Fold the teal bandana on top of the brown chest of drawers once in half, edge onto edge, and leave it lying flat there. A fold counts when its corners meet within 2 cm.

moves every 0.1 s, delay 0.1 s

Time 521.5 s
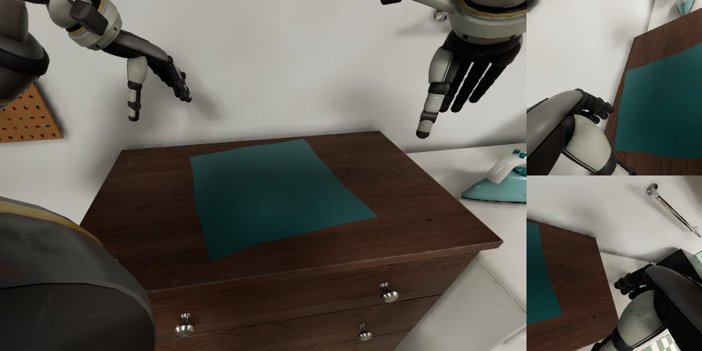C538 R552529323500600500559500581081t513490603i518589604m503590605r489590602l476588586e595500250 L458536349500600500441500419081t513510603i518411604m503411605r489410602l476412586e391544303

hold
Lt500501500i500498500
Lt500507497i500492496m500495498r500498499
Lt500514493i500488493m500490494r500492496l499496497
Lt499517489i500483489m500483488r500486492l499491493
Lt500514489i500485489m500487491r500485490l498485486
Lt500508492i500489491m500491493r500491493l499487488
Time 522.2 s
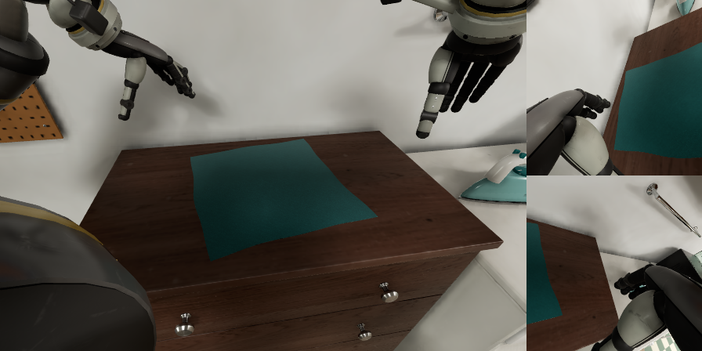C538 R552529323500600500559500581081t513490603i518589604m503590605r489590602l476588586e595500250 L458536349500600500441500419081t512526595i518398598m503397597r489399596l476408583e391544303

Li500494494m500494496r500494495
Li500497496r500495496
Ll499497496
R500502501500498500500t500503501i500497501m500496500r500496500l500497501 L509500503500497500500r500498498l499497496
R501504504501494500500t500505501i500495501m500495500r500495500l500497502 L523501508500493500500
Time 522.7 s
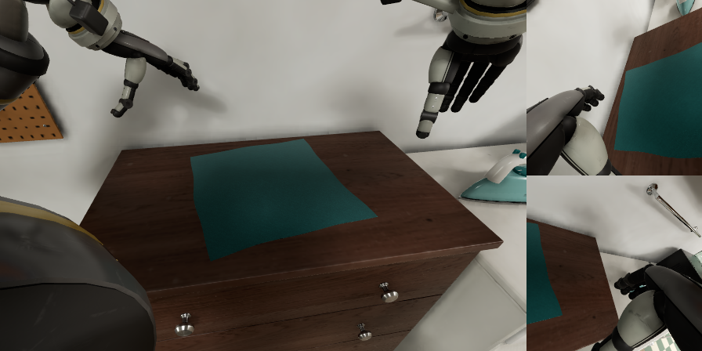C538 R552529323500600500559500581081t513490603i518589604m503589605r489590602l476588586e595500250 L458536349500600500441500419081t513531589i518390590m503389591r489389588l475397572e391544303

R503508506502491500500m500495500r500495500 L537504512500489500500
R504510508503489499500t500505500i500495500m500495500r500495500 L545507515500486500500
R504512509503487499500t500505501i500498500m500499500l500497501 L547511516500483500500
R504513510503485500500t500514502i500494501m500497500l500497502 L546516516501482499500
R504514510504485500500t500501500i500499500m500499500l500499501 L543521514501481499500
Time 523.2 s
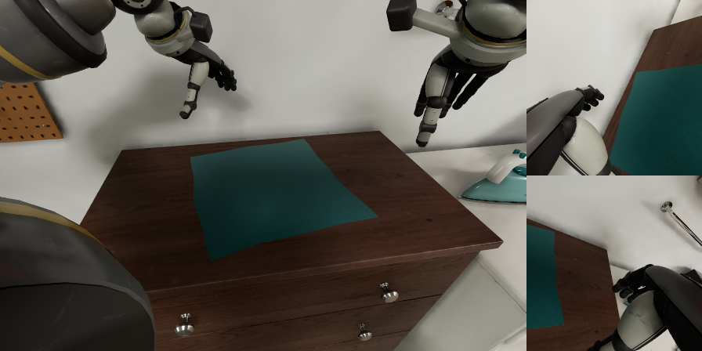C538 R553534327501600504542496591071t513498605i518582605m503583605r490582602l476583588e598505248 L479540356499600500463499407081t513531589i518390589m503389591r489389588l474395570e397524312

R504514510504485500500t500506500i500496500m500497500l500499501 L538525513500481499500e536464522
R503515510504485499500t500494499i500502499m500499500l500501499 L532529511500481499500
R504516511503485499500l500499500 L527533509501481500500
R503516511503485500500 L523535507501481500500
R504516510504485500500i500501500 L519537506500481499500
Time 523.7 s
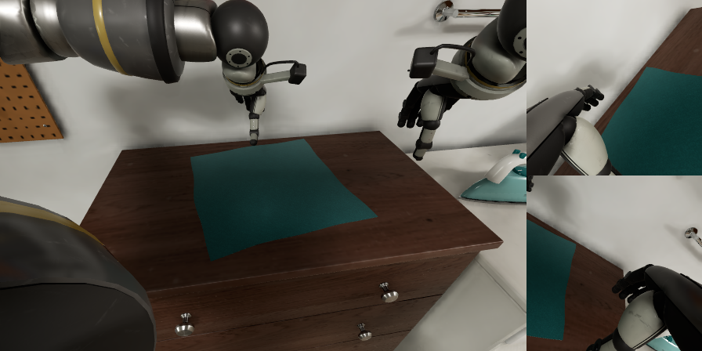C538 R555542333499599511514490598069t513499605i518580605m503581605r490581602l477580590e603514246 L498555362499600501497501400081t513531589i518390589m503389591r489389588l474395570e416505323

R504517510504485500500 L514540505500481499500
R504517510503485499500 L510542504501481499500e534506516
R504518510503485499500 L507544503501484500500e529512515
R504519511504485500500 L504546502500490500500
R503517510503487500500 L502542501500495500500
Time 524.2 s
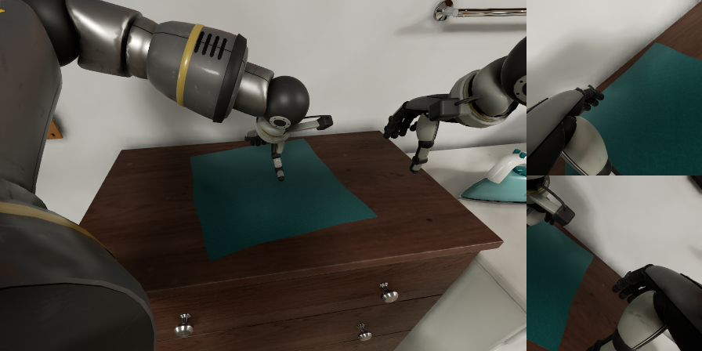C538 R557551339496599516486483598070t513498605i518581605m503581605r490581602l477579590e606523244 L504578364500600501529501404081t513531589i518390589m503389591r489389588l474395570e435505331

R502514508503489500500 L501535500
R501511505502491500500 L500527500
R502508504501494500500 L500519500
R501504502501497500500 L500510500
R500502501 L499506499
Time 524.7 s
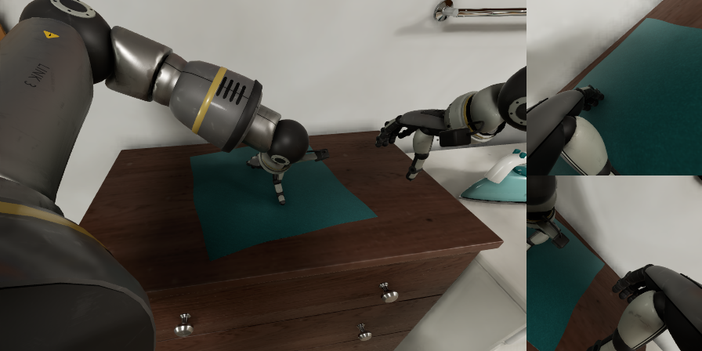C538 R558557342493598520470479593070t513498605i518581605m503581605r490581602l477579590e607530244 L504592364500600501532501405081t512532589i518390589m503389591r489389588l474395570e442511335

Lt501500500
Lm501501500
Lt501499501r500501501l500501501
L499504499t501496504i500504504m501504504r500504503l501504504
L500502499t501493507i500507506m500508507r500508506l502506507
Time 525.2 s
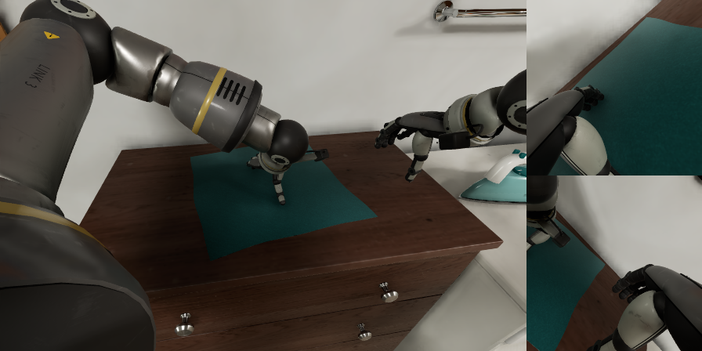C537 R558558342493598520470479593070t513498605i518581605m503581605r490581602l477579590e607531245 L504592365500600501532501405081t512531588i518390590m503389590r489390588l475396572e442511335

L500501499t501489509i500511508m500511509r500510507l501507507
Lt501489509i500513509m500514510r500511508l500508507
Lt501489508i500514509m500514509r500511507l500509507
L499505499i500514509m500516509r500512507l500509506
L499506499t500490506i500515508m500517508r500512505
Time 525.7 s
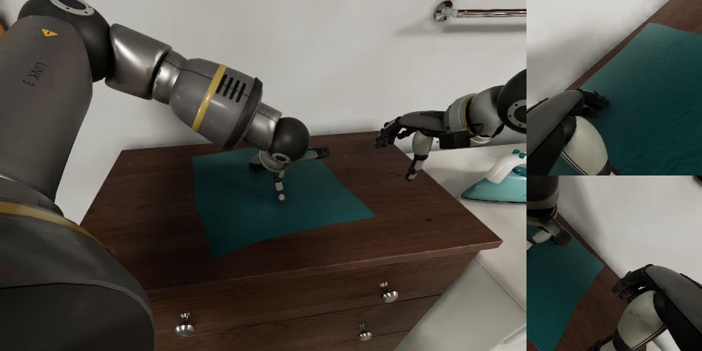C537 R558558342493598520470479593070t513498605i518581605m503581605r490581602l477579590e607530245 L505591365500600502532502405081t512527594i517399598m503395598r489401598l476408583e442511335

L499507499t500489506i500511505m500517506r500507503
L499507498t500489506i500511504m501511504r500506501
Lt501487506i501505502m501510503r500504500
L498507498t500486506m501504500
L498507498i500505502m501505501l500501501
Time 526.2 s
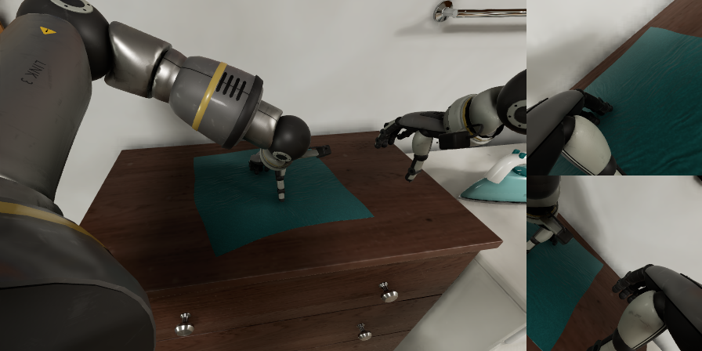C537 R558558342493598520470479593070t513498605i518581605m503581605r490581602l477579590e607531245 L505590365499600503532503405081t513521599i517408603m503403603r489413602l476413586e442510335

L498506499t500481507i500508503m500506502
L498505499t500475507i500512504m500508502
L499505499t500475507i500512504r500501500
L499505500t501477505i500510503m500506501l500501501
L498505501t501480504i500508502
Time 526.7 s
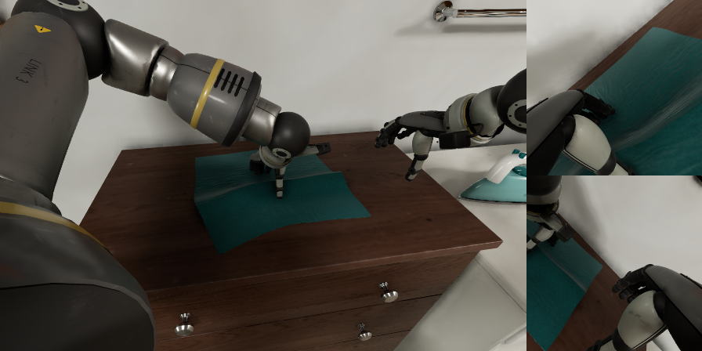C537 R558558342493598520470479593070t513498605i518581605m503581605r490581602l477579590e607530245 L505589364500600501532501405081t511508604i518415606m503411604r489414602l476414587e441510335

L498505501t501481503i500509502m500505502r500504500l500504502
L498505500t501489502i500506501m500503501r500505500
L498505500t501494501i500503500m500501501
L498504501t501498500i500500499m500499500
Lt501500500i500499499
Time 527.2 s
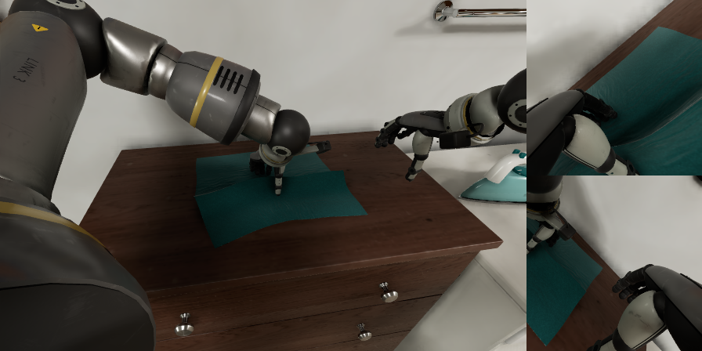C537 R558558342493598520470479593070t513498605i518581605m503581605r490581602l477579590e607530245 L505588364500600501531500405070t512501606i518421607m504415606r489419602l476419589e440510334

L498503500t501500500r500501500l500501500
Lt501500500i500498500r500502500l500501501
Lt501501500
Li500499500
Lt500501500m500499500
Lt500505498i500496499r500493500l500495497
Lt500506498
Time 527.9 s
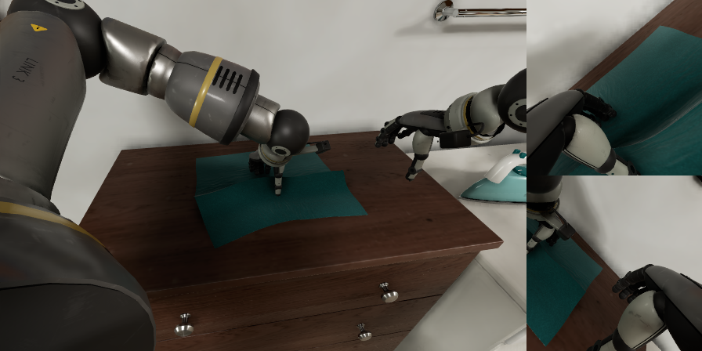C538 R558558342493598520470479593070t513498605i518581605m503581605r490581602l477579590e607530244 L504588364500600501532501405074t513503605i518418606m504414606r489421602l476420590e440509334

R495501505 L499502499t500509498i500494499m500497500l500494497
R488501514 L499499499r500496500l500498499
R480502523 L495497500t500502500m499497500
R474503530 L490495499l500499500
R470506533 L481494496m500500499r500499500l501500500
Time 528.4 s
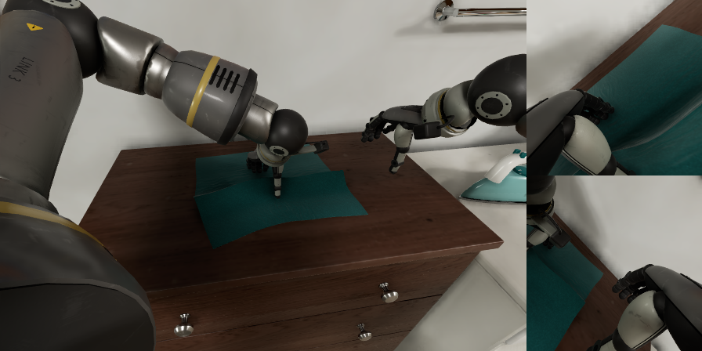C538 R552558349493598520470479593070t513498605i518581605m503581605r490581602l477579590e602530250 L503587364500600501532501405081t513511603i518412604m503411606r489412602l477414587e439509334

R469510535 L473494494l500500501
R470515533 L465496493t500499500m500501500l500499500
R473519530 L461499492
R477525526 L461502492499500500500
R481532522 L463505492
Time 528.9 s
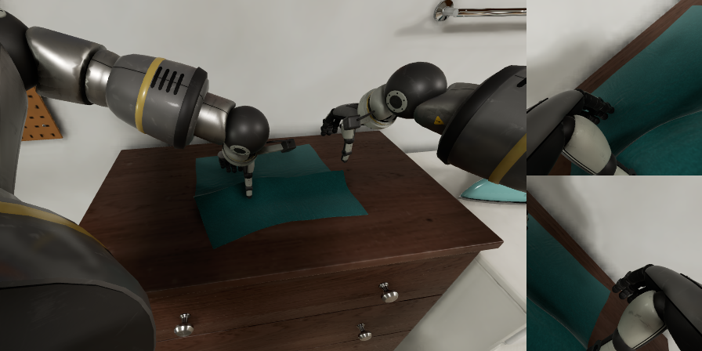C538 R536565367493598520470479593070t513498605i518581605m503581605r490581602l477579590e585532266 L486585360500600501531501405081t513509603i518412604m503412605r489411602l477413586e422512328

R487536516 L474505495
R493536509 L489503498
R498530503 L498501499
R500523501
R499513500
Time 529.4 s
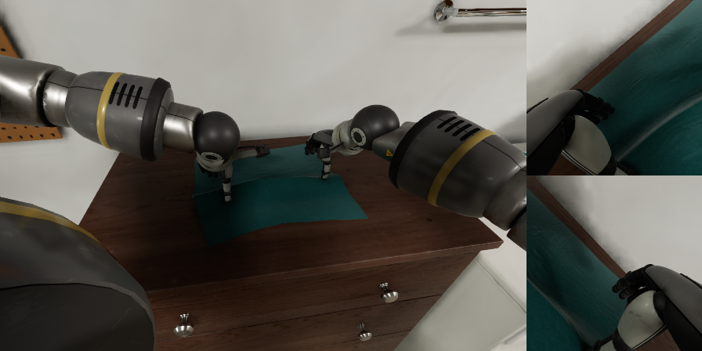C538 R531582372493598520470479593070t513498605i518581605m503581605r490581602l477579590e575541272 L477587358500600500532500405081t513510603i518412604m503412605r489411602l477412586e409519322

R500505500
hold
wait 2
Rt500499500i500499500l500501500 Lt500499501i500499500r500501500l500499499
R500502500t500502500i500495500m500496500r500496500l500495501 L500502500t500492501i500502501m500504500r500505500l500501501
R500503500t500504500i500494500m500495500r500495500 Lt500491501i500504501m500505500r500506500l500502501
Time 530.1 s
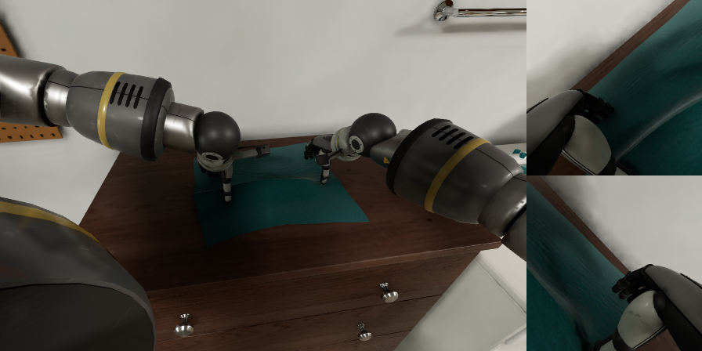C538 R531585373493598520470479593071t513497605i518581605m503581605r490581602l477579590e575543271 L477587358500600500532500405081t513509603i518411604m503412605r489411602l477412586e409518322

Ri500494500m500495500r500495500 Li500505501m500505500r500506500l500502501
R500501500t500503500i500494500m500495500r500495500l500496500 L500501501t500494500i500505500m500505500r500506500l500501501
R500501500t500503500i500494500m500495500r500495500l500494500 Lt500494500i500505500m500505500r500506500
Rt500503500i500494500m500495500r500495500l500494500 Lt500494500i500504500m500505500r500506500
R500501500t500503500i500495500m500495500r500495500l500494500 Lt500493500i500505500m500505500r500506500l500501501
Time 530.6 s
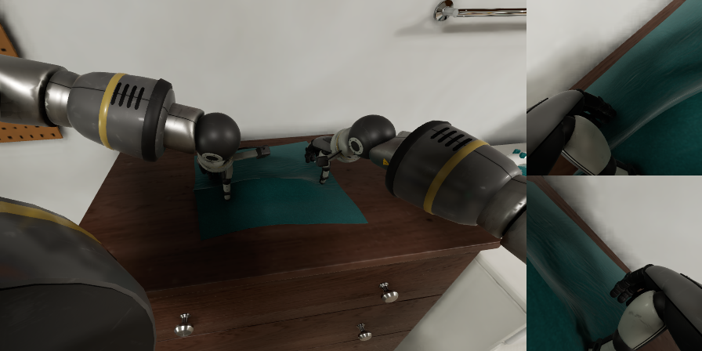C538 R531585373493598520470479593057t513502605i518571605m503573605r490574602l477570591e575544271 L477587359500600500532500405067t513499604i518419605m503420605r489421602l477414587e410518322

Rt500503500i500495500m500495500r500495500l500494500 Lt500493500i500504500m500505500r500506500l500503502
R500501500t500503500i500495500m500495500r500495500l500494500 Lt500494500i500504500m500505500r500506500l500504502
Rt500503500i500495500m500495500r500495500l500494500 Lt500495500i500504500m500505500r500506500l500504502
R500501500t500503500i500495500m500495500r500495500l500494500 Lt500495500i500504500m500505500r500505500
R500501500t500504500i500495500m500495500r500495500l500495500 Li500504500m500505500r500505500l500503501
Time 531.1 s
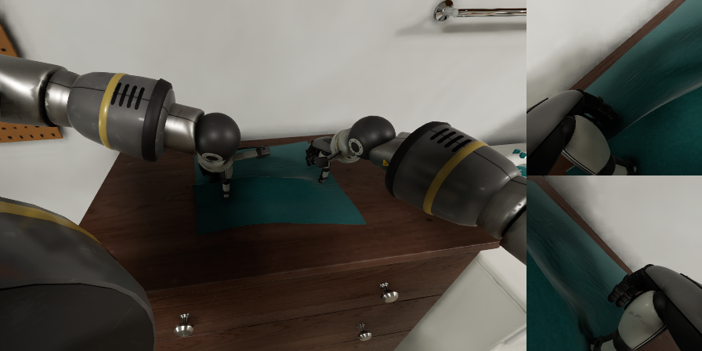C538 R531586373493598520470479593046t513506605i518564605m504566605r490567602l477561591e575544271 L477587359500600500532500405053t513491604i518425605m503427605r489430602l477418589e410518322

Rt500504500i500495500m500495500r500495500l500495500 Lt500497500i500505500m500505500r500505500l500504502
R500501500t500505500i500496500m500495500r500495500l500495500 Lt500497500i500505500m500505500r500505500
Rt500505500i500495500m500495500r500495500l500495500 Lt500497500i500505500m500505500r500505500l500504501
R500501500t500506500i500495500m500495500r500495500l500496500 Lt500497500i500505500m500505500r500504500l500507501
Rt500507500i500495500m500495500r500495500l500496500 Lt500497500i500505500m500505500r500504500l500507501
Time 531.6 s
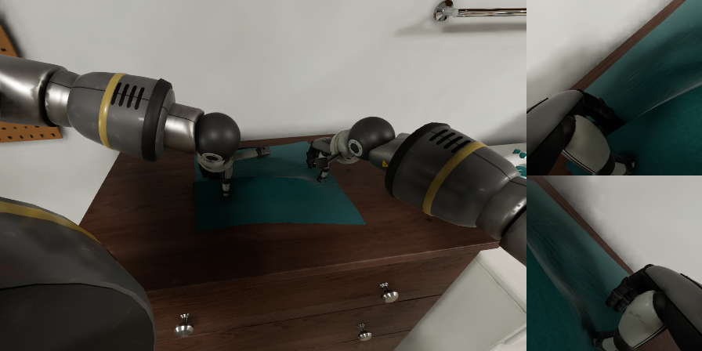C538 R531586373493598520470479593032t513512605i518556605m504558605r490559602l477553591e575544271 L477587359500600500532500405041t513487604i518432605m503434605r489438602l477423591e410518322

Rt500507500i500495500m500495500r500495500l500496500 Lt500497500i500505500m500505500r500504500l500506500
Rt500507500i500495500m500495500r500495500l500495500 Lt500497500i500506500m500505500r500504500l500505500
Rt500507500i500495500m500495500r500495500l500495500 L500500500t500497500i500505500m500505500r500504500l500504500
R500501500t500507500i500495500m500495500r500495500l500495500 Lt500497500i500506500m500505500r500504500l500505500
Rt500507500i500495500m500495500r500495500l501495500 Lt500496500i500506500m500505500r500504500l500505500
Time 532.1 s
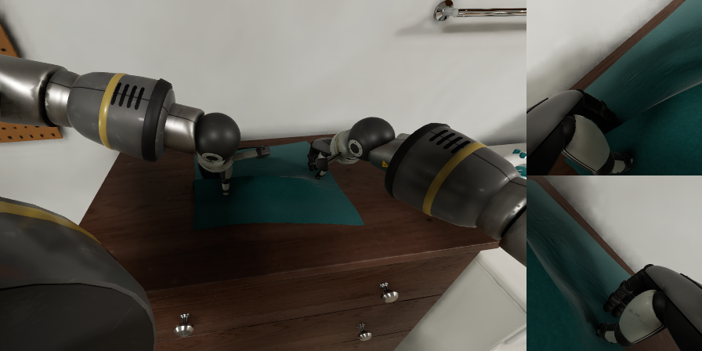C538 R531586373493598520470479593015t513522605i518549605m504550605r490551602l476546592e575544271 L477587359500600500532500405029t513483604i518441605m503442605r490444602l477433592e410518322

Rt500507500i500494500m500495500r500494500 Lt500496500i500506500m500505500r500504500l500504500
Rt500507500i500494499m500494500r500494500 Lt500496500i500506500m500505500r500504500l500505500
Rt500507499i500494498m500494499r500494500l500499500 Lt500496500i500506500m500505500r500504500l500505500
Rt500507500m500495500r500495500 L500499500t500496500i500506500m500505500r500504500l500505500
Rt500507499m500497500 Lt500496500i500506500m500505500r500504500l500505500
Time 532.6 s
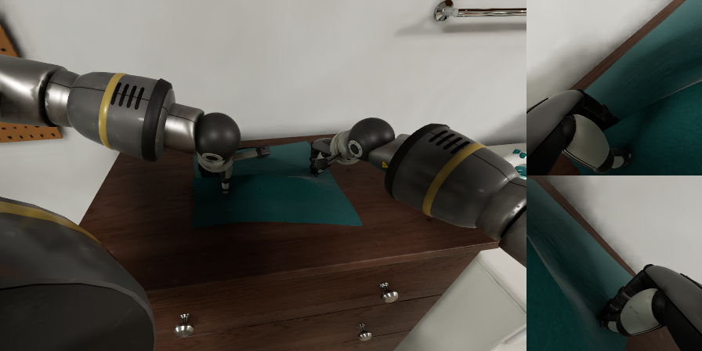C538 R531587372493598520470479593000t513532605i518541605m504541605r490541603l477540592e575544271 L477587359500600500532500405014t513477604i518450606m503451605r490451602l477441592e410518322

Rt500504499i500501500m500502500r500502499l500504500 Lt500496500i500506499m500506499r500505500l500505500
Lt500495500i500507499m500506500r500505500l500505500
Rt500504499r500503500l500503500 Lt500495500i500506499m500505500r500505500l500505500
Rt500505498i499498499m500500499 Lt500495500m500505500r500505500l500505500
Ri499497499 Lt500494500r500504500l500506500
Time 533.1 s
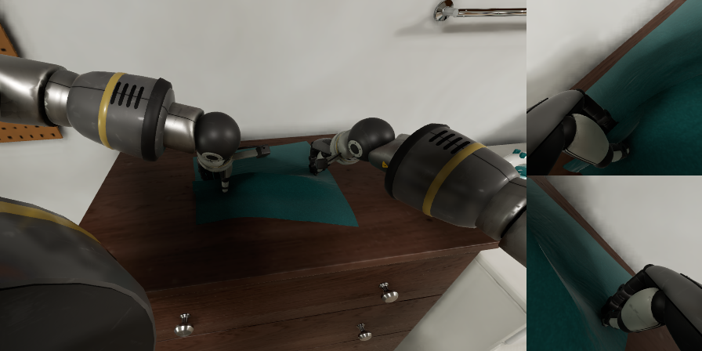C538 R531587373493598520470479593000t512534605i518543606m503542606r490541602l477543592e575544271 L477587359500600500532500405001t513472605i518458605m503458606r489457602l477448592e410518322

Rt501505498 Lt500495499m500502499l500507500
Rt501506498i500496499m500499499 Lt500488497i499505498m501504498l500508500
Lt501483495i499508497m501505498
Lt501482494m501506497
hold
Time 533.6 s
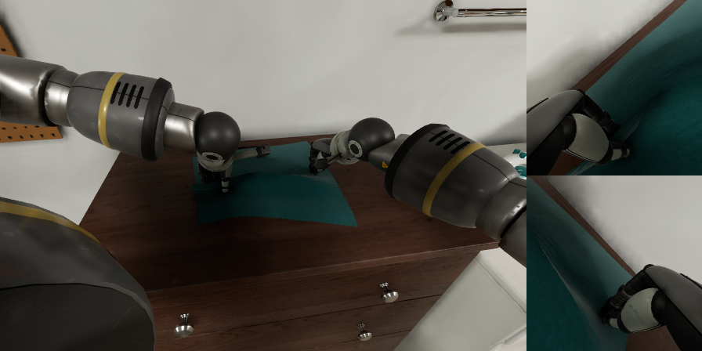C538 R531587373493598520470479593000t512536605i518543606m503542605r490542602l477544592e575544271 L477587359500600500532500405000t513473606i518460605m504460606r489461602l476459592e410518322

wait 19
Rt500505498
hold
hold
hold
R500491501499501499500 L500504500m500505497
R500483501497502499500t500497501i500505501m500507502r499508502l498507502 L500507499t500492498i499499501m499495501r499491503l497492502
R499481501496503499500t500475503i501524503m499528504r499524504l496525502 L499508498t499517501i501474504m498471503r498469504l494472501
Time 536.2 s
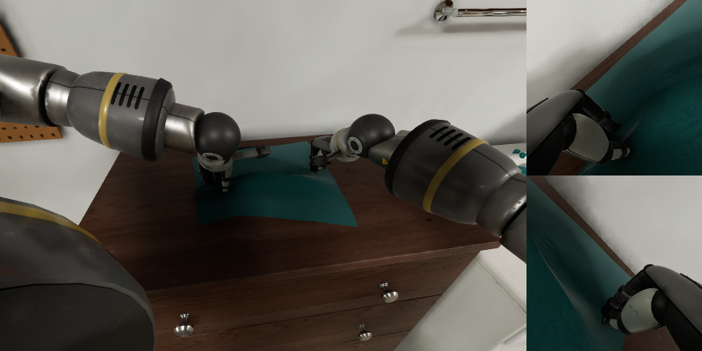C538 R531584373494598519471480593000t512536604i518543606m503542605r490542602l477544592e574543272 L477587359500600501531501405000t513472606i519460605m504460606r489461603l476460592e410518322

R500485501495503499500t499458500i501537501m500543501r500542501l498535498 L500507497t499537498i503454499m499452499r499453499l499454494
R500486501495504499500t501460497i499533498m500534499r500534499l502532493 L501504497t500543496i500454496r500462497l503461491
R500489501495505498500i498523496r501520497l503517494 L500505497t500530494i497464491m500465495r502479496
R500492501494505498500i499513497m500509498r501510497l503509496 L500505497t500512497i497484494m501474493r502489496l503493496
R500493501494504499500l501505497 L501503496t501503499i499495498m501480493l501497498
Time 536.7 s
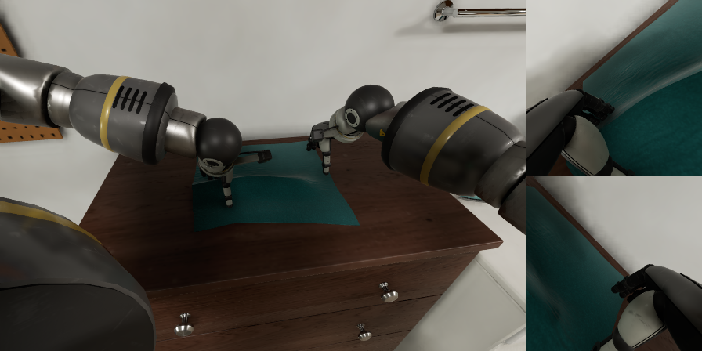C538 R531577372498599510477490597080t513492604i518584606m503585607r489585604l476584588e571536274 L477588357500600501531501405081t513513602i517409604m503411604r489412603l475412586e410518323

R501494500495504499500 L501500496t500499500l501498498
R501497500496503499500 L501500496i501500500m500504502
R500499500497502499500 L501500497t499499500m499510505l500498498
R500500500497502499500 L501500498m499510504e499504500
L501501498i500499499l499497498e498504500
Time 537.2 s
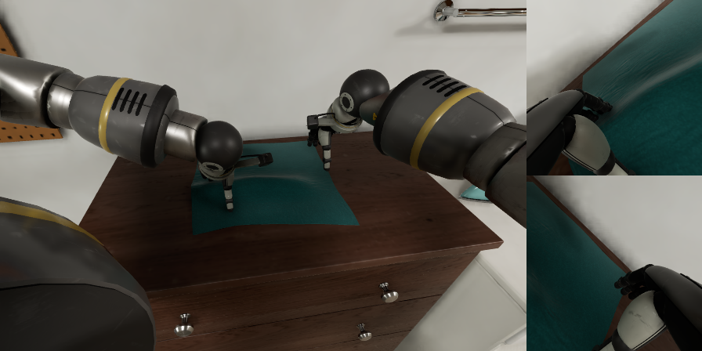C538 R532575372500600502483498599081t513489603i518589604m503590606r490590602l477586587e567533276 L478589355500600500532500405081t513513602i518409603m504404603r490407600l477411585e411518323

Li500499499e499501500
R501501500 Li500498499m500502501l499497498
Li500497498
Li500497497m500503501
Ll500499499
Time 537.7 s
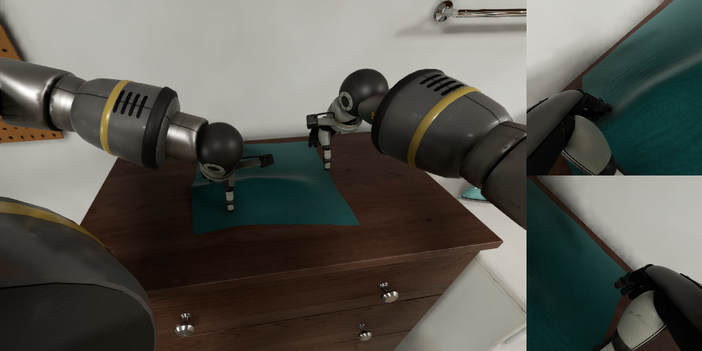C538 R532575372500600501484499599081t513489603i518589604m503590606r490590602l477586587e566533276 L478589355500600501532501405081t512513602i518410604m503406603r490407600l476409584e411519323

Li500499499
hold
Lm500504501
Lm500503501l500499499
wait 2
Ll499499499
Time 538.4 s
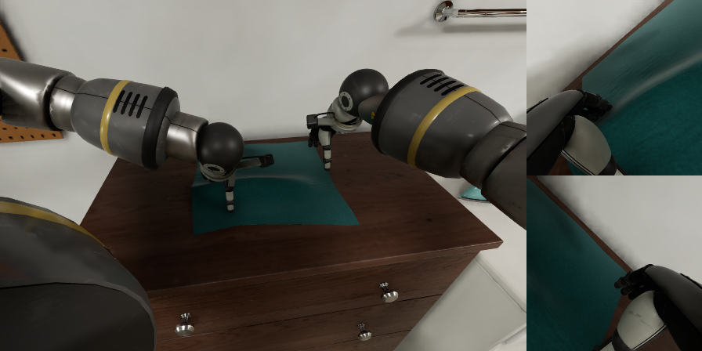C538 R532575372500600501484499599081t513489603i518589604m503590606r490590602l477586587e566533276 L478589355500600501531501405081t512513602i518408602m503406604r490407600l477413586e411519323

Lm500504501l499497498
hold
hold
Lm501504501l500498499
hold
Lm501505501
Ll499498499
hold
Lm500504501
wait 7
Lm499504502
hold
hold
hold
Lm500504501
hold
hold
hold
hold
Lm500504500
hold
hold
R498509491503501500500 L500501499501500500500
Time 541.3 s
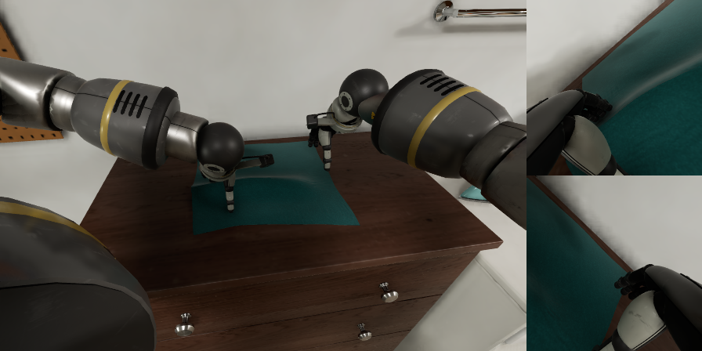C538 R532575372500600501484499599081t513489603i518589604m503590606r490590602l477586587e566533276 L478589355500600501531501405081t512513602i518408602m503408604r490407600l476409584e411519323

R497519483505502501500 L500501499503500501500m500503501
R498526483505502501500 L501500498504500501500m500502501
R498526488504501501500 L500500499505500502500t501500500m500498500
R498522494 L500500499506500502500m500497499
R500515498 L500501498506500502500m500497499
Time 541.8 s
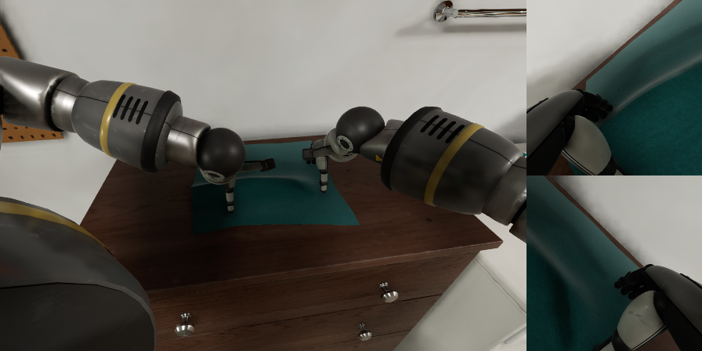C538 R531586366499600508486491599081t513489603i518589604m503590606r490590602l477586587e575538272 L478588355498600507531508405081t512514601i518408602m503410604r490407600l476409584e412519324

R500508500 L501502496
L501503492
R500503499 L501503489
R501503497 L502503486
R502503494 L503503484t501502500
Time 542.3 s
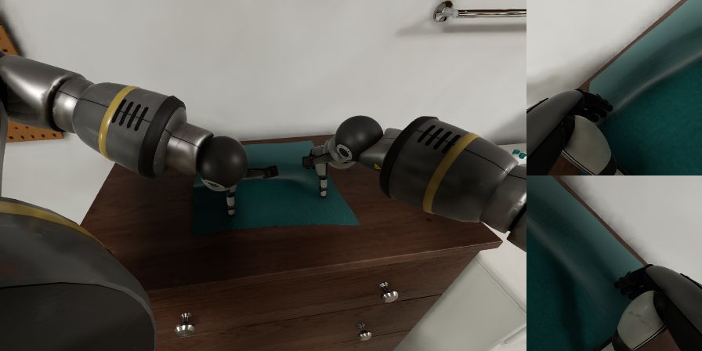C537 R531588366499600508486492599081t512490603i518589604m503590606r490590602l477586587e575539272 L479588351497599511531511406081t513512602i518408602m503408604r490407600l476409584e414518325

R502503492 L503503485
R502503491 L502503487
R503503491t501499500 L501504488
R502503493 L501504491t500502499
R502502496 L501502494
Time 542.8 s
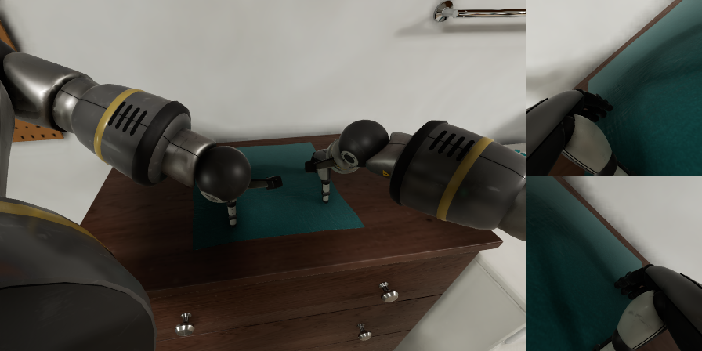C537 R531588361499600508486492599081t512490603i518589604m503590606r490590602l477586587e579539270 L480588344497599511531511406081t514513602i518408602m503408604r490407600l476409584e416517326

R501496499t502499499 L499496499500502501500
R500489502500500500500 L498489506499503500500t499503499
R498484508498500500500t500499499 L494485517498506499500t499501499
R496486512497501499500t500499500 L491486526496508499500t499499500
R495493515497501499500t500500501 L488494532495509499500
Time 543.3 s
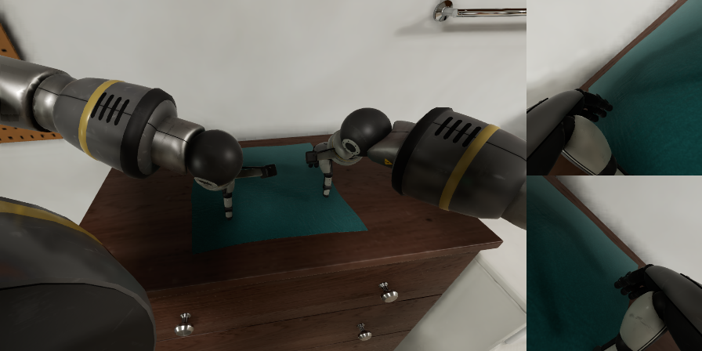C538 R531584362499600507486493599081t514489603i518589604m503590606r490590602l477586587e579537270 L479584346498600509527509404081t513515601i518408602m503408604r490407600l476409584e410518323

R496499516497501500500 L489500533496509499500
R497503513497501500500t499501500 L491502527497507499500
R497503509 L493502520497505499500
R499502504499500500500 L496502511
hold
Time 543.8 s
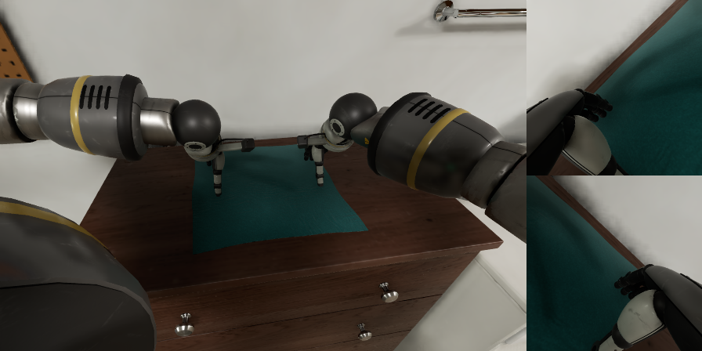C538 R529583369500600501487499599081t513489603i518589604m503590606r490590602l477587586e569536275 L474583362500600501513501401081t512513602i518408602m503408604r490407600l476409584e401525316

hold
R499500500 L500500500
hold
Rt500497500i500504499m500502499r500501500
Rt500491496i500511495m500507496r500505498l500503498
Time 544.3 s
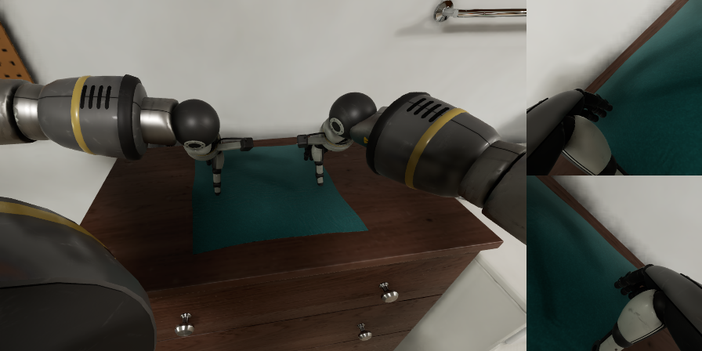C538 R529583369500600501488499599081t513489603i518590604m503590606r490590602l476587586e568536275 L474583362500600501513501401081t512513602i518408602m503408604r490407600l476409584e401526316

Rt500484491i500513492m501511493r500510494l500505497
Rt499483488i500515488m501516488r500517489l498512490
Ri500511491m500512492r500513491l498514488
Rt500494494i500508493m500510493l498513487
Ri500503496m500505496r500505495
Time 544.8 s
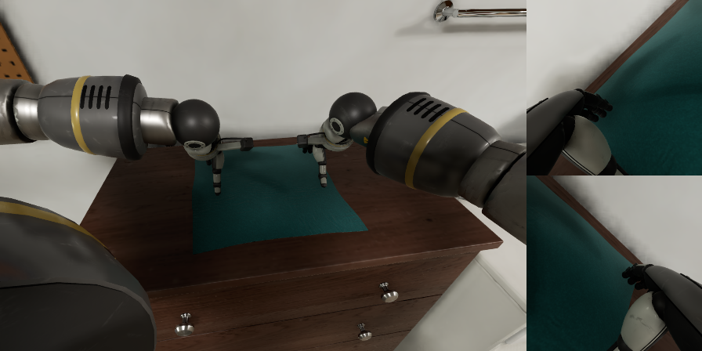C538 R529583369500600501488499599081t512471592i518607593m504606595r490606593l475597579e568536275 L474583362500600501513501401081t512513602i518408602m503408604r490407600l476409584e401525316

Ri500501498r500504496
R500501500t500500499 L500501499t500502499i500498499m500497499r500498499l500498498
R500504501500499500500 L500504498500499500500t500506497i500495497m500494497r500494497l501496497
R499507502500497500500 L499507497500497500500t502509495i500491494m500491494r500492495l500492493
R498511502500496500500 L499510497500497500500t499510494i500490493m500491493r500491494
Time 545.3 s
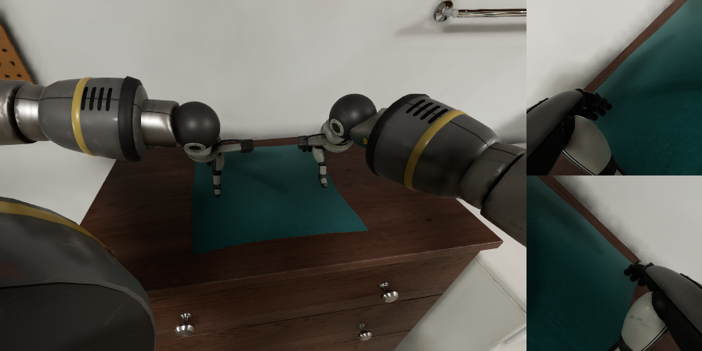C538 R529584369500600501486499599081t513469589i518610590m503611591r490611588l474605571e568536275 L474584361500600501514501401081t513517600i518404600m503403602r490403598l477407582e401525316

R499513502500497500500 L499513497500497500500t498510492i500489492m500489492r500490492l499493493
R500514501500498500500 L500514498t499509492i500491493m500490493l498492491
R500513500 L500513499500498500500m500494495r500493495
R500511500 L500510500r500496497
R500509500 L500509500
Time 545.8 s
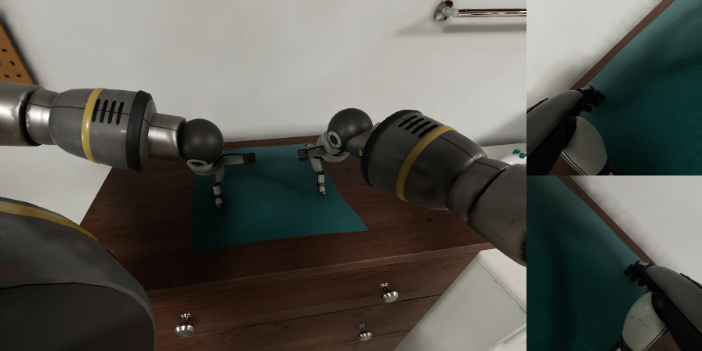C538 R529591370500600501482499598081t513469589i518610590m503611591r490611588l474605571e567540275 L473591360500600501518501402081t512531590i518391590m503390591r489390589l475398573e403525317

R500506500 L500507500l499497497
R500504500 L500505500
Lt501500500
R500503500
hold
Rm500499501
Rt500502502i500498501m500497502r500498502l501498502 Lt501498502i500502502m500502503r500502502l500501501
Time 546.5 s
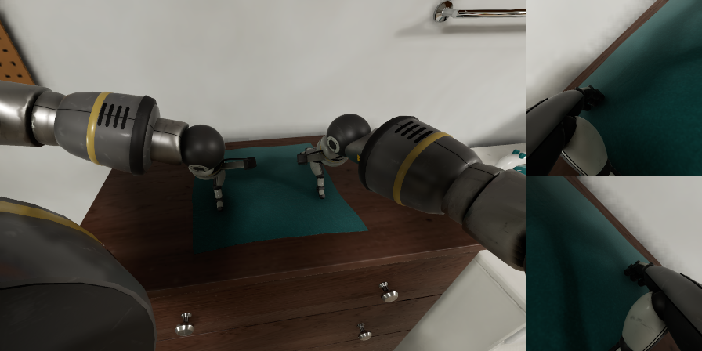C537 R529593370500600501482499598081t512469588i518610590m503611590r490611588l474605571e566541276 L474593361500600501518501402081t512532589i518390590m503389590r489389588l474395570e404524319

Rt500505505i500495504m500494505r500495504l502495505 Lt500495505i500505504m500505505r500505504l501504504
R500502500t500509508i500492507m500491508r500492507l502493507 L500502500t500491507i500508506m500509507r500508507l502506507
Rt500512509i500490508m500488509r500490508l501493507 L499502500t501488509i500511508m500512509r500510507l502507508
R500503501500499500500t501511508i500488508m500486509r500489508l500493506 Li500512508m501514509r500511507l501508507
Rt501510507i500487508m500485509r500489507l500492506 Li500513509m500514509r500512507l501509507
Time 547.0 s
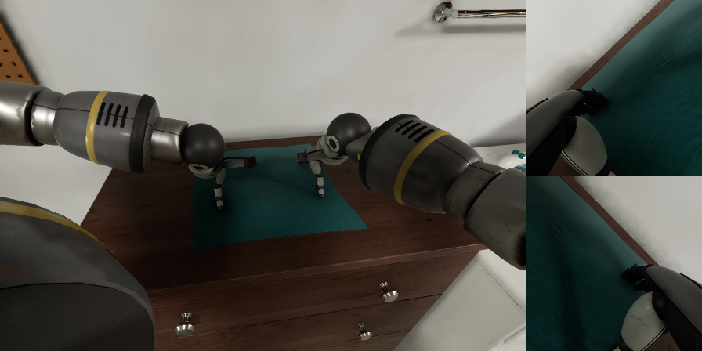C537 R529591370500600502482498598081t512472593i518603596m503607596r490602596l477594581e566541276 L474592361500600502518502402081t512527593i518397596m503393596r489398595l476402578e404524319

R501506500t501509506i500486508m500485508r500488505l500492505 L500506499t500491506i500514508m500515508r500512506l500509507
R501507500t500510506i500486507m500484507r500492503 L500506499t500491506i500510506m500516507r500511504l500505504
R501508500t500511506i500491504m500484505r500493502 Lt500490506i500511505m501516505r500506503l500504503
R501508500t500512507i500491504m500490504 L499508499t500489506i500509504m501510504r500504501l500504502
R501508499t500513506i500496502m501491503r500497500l500501500 L499508499t500487506r500504501
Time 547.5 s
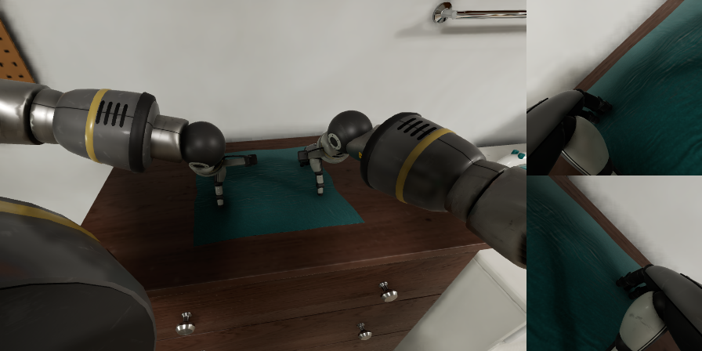C537 R529590371499600504481496598081t512478598i517593603m503597603r490589602l477586587e567541276 L474590362500600504518504402081t512522598i517407603m503403602r489410602l477413586e404524319

Rt500514506r500498500 L499507499t500486506m500508503r500503500
R501508500m501491502 Lt500486506m500509503l500499500
R501507500t500509504l500499501 L498506500
R501506501 L498506500m500509502
R501505501 L499505500t501493503i500502501m500509502l500501501
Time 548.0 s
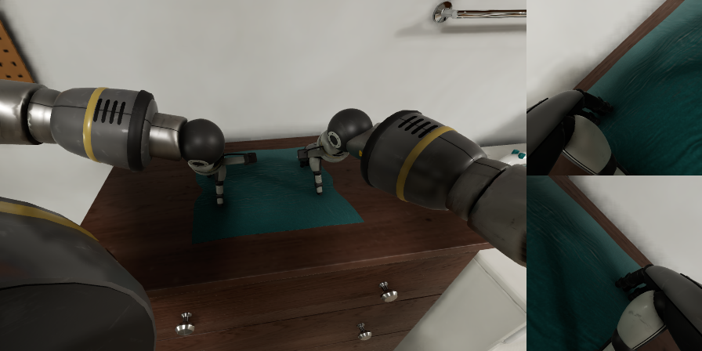C537 R528589370499600502481498598081t512482600i518591603m503595603r490586602l477586587e567540276 L474589361500600502518502402081t512517601i518409604m503404603r490414602l476413586e403524319

R501505500m500493502 L499505500
R501504500 L499504500
R501503500t500511504i500497501m500497500r500499500 L499503500
R501502500t500517505i500493502m500496501 L499502500t500495502
Rt501524506i500490503m500494501
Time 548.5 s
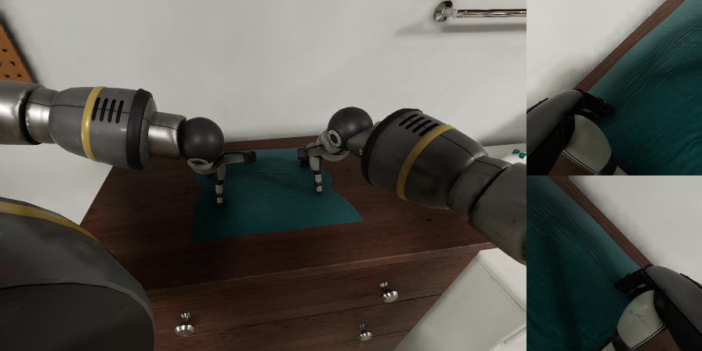C537 R528589370500600502481498598081t512485602i518589604m503592604r490586602l476585587e567540276 L474589361500600502518502402081t513515602i518411604m503407604r490414602l476415587e403524318

R501502500t501523505i500491503m500495501l500499501 L499501499
R501502501t501520503i500492501m500495501r500499500 Lm500505501
Rt501514502i500495501m500496501r500496500l500496502 Lm501500500
R501504501t501506501i500499500m500498501r500495500 L500502501t500492502i500504501m500501500r500502500l500501501
Rt500489498i500509498m500501500r500502500l500503499 Lt500485503i500507502m500503500
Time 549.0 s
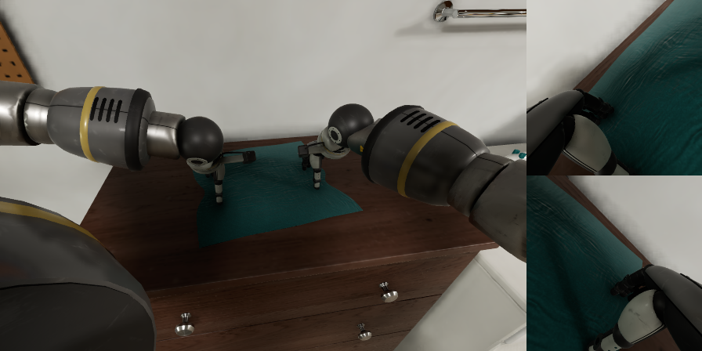C537 R529588370500600501481499598065t512503606i518577607m503585605r490583602l477582589e567539276 L473589360500600501518501402081t513511603i518411604m503410605r490414602l476415587e403525318

Rt500486497 Lt500479504i500509503m500505501
Rt500485496 Li500509502m500507501r500503500l500502501
Rt501490497 Lt500490502i500506501r500505500l500503501
Lt501497500i500500499m500501500
R500501501t500502501 L500501501t501501500
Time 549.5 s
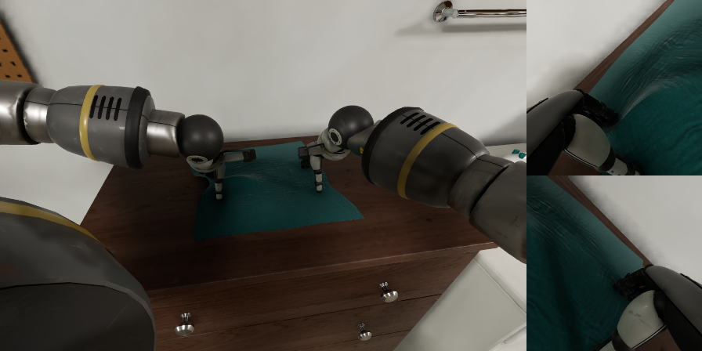C537 R529589370500600501481499598081t513488603i518586605m503586605r490586602l476585587e567539276 L474588360500600501518501402065t512498606i517423607m503417605r490419602l477420590e403524318

Rt500505502
hold
hold
Rt500503501
Lt500502499i500495498
R500501500503500501500 L500501499504500501500t500503499m500499500
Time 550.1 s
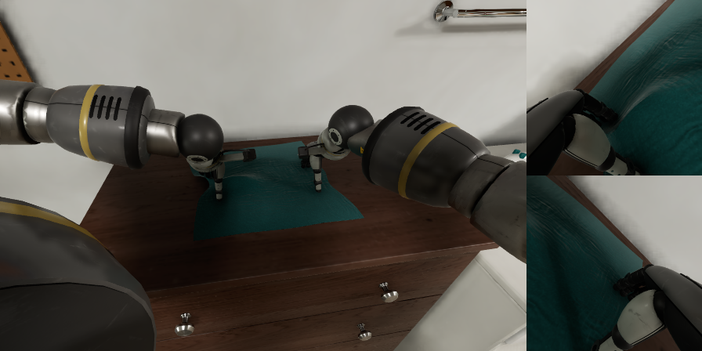C538 R529588370500600501481499598081t513492604i518586605m503586605r490586602l476585587e567539276 L474588360500600501518501402067t512499606i517423607m503416605r490420602l477422591e403524317

R500501499507500501500 L500500498510500502500t500504499
R502502496507500501500 L501500496510500502500i500495498m500499500
R502503494504500501500t499503501 L501502494506500501500t500504499
R503505492t499501500 L501503490503500501500m500499500
R505505488 L500504487
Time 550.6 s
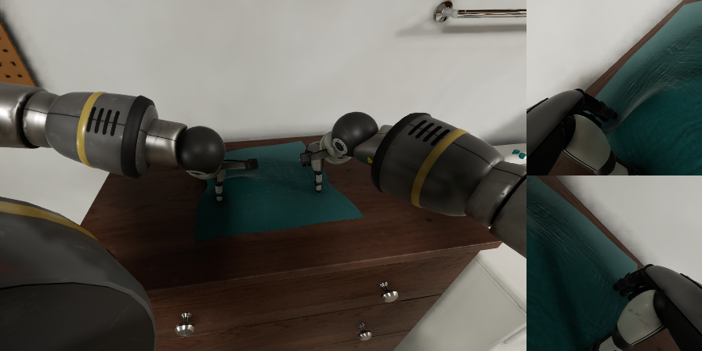C537 R529588369498600509482490598078t513495605i518586605m503586605r490586602l476585587e572540274 L474587359498599513518513403070t512500606i517421607m503415605r490420602l477422590e403524318

R506505485t500497499 L501504484t500506499i501494498r500497500l500496498
R507505484t500495499 L501504482t501508499r500494500l500495498
R506505484t500494499 L500504482t501509498
R506505484t500494499 L500504483t501508498l499495498
R505505486t500495499 L500504486t500508498i500496499l499497498
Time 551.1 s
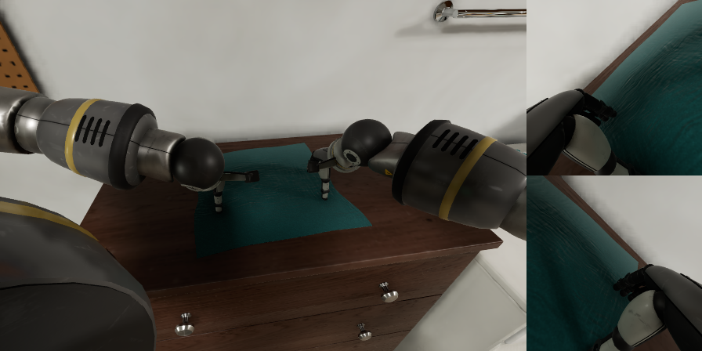C537 R531587362498600510482490598077t512496605i518586605m503586605r490586602l476585587e580539269 L474587352498599513518514403074t512503605i518418606m503414605r490416602l477419589e403525318

R504505489t501495499 L500503489r500499500
R504499494 L502498494t500505498
R505490499 L505491500499500500500
R509481503500501500500t500499500 L514487507498500500500t499500500
R514477505500502500500t500502501 L523487513496500500500t499497502
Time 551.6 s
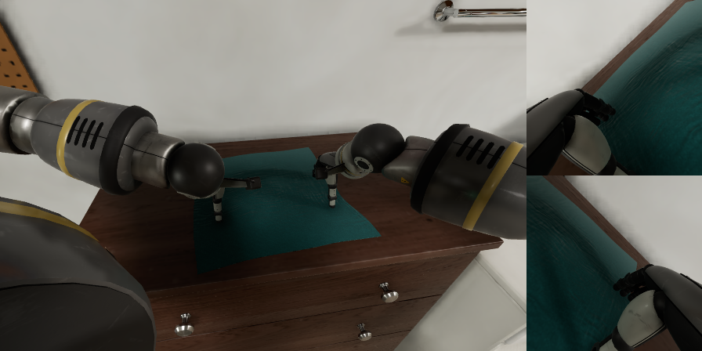C538 R534586357498600509482491598081t513490603i518586605m503586605r490586602l476585587e585538266 L475586347498599512518513402081t513511603i518414605m503414605r490414602l477418589e403524318

R520480508499502500500 L531492517495500499500t500496502
R523485509498502500500 L534497519495500499500
R523490509499502500500t500501500 L535501518496500499500
R522494508499502500500 L534503517496500499500e538489516
R519498507 L529503515497500499500
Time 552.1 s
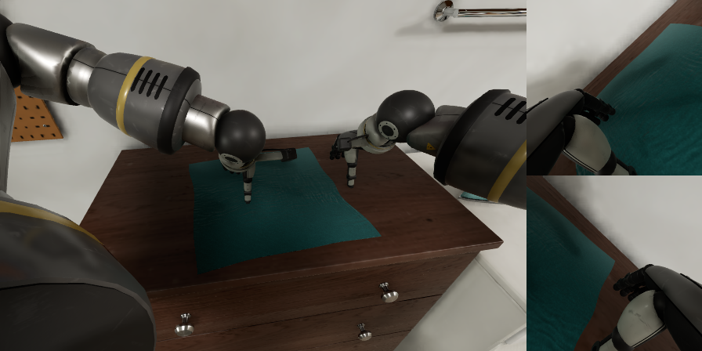C538 R544576361499600508485492599081t513492604i518586605m503586605r490586602l476585587e586532265 L491582355499600505518505402081t513508604i518414605m503414605r490414602l477417589e422510327

R514501506499501500500 L522503512498500499500
R508501503 L512502507
L505501502499501500500
hold
L499501500500500500500
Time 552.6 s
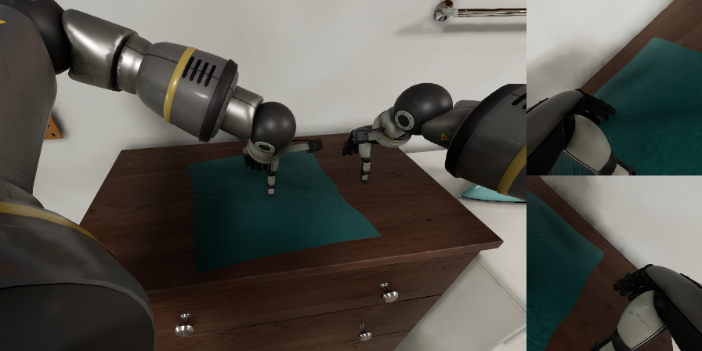C538 R550575363499600507487493599081t513493604i518586605m503586605r490586602l476585587e586532265 L501583360500600501518501402081t513508604i518414605m503414605r490414602l477417589e432508331

hold
R500501500
L500500500
L500501500500499500500t500502499i500498499m500497500r500498500l500496498
L501505498500497500500t500505498i500494498m500494499r500494499l500495497
L501509496500496500500t500509496i500489495m500491497r500491497l500492495
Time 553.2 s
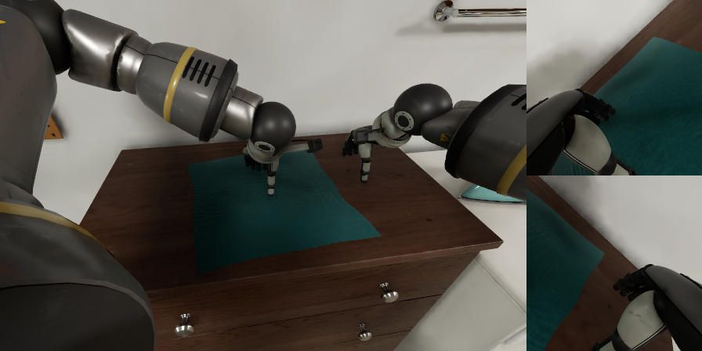C538 R550576363499600507487493599081t513493604i518586605m503586605r490586602l476585587e586532265 L501583360500600501519501402081t513508604i518414605m503414605r490413602l477417588e432508331

L501511495500496500500t499510495i500488494m500490495r500491496l500490493
L500512496500496500500t499510494i500492495m500490494r500493495l499488491
L500512497500497500500t499511493i500488491m500489492r500491493l498487489
L500511498t501510493i500488491m500491493r500489492l498491492
L501510499i500491493m500493495
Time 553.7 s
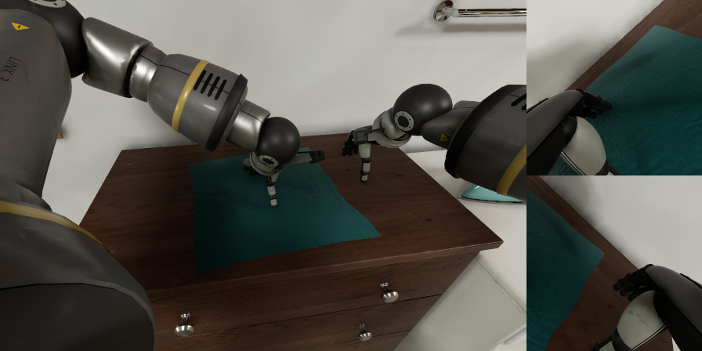C538 R550576363499600507487493599081t513493604i518586605m503586605r490586602l476585587e586532265 L501589358500600501526501403081t512522596i518402600m503399598r489400596l476403579e436509333

L500508500i500495496l499497496
L500506500t500501499i500498498
L500505500
hold
hold
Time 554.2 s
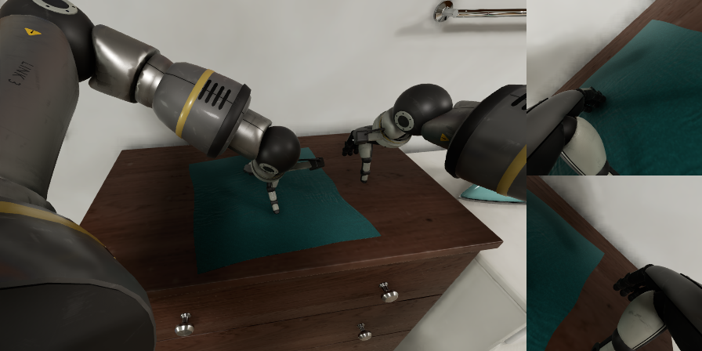C537 R550576363499600507487493599081t513493604i518586605m503586605r490586602l476585587e586532265 L502592358500600501526501403081t513529591i518393592m503392593r489392590l475398574e437510334

hold
R500500501 Lm501501501
Lt500498502i500503502m501503502r500502502l501503503
L499503500t500494505i500506505m500506505r500506505l501506506
Lt500491507i500509507m500510507r500509507l501508507
Lt500488508i500512508m500513509r500510507l500508506
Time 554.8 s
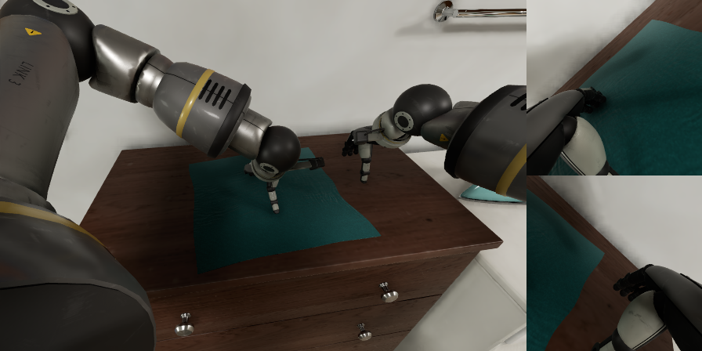C537 R550576363499600507487493599081t513493604i518586605m503586605r490586602l476585587e586533266 L502592358500600501526501403081t512529591i518394593m503391593r489393591l476401577e437510334

Li500514509m500514509r500511507l500508506
L499506499t501489506i500515508m501515508r500512506l500507504
L499507498t501490506i500516507m501517507r500513504
L499507498t501489506i500512505m501517505r500508502l500501501
L499507498497500500500t501489506i500510504m500516504l500498499
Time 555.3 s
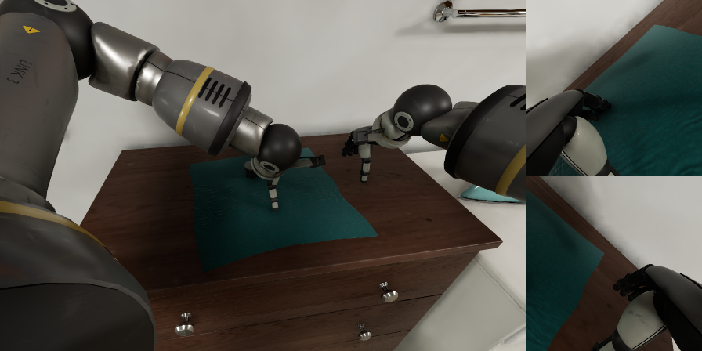C537 R550576363499600507487493599081t513493604i518586605m503586605r490586602l476585587e586533266 L502590359500600503526503403081t512523597i518405602m503400601r489408601l477416587e438510334

Lt500487506r500504500
L499507498t500487505m500502500l499500500
L499507498t500486505i500507502
L498506499
L498505500t501494502i500507502
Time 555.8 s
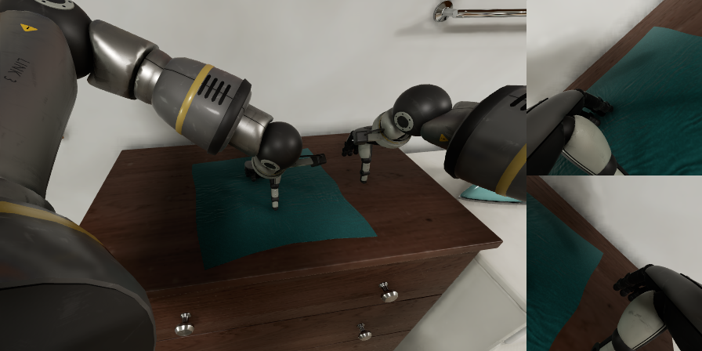C537 R550576363499600507487493599081t513493604i518586605m503586605r490586602l476585587e586533266 L502589358500600502526502403081t512518600i518409603m503405603r490415602l476414587e437509334

Li500505502l501500500
L499504499
L499503499t500497501l500496498
L499502500i500507502m500499500
hold
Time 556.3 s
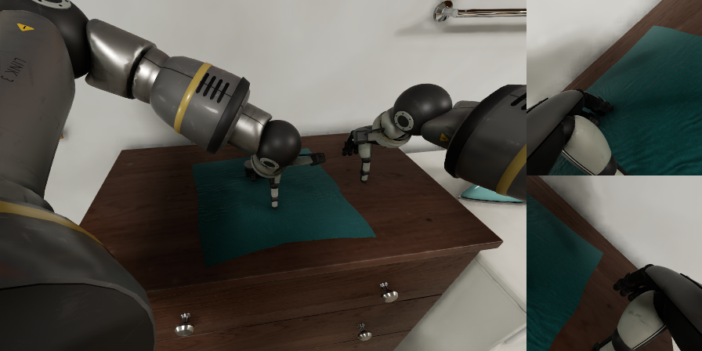C537 R550576363499600507487493599081t513493604i518586605m503586605r490586602l476585587e586532266 L502589358500600501526501403081t513515601i518409603m503405602r490416602l476413586e437509333

L499501500
Li500504502
L500500500i499502501
Li499502501
Li499503501
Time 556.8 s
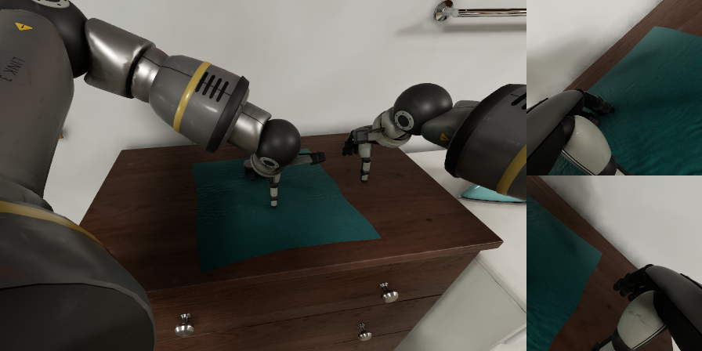C538 R550575363499600507487493599081t513493604i518586605m503586605r490586602l476585587e586532265 L502589358500600501526501403081t513513602i518412604m503405602r490416602l476411585e437509333

Lt500497501m500501500r500499500l501501501
Lt500490503i500506502m500503501
Lt500498501i500502500m500502501r500500501l500502501
Lt500498501i500503500m500505503l500503502
Lt500497501r500501500
Lm500505502
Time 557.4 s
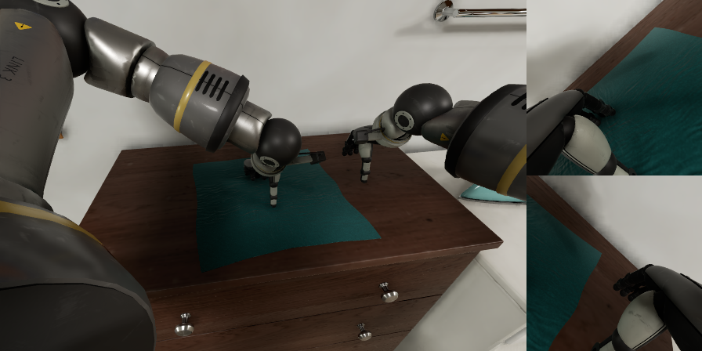C538 R550575363499600507487493599081t513493604i518586605m503586605r490586602l476585587e586532265 L502589358500600501526501403081t513509604i517415606m503408604r490415602l476413586e437509333

L500502499t500494500i500503499m500506500r500503500l500503501
L500504499500500500500t500492500i500505499m500509500r500506500l500505502
L500506500t500489500i500500499m500511500r500509500l500505502
Lt500487501i500494500m500513501r500510500l500501501
L499505500t500497501m500513501r500505500l500502501
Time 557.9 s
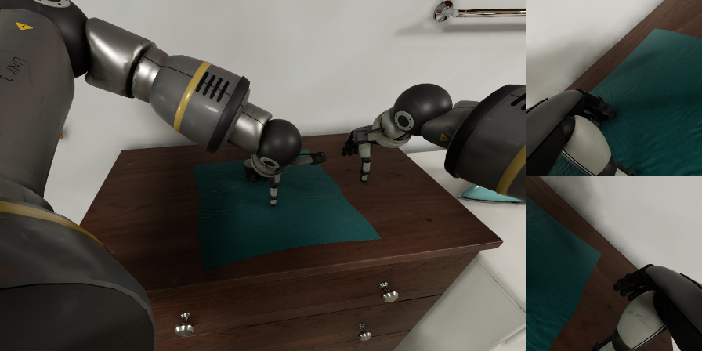C537 R550575363499600507487493599081t513493604i518586605m503586605r490586602l476585587e586532266 L502589358500600502526502403074t512504604i517420605m503415605r490422602l477419589e437509333

Lt501495501i500503501m500501501r500499500l500503502
Lt501487500i500511501m500501500
Lt501477499i500515501m500503500
L499505500t502472498i500513500m500506500
Lt502474497i500512500m500508500r500502500l500502501
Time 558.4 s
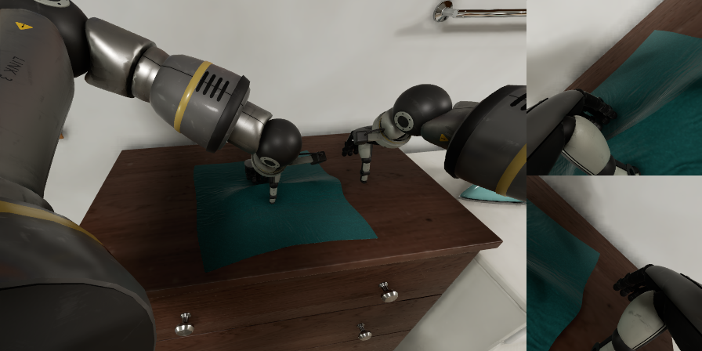C537 R550576363499600507487493599081t513493604i518586605m503586605r490586602l476585587e586533266 L502588358500600501526501403064t512498604i517422606m503420605r490425602l477423591e437509333

Lt502480496i500512499m500509500r500506500l500505500
L499504500t499513501i500503499m500506500r500506500l500506500
Lt499520502i500499499m500503500r500502500l500499499
Lt499519502l500498500
Lt499513501l500499500
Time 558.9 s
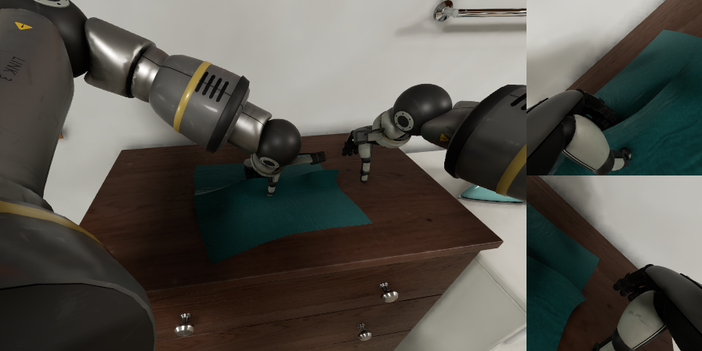C538 R550576363499600507487493599081t513493604i518586605m503586605r490586602l476585587e586532266 L502588358500600502526502403034t513478603i517433605m503430605r490430602l477430592e437509333

Lt500511501
L500500500500500500500t500510501
Lt500509501
Lt500506500m500499500
Lt500502500
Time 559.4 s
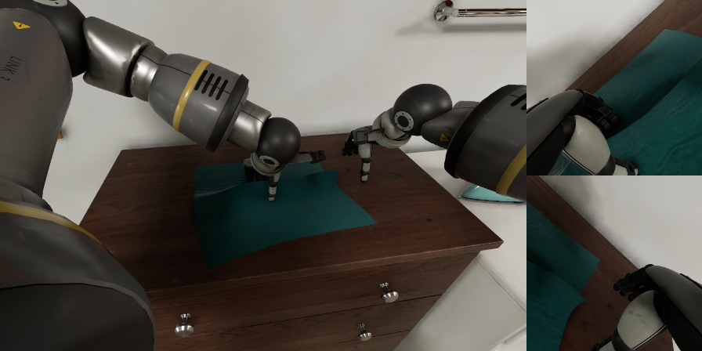C538 R550576363499600507487493599081t513493604i518586605m503586605r490586602l476585587e586532265 L502588358500600501526501403052t513494605i517430605m503431605r490429602l477428592e436509333

Lt500500499
Lt500498500
R499500500 Lt500501500i500496500m500496500r500497500l500497500
R492499500499499500500 L499498500t500504500i500493500m500493500r500493500l500495499
R483497500499497500500 L497496499t500508500i500490500m500490500r500490500l500494498
R474497501498496500500 L490494497t500510500i500490500m500489500r500490500l500493497
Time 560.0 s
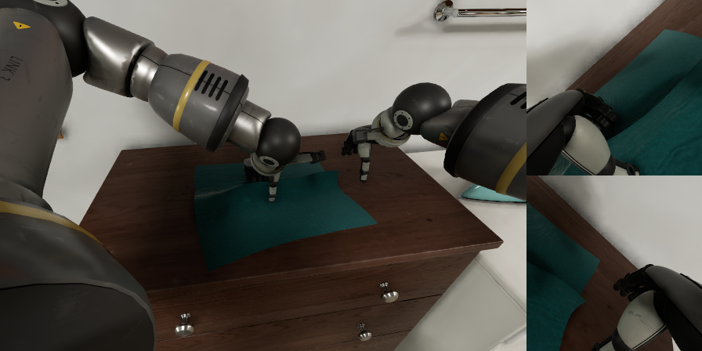C538 R549575363499600506486494599081t513493604i518586605m503586605r490586602l476585587e586532266 L501588358500600502526501403058t512497604i517426605m503426605r490426602l477425591e436509333

R469498501498495499500 L483493494i500492500m500491500r500492500l500493497
R469501500498495499500 L475495491r500495500
R473504500497495499500 L470497489
R480510500497495500500 L469499488
R485514501498496500500 L468501488
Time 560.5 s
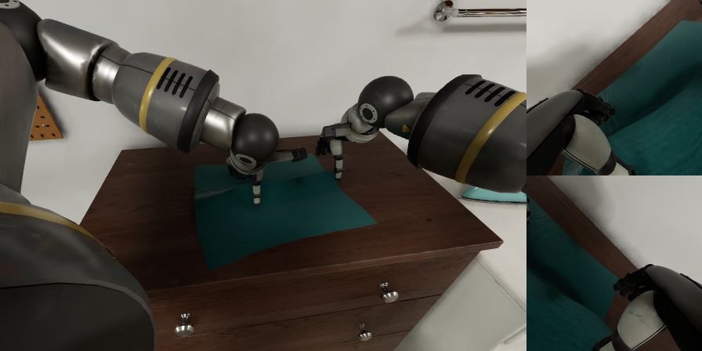C538 R535575363499600503479497598081t513493604i518586605m503586605r490586602l476585587e578531271 L493585355500600502526501403080t512507604i518414605m503414605r489414602l477416588e424510329

R490519500 L471503489500500501500
R493522500 L475505491
R497521500 L484505494
R500516500 L493504497
R501510500 L498503499
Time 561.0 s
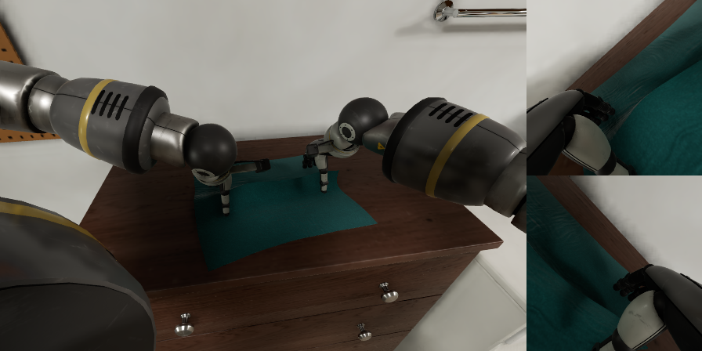C538 R529585363500600500474500597081t513493604i518586605m503586605r490586602l476585587e574536273 L477586349500600502526502403080t512507604i518414605m503414605r489414602l477416588e407519320

hold
hold
R499500500
Rt500503501i500498500m500499500r500498500l500502499 Lt500498500i500503500m500502500r500501500l500495498
R500501500t500507501i500495500m500495500r500495500l500500501 L500504500t500495500i500506500m500505500r500504500l500498499
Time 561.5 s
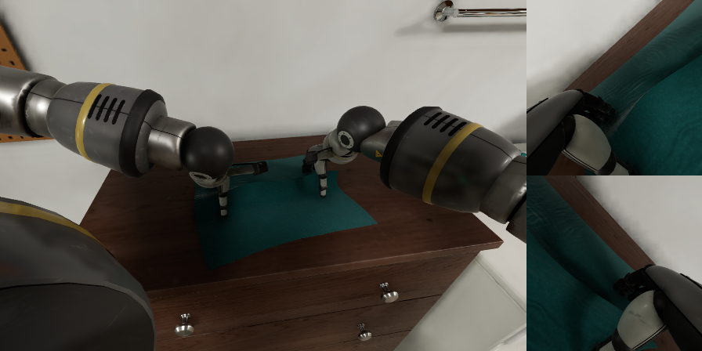C538 R529587363500600500474500597081t513493604i518586605m503586605r490586602l476585587e574538273 L477587349500600502526502403080t512507604i518414605m503414605r489414602l477416588e407520320

R500502500t500510500i500492500m500492500r500492500l500497502 L500508500t500492500i500509500m500508500r500507500l500501501
Rt500511500i500491500m500490500r500490500l500494503 L500507500t500490500i500510500m500510500r500510500l500506503
Rt499510500i500490500m500490500r500489500 Lt501487500i500510500m500511500r500510500l500506503
Rt499505500i500490500m500489500r500489500l500495502 Lt501486500i500506500m500512500r500511500l500506503
Rt500505500i500495500m500495500r500495500l501494502 Lt501493500i500506500m500505500r500504500l500506503
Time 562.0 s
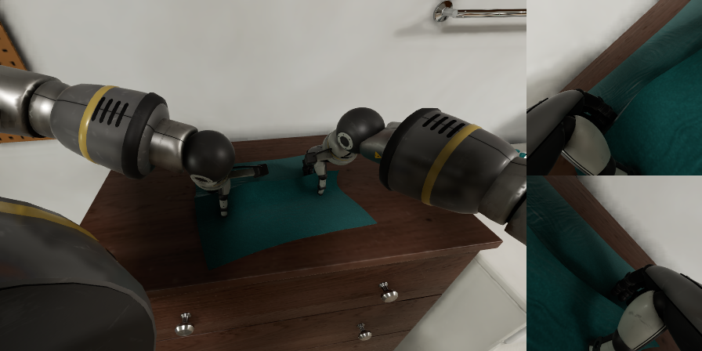C537 R529588363500600500474500597056t513506605i517574605m503575605r490574602l476581589e574538273 L477589349500600502526502403061t512500604i517428605m503424605r490425602l477418589e407520321

Rt500504500i500496500m500495500r500497500l501492502 Lt501493500m500505500r500505500l500508502
Rl500491501 Lt501493500m500504500l500509501
Rt500501500m500499500
Rt501508499i500495499m500497499 L499504501t501492500l500503500
Rt500501500i500499500m500499500 Lt501493501i500502500m500501500r500502500l500503500
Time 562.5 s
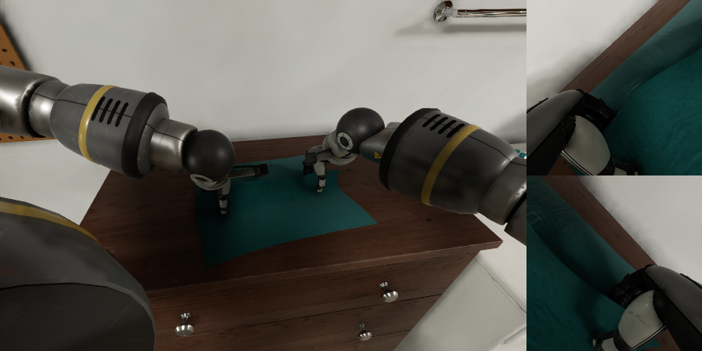C537 R529588363500600500474500597043t513511605i517567605m504567605r490567602l477569592e574538273 L477588349500600501526501403050t512495604i517433605m503431605r490433602l477431592e407520321

Ri500501500 L499503500t501484500i500507500m500503500r500505500l500505500
Lt502475497i500512498m500505499
L499503501t502476496i500511498m500506499r500504500l500504500
Lt500503501i500493501m500499501r500496500l500496500
Lt499514502
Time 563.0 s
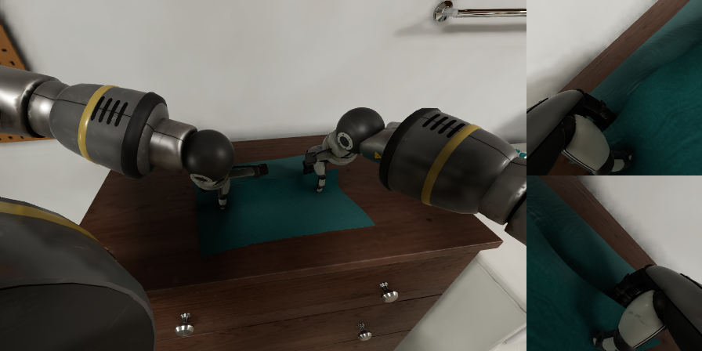C538 R529588363500600500474500597041t513513605i517566605m504566605r490567602l477569591e574538273 L477589349500600501526501403022t513475602i517444604m503436604r490438602l477436592e407520321

Li500488502m500496502
Lt500512501i500493500m501497501
L500500501t500510501i500498500
Lt500509501
L500501500t500506500i500502500
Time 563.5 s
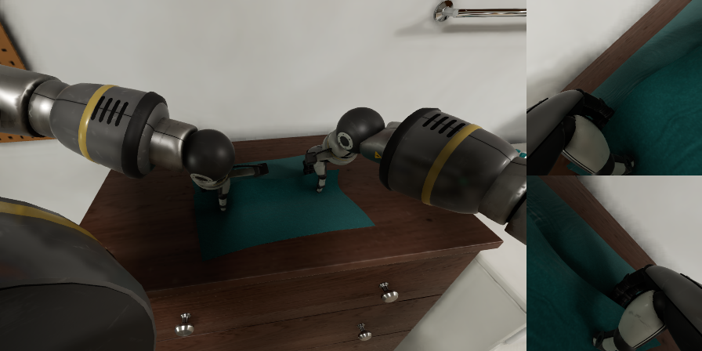C538 R529588363500600500474500597041t513513605i517566605m504566605r490567602l477569591e574538273 L477588349500600502526502403043t512488604i517432606m504433606r490433602l477431592e407520321

Lt500501500
Lm499500500
Rl500499500 Lt501498500m499501499
Rt500504500i500496500m500496500r500496500l500495500
R500500500t500505500i500495500m500495500r500495500l500494500 L500500500t501497500
Rt500505500i500495500m500495500r500495500l500494500 L500500501499500500500t500496500
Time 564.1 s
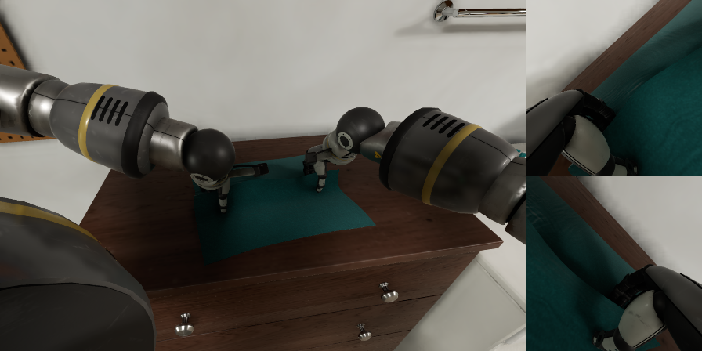C538 R529587363500600500474500597037t513514605i517564605m504564605r490565602l477566591e574538273 L477588349500600502526502403045t513491605i517434606m503433605r490433602l477431592e407520321

Rt500505500i500495500m500495500r500495500l500494500
Rt500505500i500495500m500495500r500495500l500494500 L500499500t500497500
Rt500505500i500495500m500495500r500495500l500495500
Rt500505500i500495500m500495500r500495500l500495500 Lt500499500
Rt500505500i500495500m500495500r500495500l500495500
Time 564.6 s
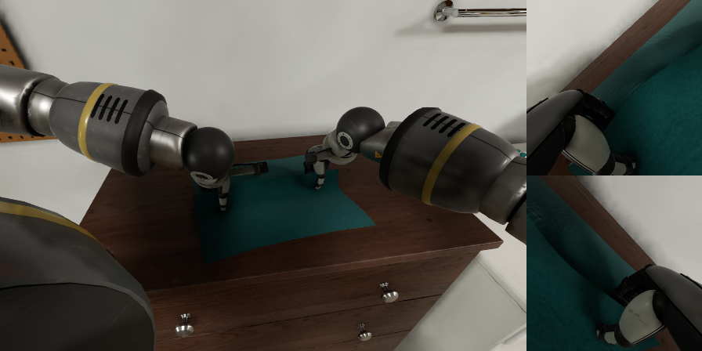C538 R529587363500600500474500597022t513522605i517556605m504556605r490557602l476557592e574538273 L477588349500600501526501403041t513487605i517434606m503433605r490433602l477431592e407520320

R500500500t500505500i500495500m500495500r500495500l501495500
Rt500506500i500495500m500495500r500495500l501495500 Lt500501500
Rt500506500i500495500m500495500r500495500l500495500
Rt500506500i500495500m500494500r500495500l500495500 L500499500
R500500500t500506500i500495500m500494500r500495500l500495500
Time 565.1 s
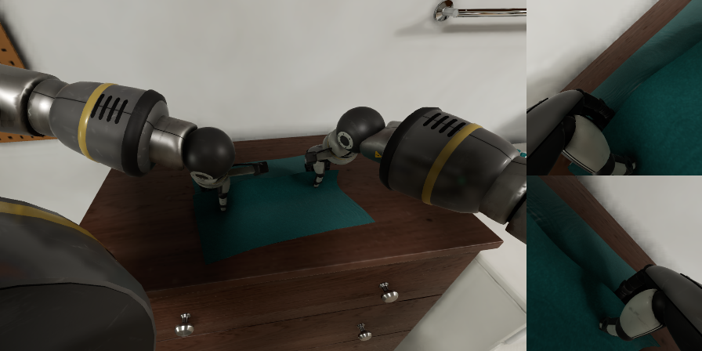C538 R529587363500600500474500597006t513530605i517549605m504548606r490550602l477549592e574538272 L477588349500600501526501403042t513488605i517434606m503433605r490433602l477431592e407520320

Rt500507500i500494500m500494500r500495500l500495500
Rt500507499i500494499m500494499r500495500l500495500
R500500500t500509499i500493498m500493499r500495500l500495500
Ri500495498m500497498r500494500
Rt501514496i499493498m500496498
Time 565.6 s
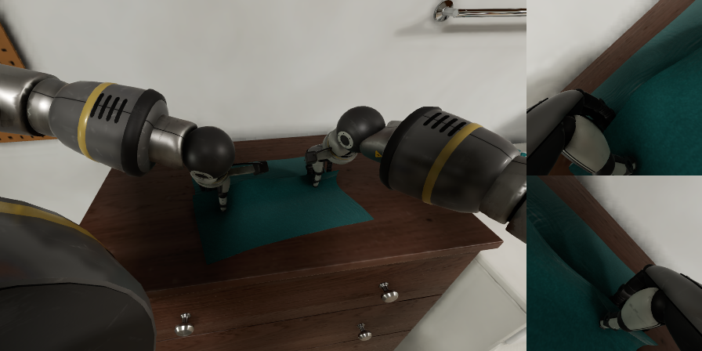C538 R529587363500600500474500597001t513531606i518545606m503543607r490542602l476541592e574538273 L477588349500600501526501403042t513488605i517434606m503433605r490433602l477431592e407520320

Rt501521493i499489496m501493496
Rt501521493i499488496
hold
Rm500493497
R500501500
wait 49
Lt500496500i500504500m500503500r500504500l500503500
Lt500493500i500507500m500507500r500507500l500507500
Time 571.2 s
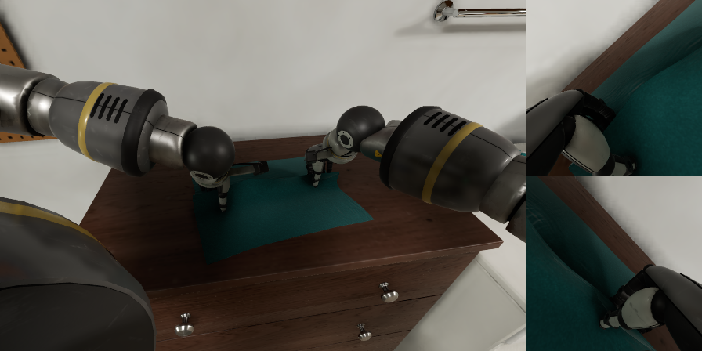C538 R529587363500600500474500597000t513531606i518545606m503543607r489540603l476540592e574537273 L477588349500600501526501403042t513488605i517434606m503433605r490433602l477431592e407520320

Lt500490500i500510500m500509501r500510500l500510500
Lt500489500i500508500m500510500r500511500l500511500
Lt500496500i500506500m500505500r500506500l500505500
Lt500496500i500505500m500505500r500504500l500504500
Lt500498499i500503499m500501500r500504500l500504500
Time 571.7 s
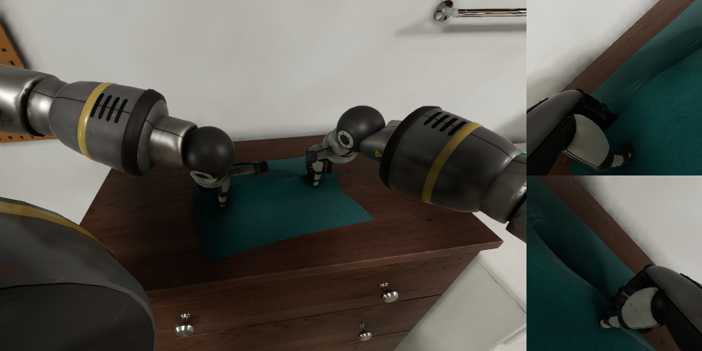C538 R529587363500600500474500597000t513531606i518545606m503543607r489540603l476540592e574537273 L477588349500600501526501403019t513476605i517445606m503445605r490446603l477444592e407520320

Lt500492498i500505499m500503499r500506500l500506500
Lt501488497i500507498m500504499r500505499l500506500
Lt501490497
Lr500502500
Lt500499500i500501500r500502500l501502500
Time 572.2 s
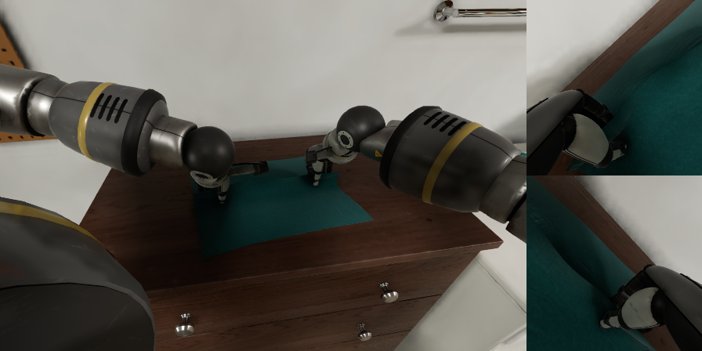C538 R529587363500600500474500597000t513531606i518545606m503543607r489540603l476540592e574537273 L477588349500600501526501403004t513467603i517452604m503449605r490452602l476450592e407520320

Lt500502501i500500501
Lt499503501r500502500
Ll500501500
Lt499506502i500495501m500498501r500494500l500496500
Lr500495500
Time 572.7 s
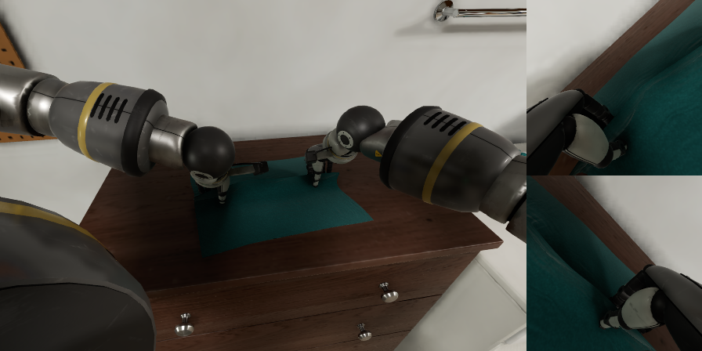C538 R529587363500600500474500597000t513531606i518545606m503543607r489540603l476540592e574537273 L477588349500600501526501403004t513468603i517453605m503450604r489455602l477453592e407520320

Li500496500r500494500l500495500
Ll500496500
Ll500497500
hold
Lt500495500i500504500m500504500r500504500l500505500
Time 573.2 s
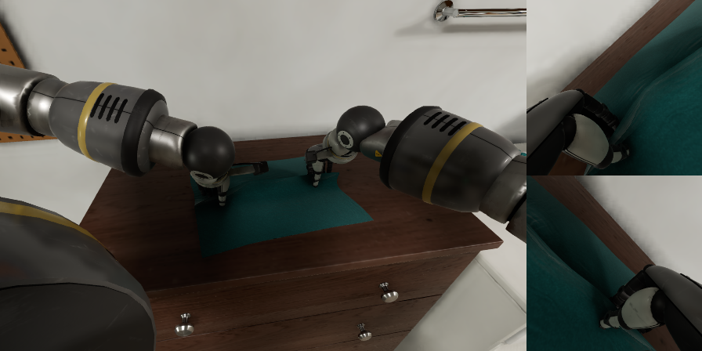C538 R529587363500600500474500597000t513531606i518545606m503543607r489540603l476540592e574537273 L477588349500600501526501403013t512473605i517448605m503448605r489448602l477446592e407520320

Lt500494500i500505500m500505500r500505500
Lt500494500i500505500m500506500r500505500l500506500
Lt500494500i500505500m500506500r500505500l500506500
Lt500494500i500505500m500506500r500505500l500506500
Lt500493499i500506499m500506499r500505500l500506500
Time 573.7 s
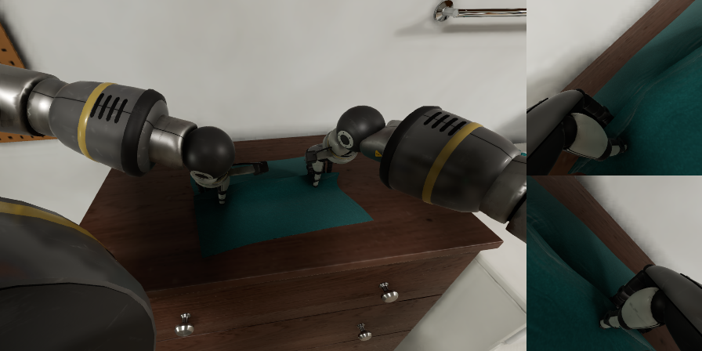C538 R529587363500600500474500597000t513531606i518545606m503543607r489540603l476540592e574537273 L477588349500600501526501403001t512467605i518453606m503455606r489454602l477454592e407520320

Lt500492499i500507499m501507499r500506500l500505500
Lt500495498i500508498r500506500
Lt500495498m501503498
Lt501485496i499505498m500505497
Lt501479495i499506498m500505497
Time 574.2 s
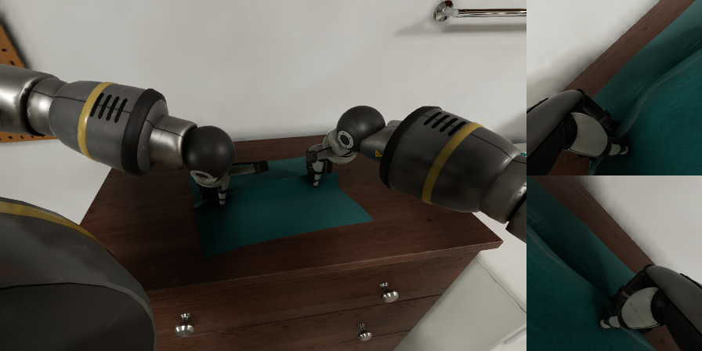C538 R529587363500600500474500597000t513531606i518545606m503543607r489540603l476540592e574538273 L477587349500600501526501403001t513470606i518456606m504458607r489461603l477460592e407520320

Lt502476493i499508497m500506497
hold
hold
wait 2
R501491501 L501491501
R503479502501500500500 L503480503501500500500
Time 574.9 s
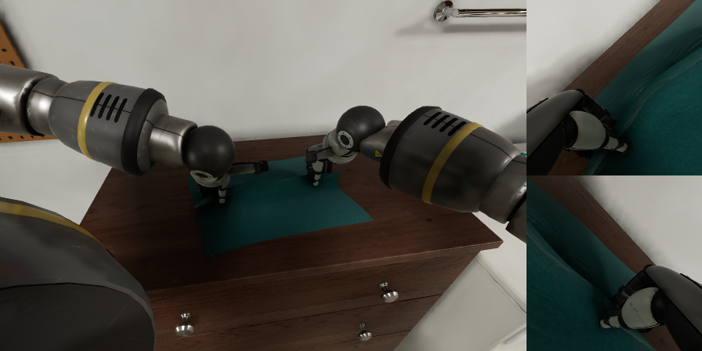C538 R529587363500600500474500597000t513531606i518545606m503543607r489540603l476540592e574538273 L477587349500600501526501403000t513468606i519454607m502457607r489460604l477460592e407520321

R508469505504502500500i499489496 L507470506504501500500
R512466507507504501500 L511465509507502501500
R516465511508504502500 L515465513508502502500
R519468514508504501500 L518468517508502502500
R522471516509505501500 L520471519508502502500
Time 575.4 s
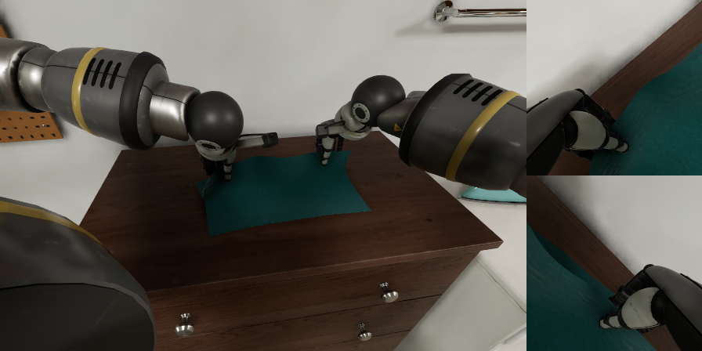C538 R534572367499600509478491597000t513531607i519545606m503543607r489540603l476540592e577531271 L481572353498600509523509403000t513468606i519454607m502457607r489461603l477460592e410513321

R523473516509504501500 L522473520508502502500
R525475517508504501500 L524475521508502501500
R526478519508504501500 L524478523508502501500
R526481520508505502500 L525481524508502502500e527486508
R528484520508505502500 L526483525508502502500
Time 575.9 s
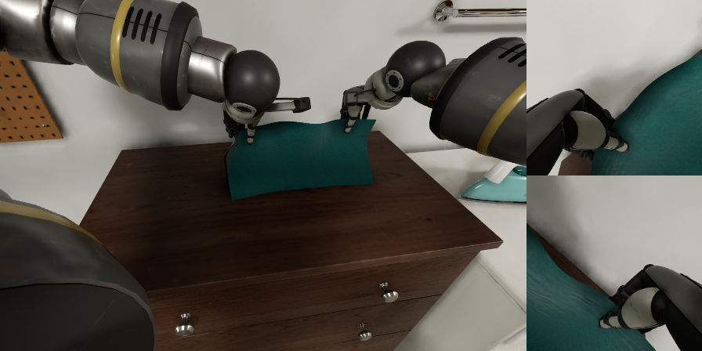C538 R546557376498597524487476596000t513531607i519545606m503543607r489540603l476540592e579526270 L493557365496597524519524405000t513468606i519454607m502457607r489461603l477460592e423500324

R529487520509505501500e495494502 L527486526509502501500
R528490520509504501500e494496503 L527489525509502501500
R525493518508504501500 L524495522508502502500
R520500515507504501500 L519499518506502502500
R511501509 L510500510504502500500
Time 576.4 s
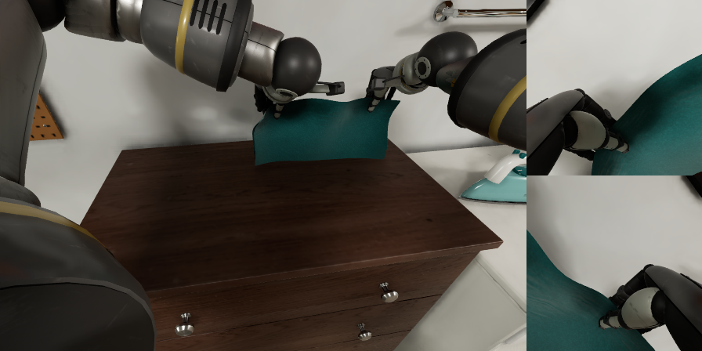C538 R561550387498592539496461592000t513531607i519545606m503543607r489540603l476540592e576525272 L507551379494592539515539409000t513468606i519454607m502457607r489461603l477460592e438495328

hold
R500499499
L500500500
hold
hold
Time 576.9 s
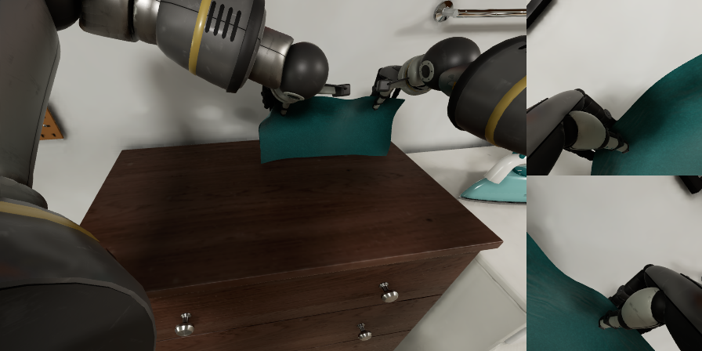C538 R564550389499591542497458591000t513531607i519545606m503543607r489540603l476540592e575527273 L510551381494591542513542410000t513468606i519454606m502457607r489461603l477460592e441495329

hold
R499500500
R500500501
hold
hold
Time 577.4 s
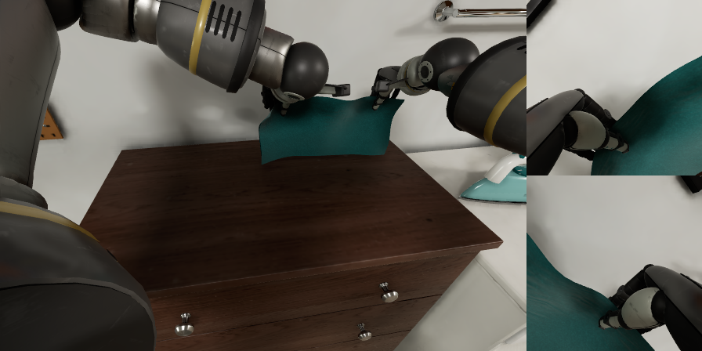C538 R564551390499591542497458591000t513531607i519545606m503543607r489540603l476540592e574527273 L510551381494591542513542410000t513468606i519454606m502457607r489461603l477460592e441495329

hold
hold
hold
hold
hold
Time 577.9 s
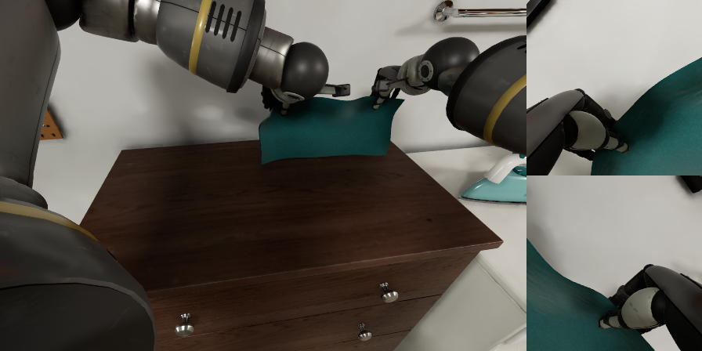C538 R564551390499591542497458591000t513531607i519545606m503543607r489540603l476540592e574526273 L510551381494591542513542410000t513468606i519454606m502457607r489461603l477460592e441495329

hold
hold
hold
hold
hold
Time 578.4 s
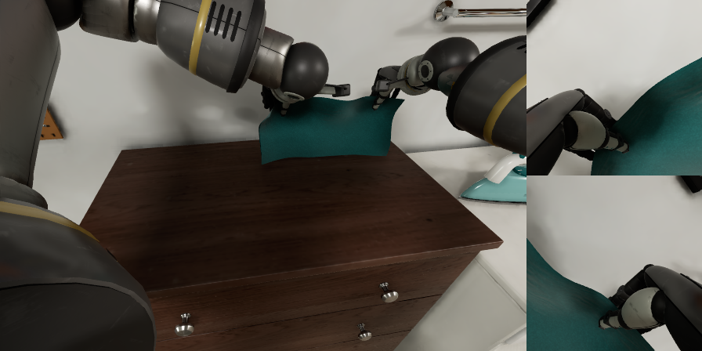C538 R564551390499591542497458591000t513531607i519545606m503543607r489540603l476540592e574527273 L510551381494591542513542410000t513468606i519454607m502457607r489461603l477460592e441495329

hold
hold
hold
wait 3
R502506490 L501506489
R503513478 L503513479
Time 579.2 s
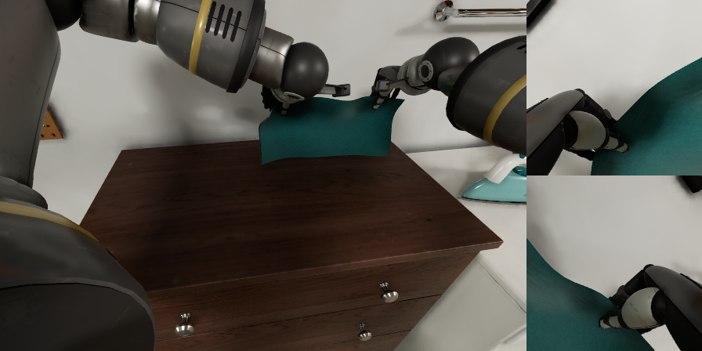C538 R564551389499591542497458591000t513531607i519545606m503543607r489540603l476540592e574527273 L510551381494591542514542410000t513468606i519454607m502457607r489461603l477460592e441495329

R505517471 L505516472500500501500
R505517471 L505517471
R504518471 L504518471
R504519471 L505519471
R505519471 L505519471
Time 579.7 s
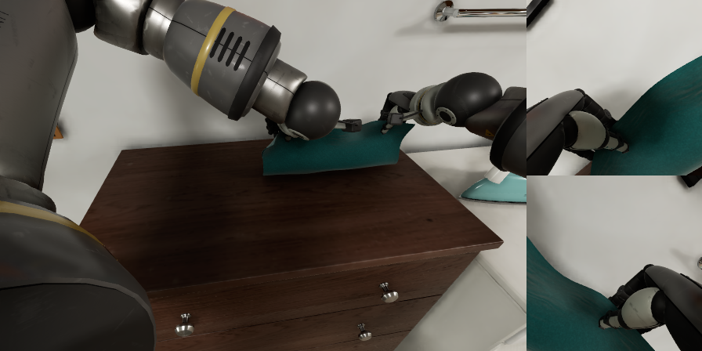C538 R566560374499591542497458591000t513531607i519545606m503543607r489540603l476540592e592529261 L512560366494591542513542410000t513468606i519454606m502457607r489461603l477460592e446496330

R505519471 L505519471
R504519471 L504519471
R504519472 L504519471
R504520473 L504520472
R504522473 L504522474
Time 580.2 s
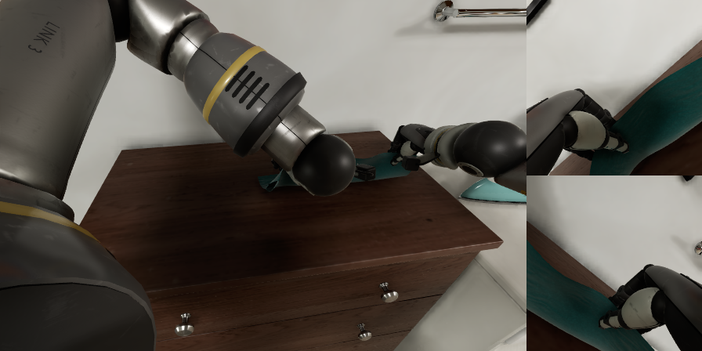C538 R569570359499591542497458591000t513531607i519545606m503543607r489540603l476540592e603535249 L515570350494590542513543410000t513468606i519454606m502457607r489461603l477460592e456498332

R504524475 L504524476
R504525478 L504524477e520527508
R503523481 L503523481e512535510
R502520485 L501521486e508534508
R501511492 L501512492e504521504
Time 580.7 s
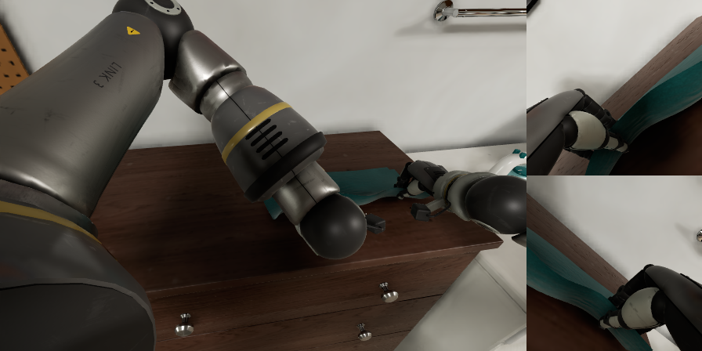C538 R571583346499591542497458591000t513531607i519545606m503543607r489540603l476540592e609544238 L516583338494591542513542410000t513468606i519455606m502457607r489461603l477460592e467510336

hold
R499500500
hold
L500501500500499500500
hold
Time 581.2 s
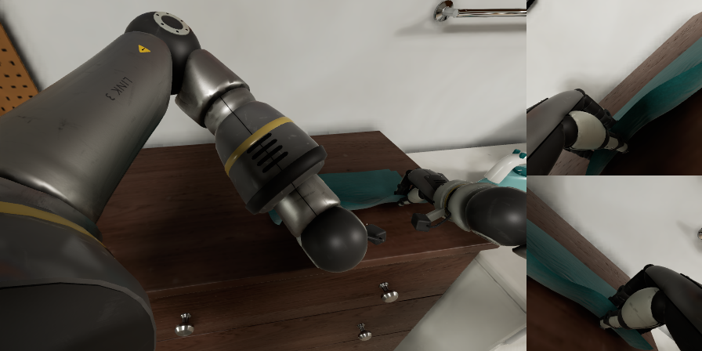C538 R571585345499591542497458591000t513531607i519545606m503543607r489540603l476540592e610547236 L517585337494591542513542410000t513468606i519455606m502457607r489460603l477460592e468515337

hold
hold
Rt500517495i498493498m500497498r500502500l499503501 Lt501483495i499506498m501503498r500498500l499497501
Rt499497500i499511502m499514501r498516502l496516503 Lt500503500i500489501m500486501r499485502l496484503
Rt499474500i500528501m500532500r498531501l497533501 Lt500525500i500471500m500467500r498465501l498466500
Rt500468499i500538499m501534499r499535499l501535497 Lt500532499i499469499m501467499r499463499l501466497
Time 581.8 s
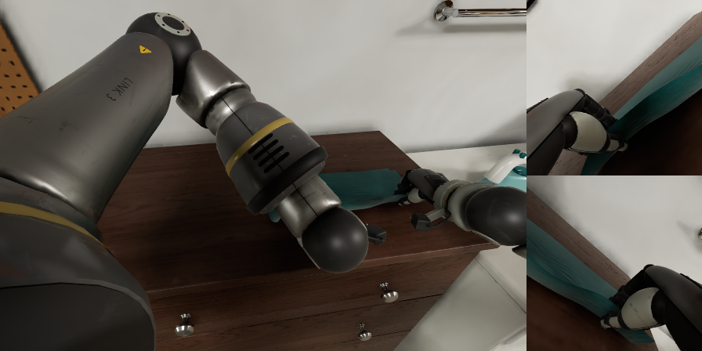C538 R571585345499591542497458591006t513531606i518549607m503550607r488550605l473550594e610547236 L517585337493591542514542411006t513468606i518449607m502449607r488451605l473450595e468515337

Rt500472498i500527498m501522498r501524497l503522496 Lt500530498r501475497l503477495
Rt500485497i499514497m501512498r502511498l502511496 Lt500517498i499488498m501489498r503489497l502491497
Rt500490498i500507498m500505499r502506498l502506497 Lt500512498i500494499r502495498l502493497
R501502500t500492498i500506498r501503499 Lt500511498r501498499
R501501499498500500500t500492499i500505498 L500501499497500500500t500511498
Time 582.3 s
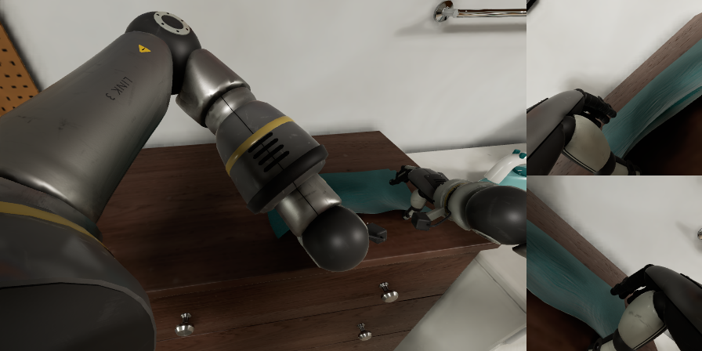C538 R571584345499591542497458591067t512500605i518578607m504582606r489581602l476579590e610546237 L517584337494591542514543411066t513497605i518419605m503419606r489418602l476419590e468515337

R501501498493500500500t500492498i500504498 L501501498493501499500t500512498
R501500497490500500500i500504498 L501500497490501498500t499510498
R501498496490500499500i500504498 L500498496490500498500
R501493496491500499500t500501500i500504498 L500494496491500499500t500499500
R501489497492500500500t500503501i500504498 L500489497492500499500t500495501e489488497
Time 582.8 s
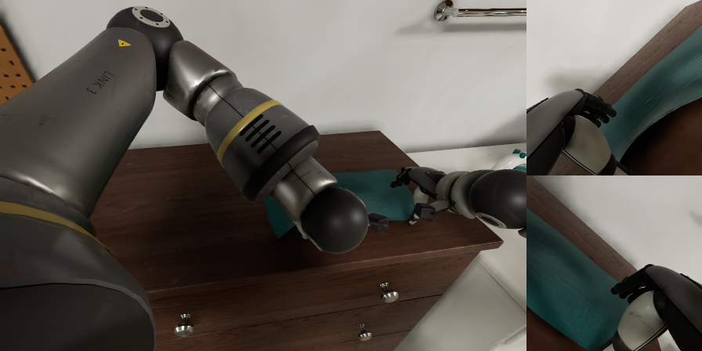C538 R571584343499596529497471596075t513493603i517579607m503582605r489582602l477580590e609540239 L517584335496596529514529405079t512509603i518418605m503418605r489418602l477417589e463514337

R500489499494500500500t500503501 L500489499495500499500t500495501e492487497
Rt500502501 Lt500496501
R500499500 L501499500499500500500
Lt500499500
L500500500
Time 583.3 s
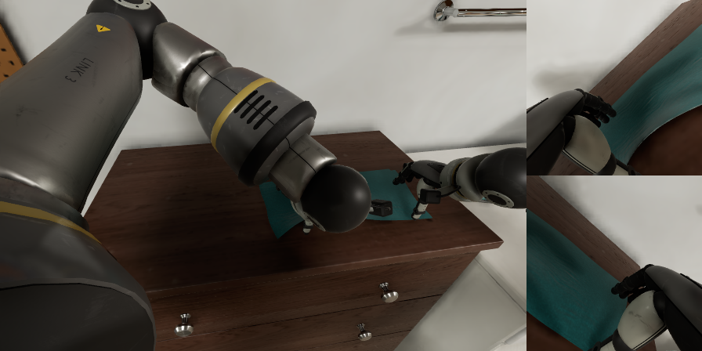C538 R571581342499597522497478597072t512496605i517579607m503582605r489582602l477580590e609534240 L517581334497597522514522404073t513504605i518418605m503418605r489418602l477417589e459510336

hold
hold
R501500500
hold
hold
hold
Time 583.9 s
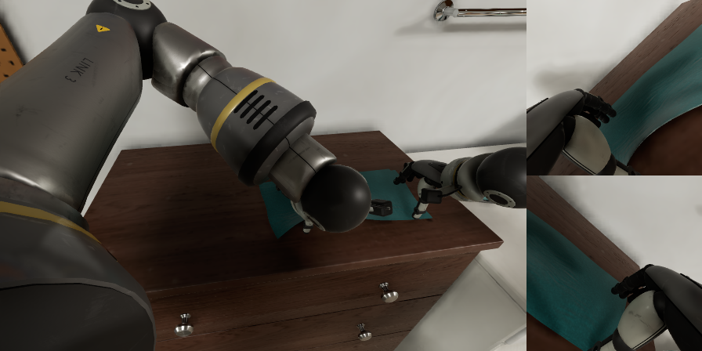C538 R571580342499597522497478597072t512496605i517579607m503582605r489582602l477581590e609534240 L517581334497597522515523404072t513503604i518418605m503418605r489418602l477417589e459510336

R513500507496500500500 L489499503496500500500
R524500515493500500500 L479500506493500499500
R520503521492500500500 L477504512492500498500e462498496
R511509521493500500500 L483510516493500499500e473496495
R506514514496500499500 L492514513496500500500
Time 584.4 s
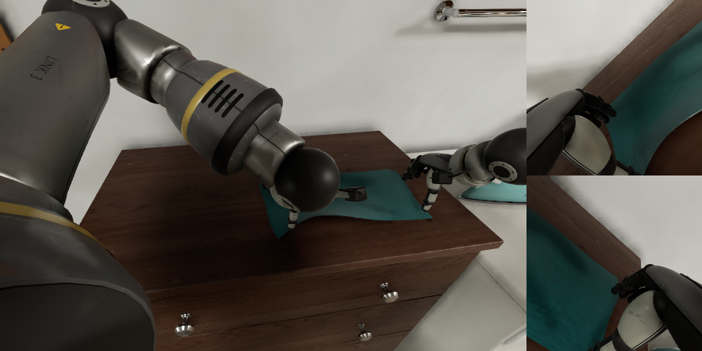C538 R579581349499599513497487599072t512496605i517579607m503582605r489582602l477581590e607531245 L510582337499599513515513402073t513503604i518418605m503418605r489418602l477417589e448510336

R503516506 L497515505
R501513502500500500500 L499513501
R500508500 L499508500
R501504498 L498504497
R502503495 L496504494
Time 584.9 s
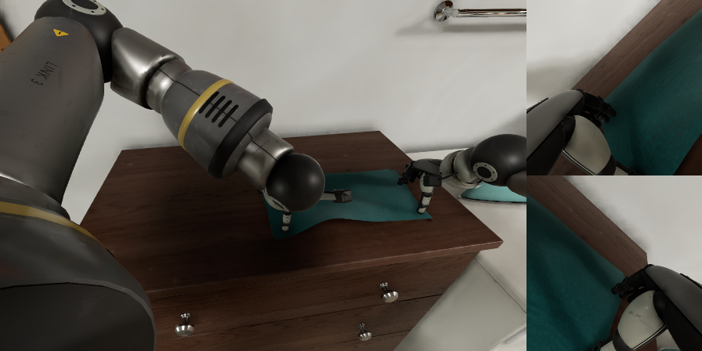C538 R580587352500599511497489599071t512497605i517579607m503582605r489582602l477581590e603534249 L508587340499599511515511402073t513504604i518418605m503418605r489418602l477417589e445511336

R503503492 L495504491
R504503489 L494504488
R504503489 L494503488t497503500
R504502491t500497499 L495502490500500501500t497504500
R503497494498500500500 L496497494498500500500t497505499
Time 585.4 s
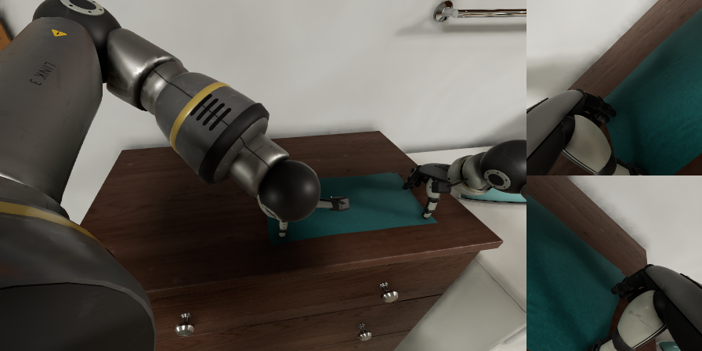C537 R581587347500599511497489599069t513499605i517579607m503582605r489582602l477581590e606534246 L506587335499599510515510402070t515501605i518418605m503418605r489418602l477417589e445511336

R503489497496500500500t500496499 L497490497497500500500t496505499
R504476501497500500500t500498500 L496478501497500500500t498502499
R508467502497500500500t499500500 L492468504497500500500t500499500
R513462502497500500500t500501500 L486462507497500499500t501498500
R517460503497500500500 L481460510
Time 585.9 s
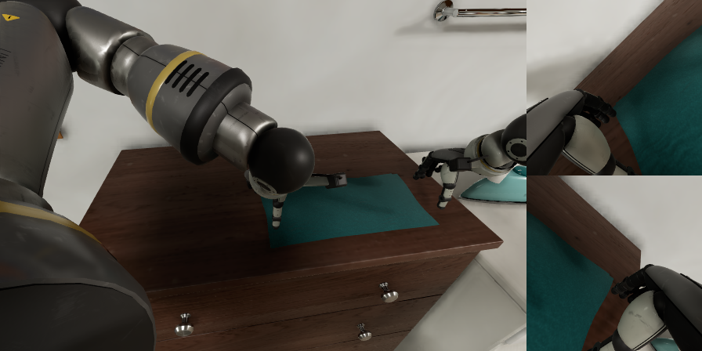C538 R584576346499600505497495600072t513496604i517579607m503582605r489582602l477581589e606529245 L503577335499600505515505401073t511504604i518418605m503418605r489418602l477417589e437507333

R521462503 L478462512498500500500e459501483
R523466503499500500500 L477466512e461507484
R521473503 L479474511
R516481503 L484482508
R509491502 L491491505
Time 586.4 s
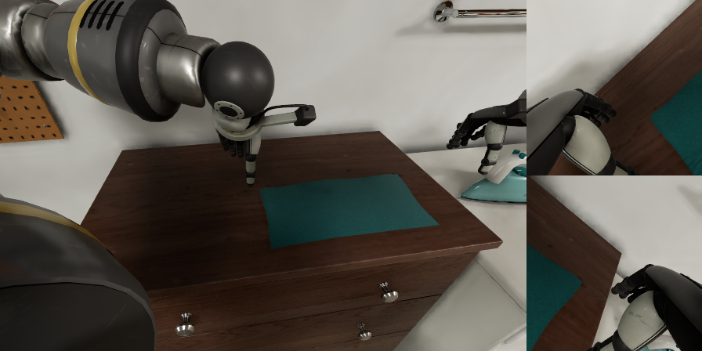C538 R595559348499600502497498600072t513496604i517580607m503582605r489582602l477581589e605521246 L492559341500600502515502401072t512503604i518418605m503418605r489418602l477417589e417508324

hold
L500500500
hold
hold
hold
hold
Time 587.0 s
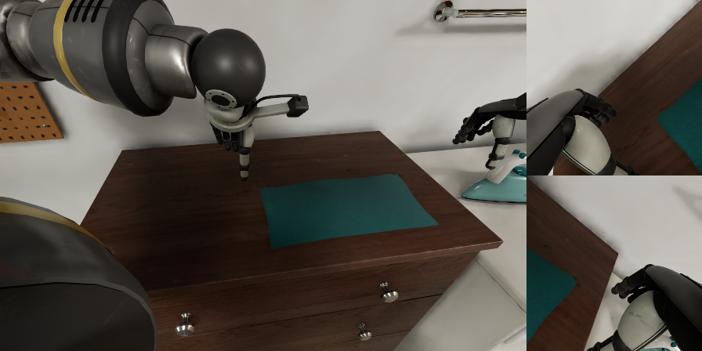C538 R597557348499600502497498600072t513496604i517580607m503582605r489582602l477581589e604521247 L490558342500600502515502401072t512503604i518418605m503418605r489418602l477417589e414509323

hold
hold
hold
hold
hold
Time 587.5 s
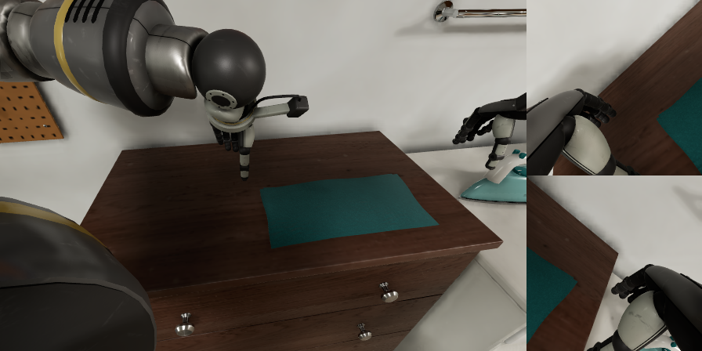C538 R597557348500600502497498600072t513496604i517580607m503582605r489582602l477581589e604521247 L490558342500600502515502401072t512503604i518418605m503418605r489418602l477417589e414509323

done
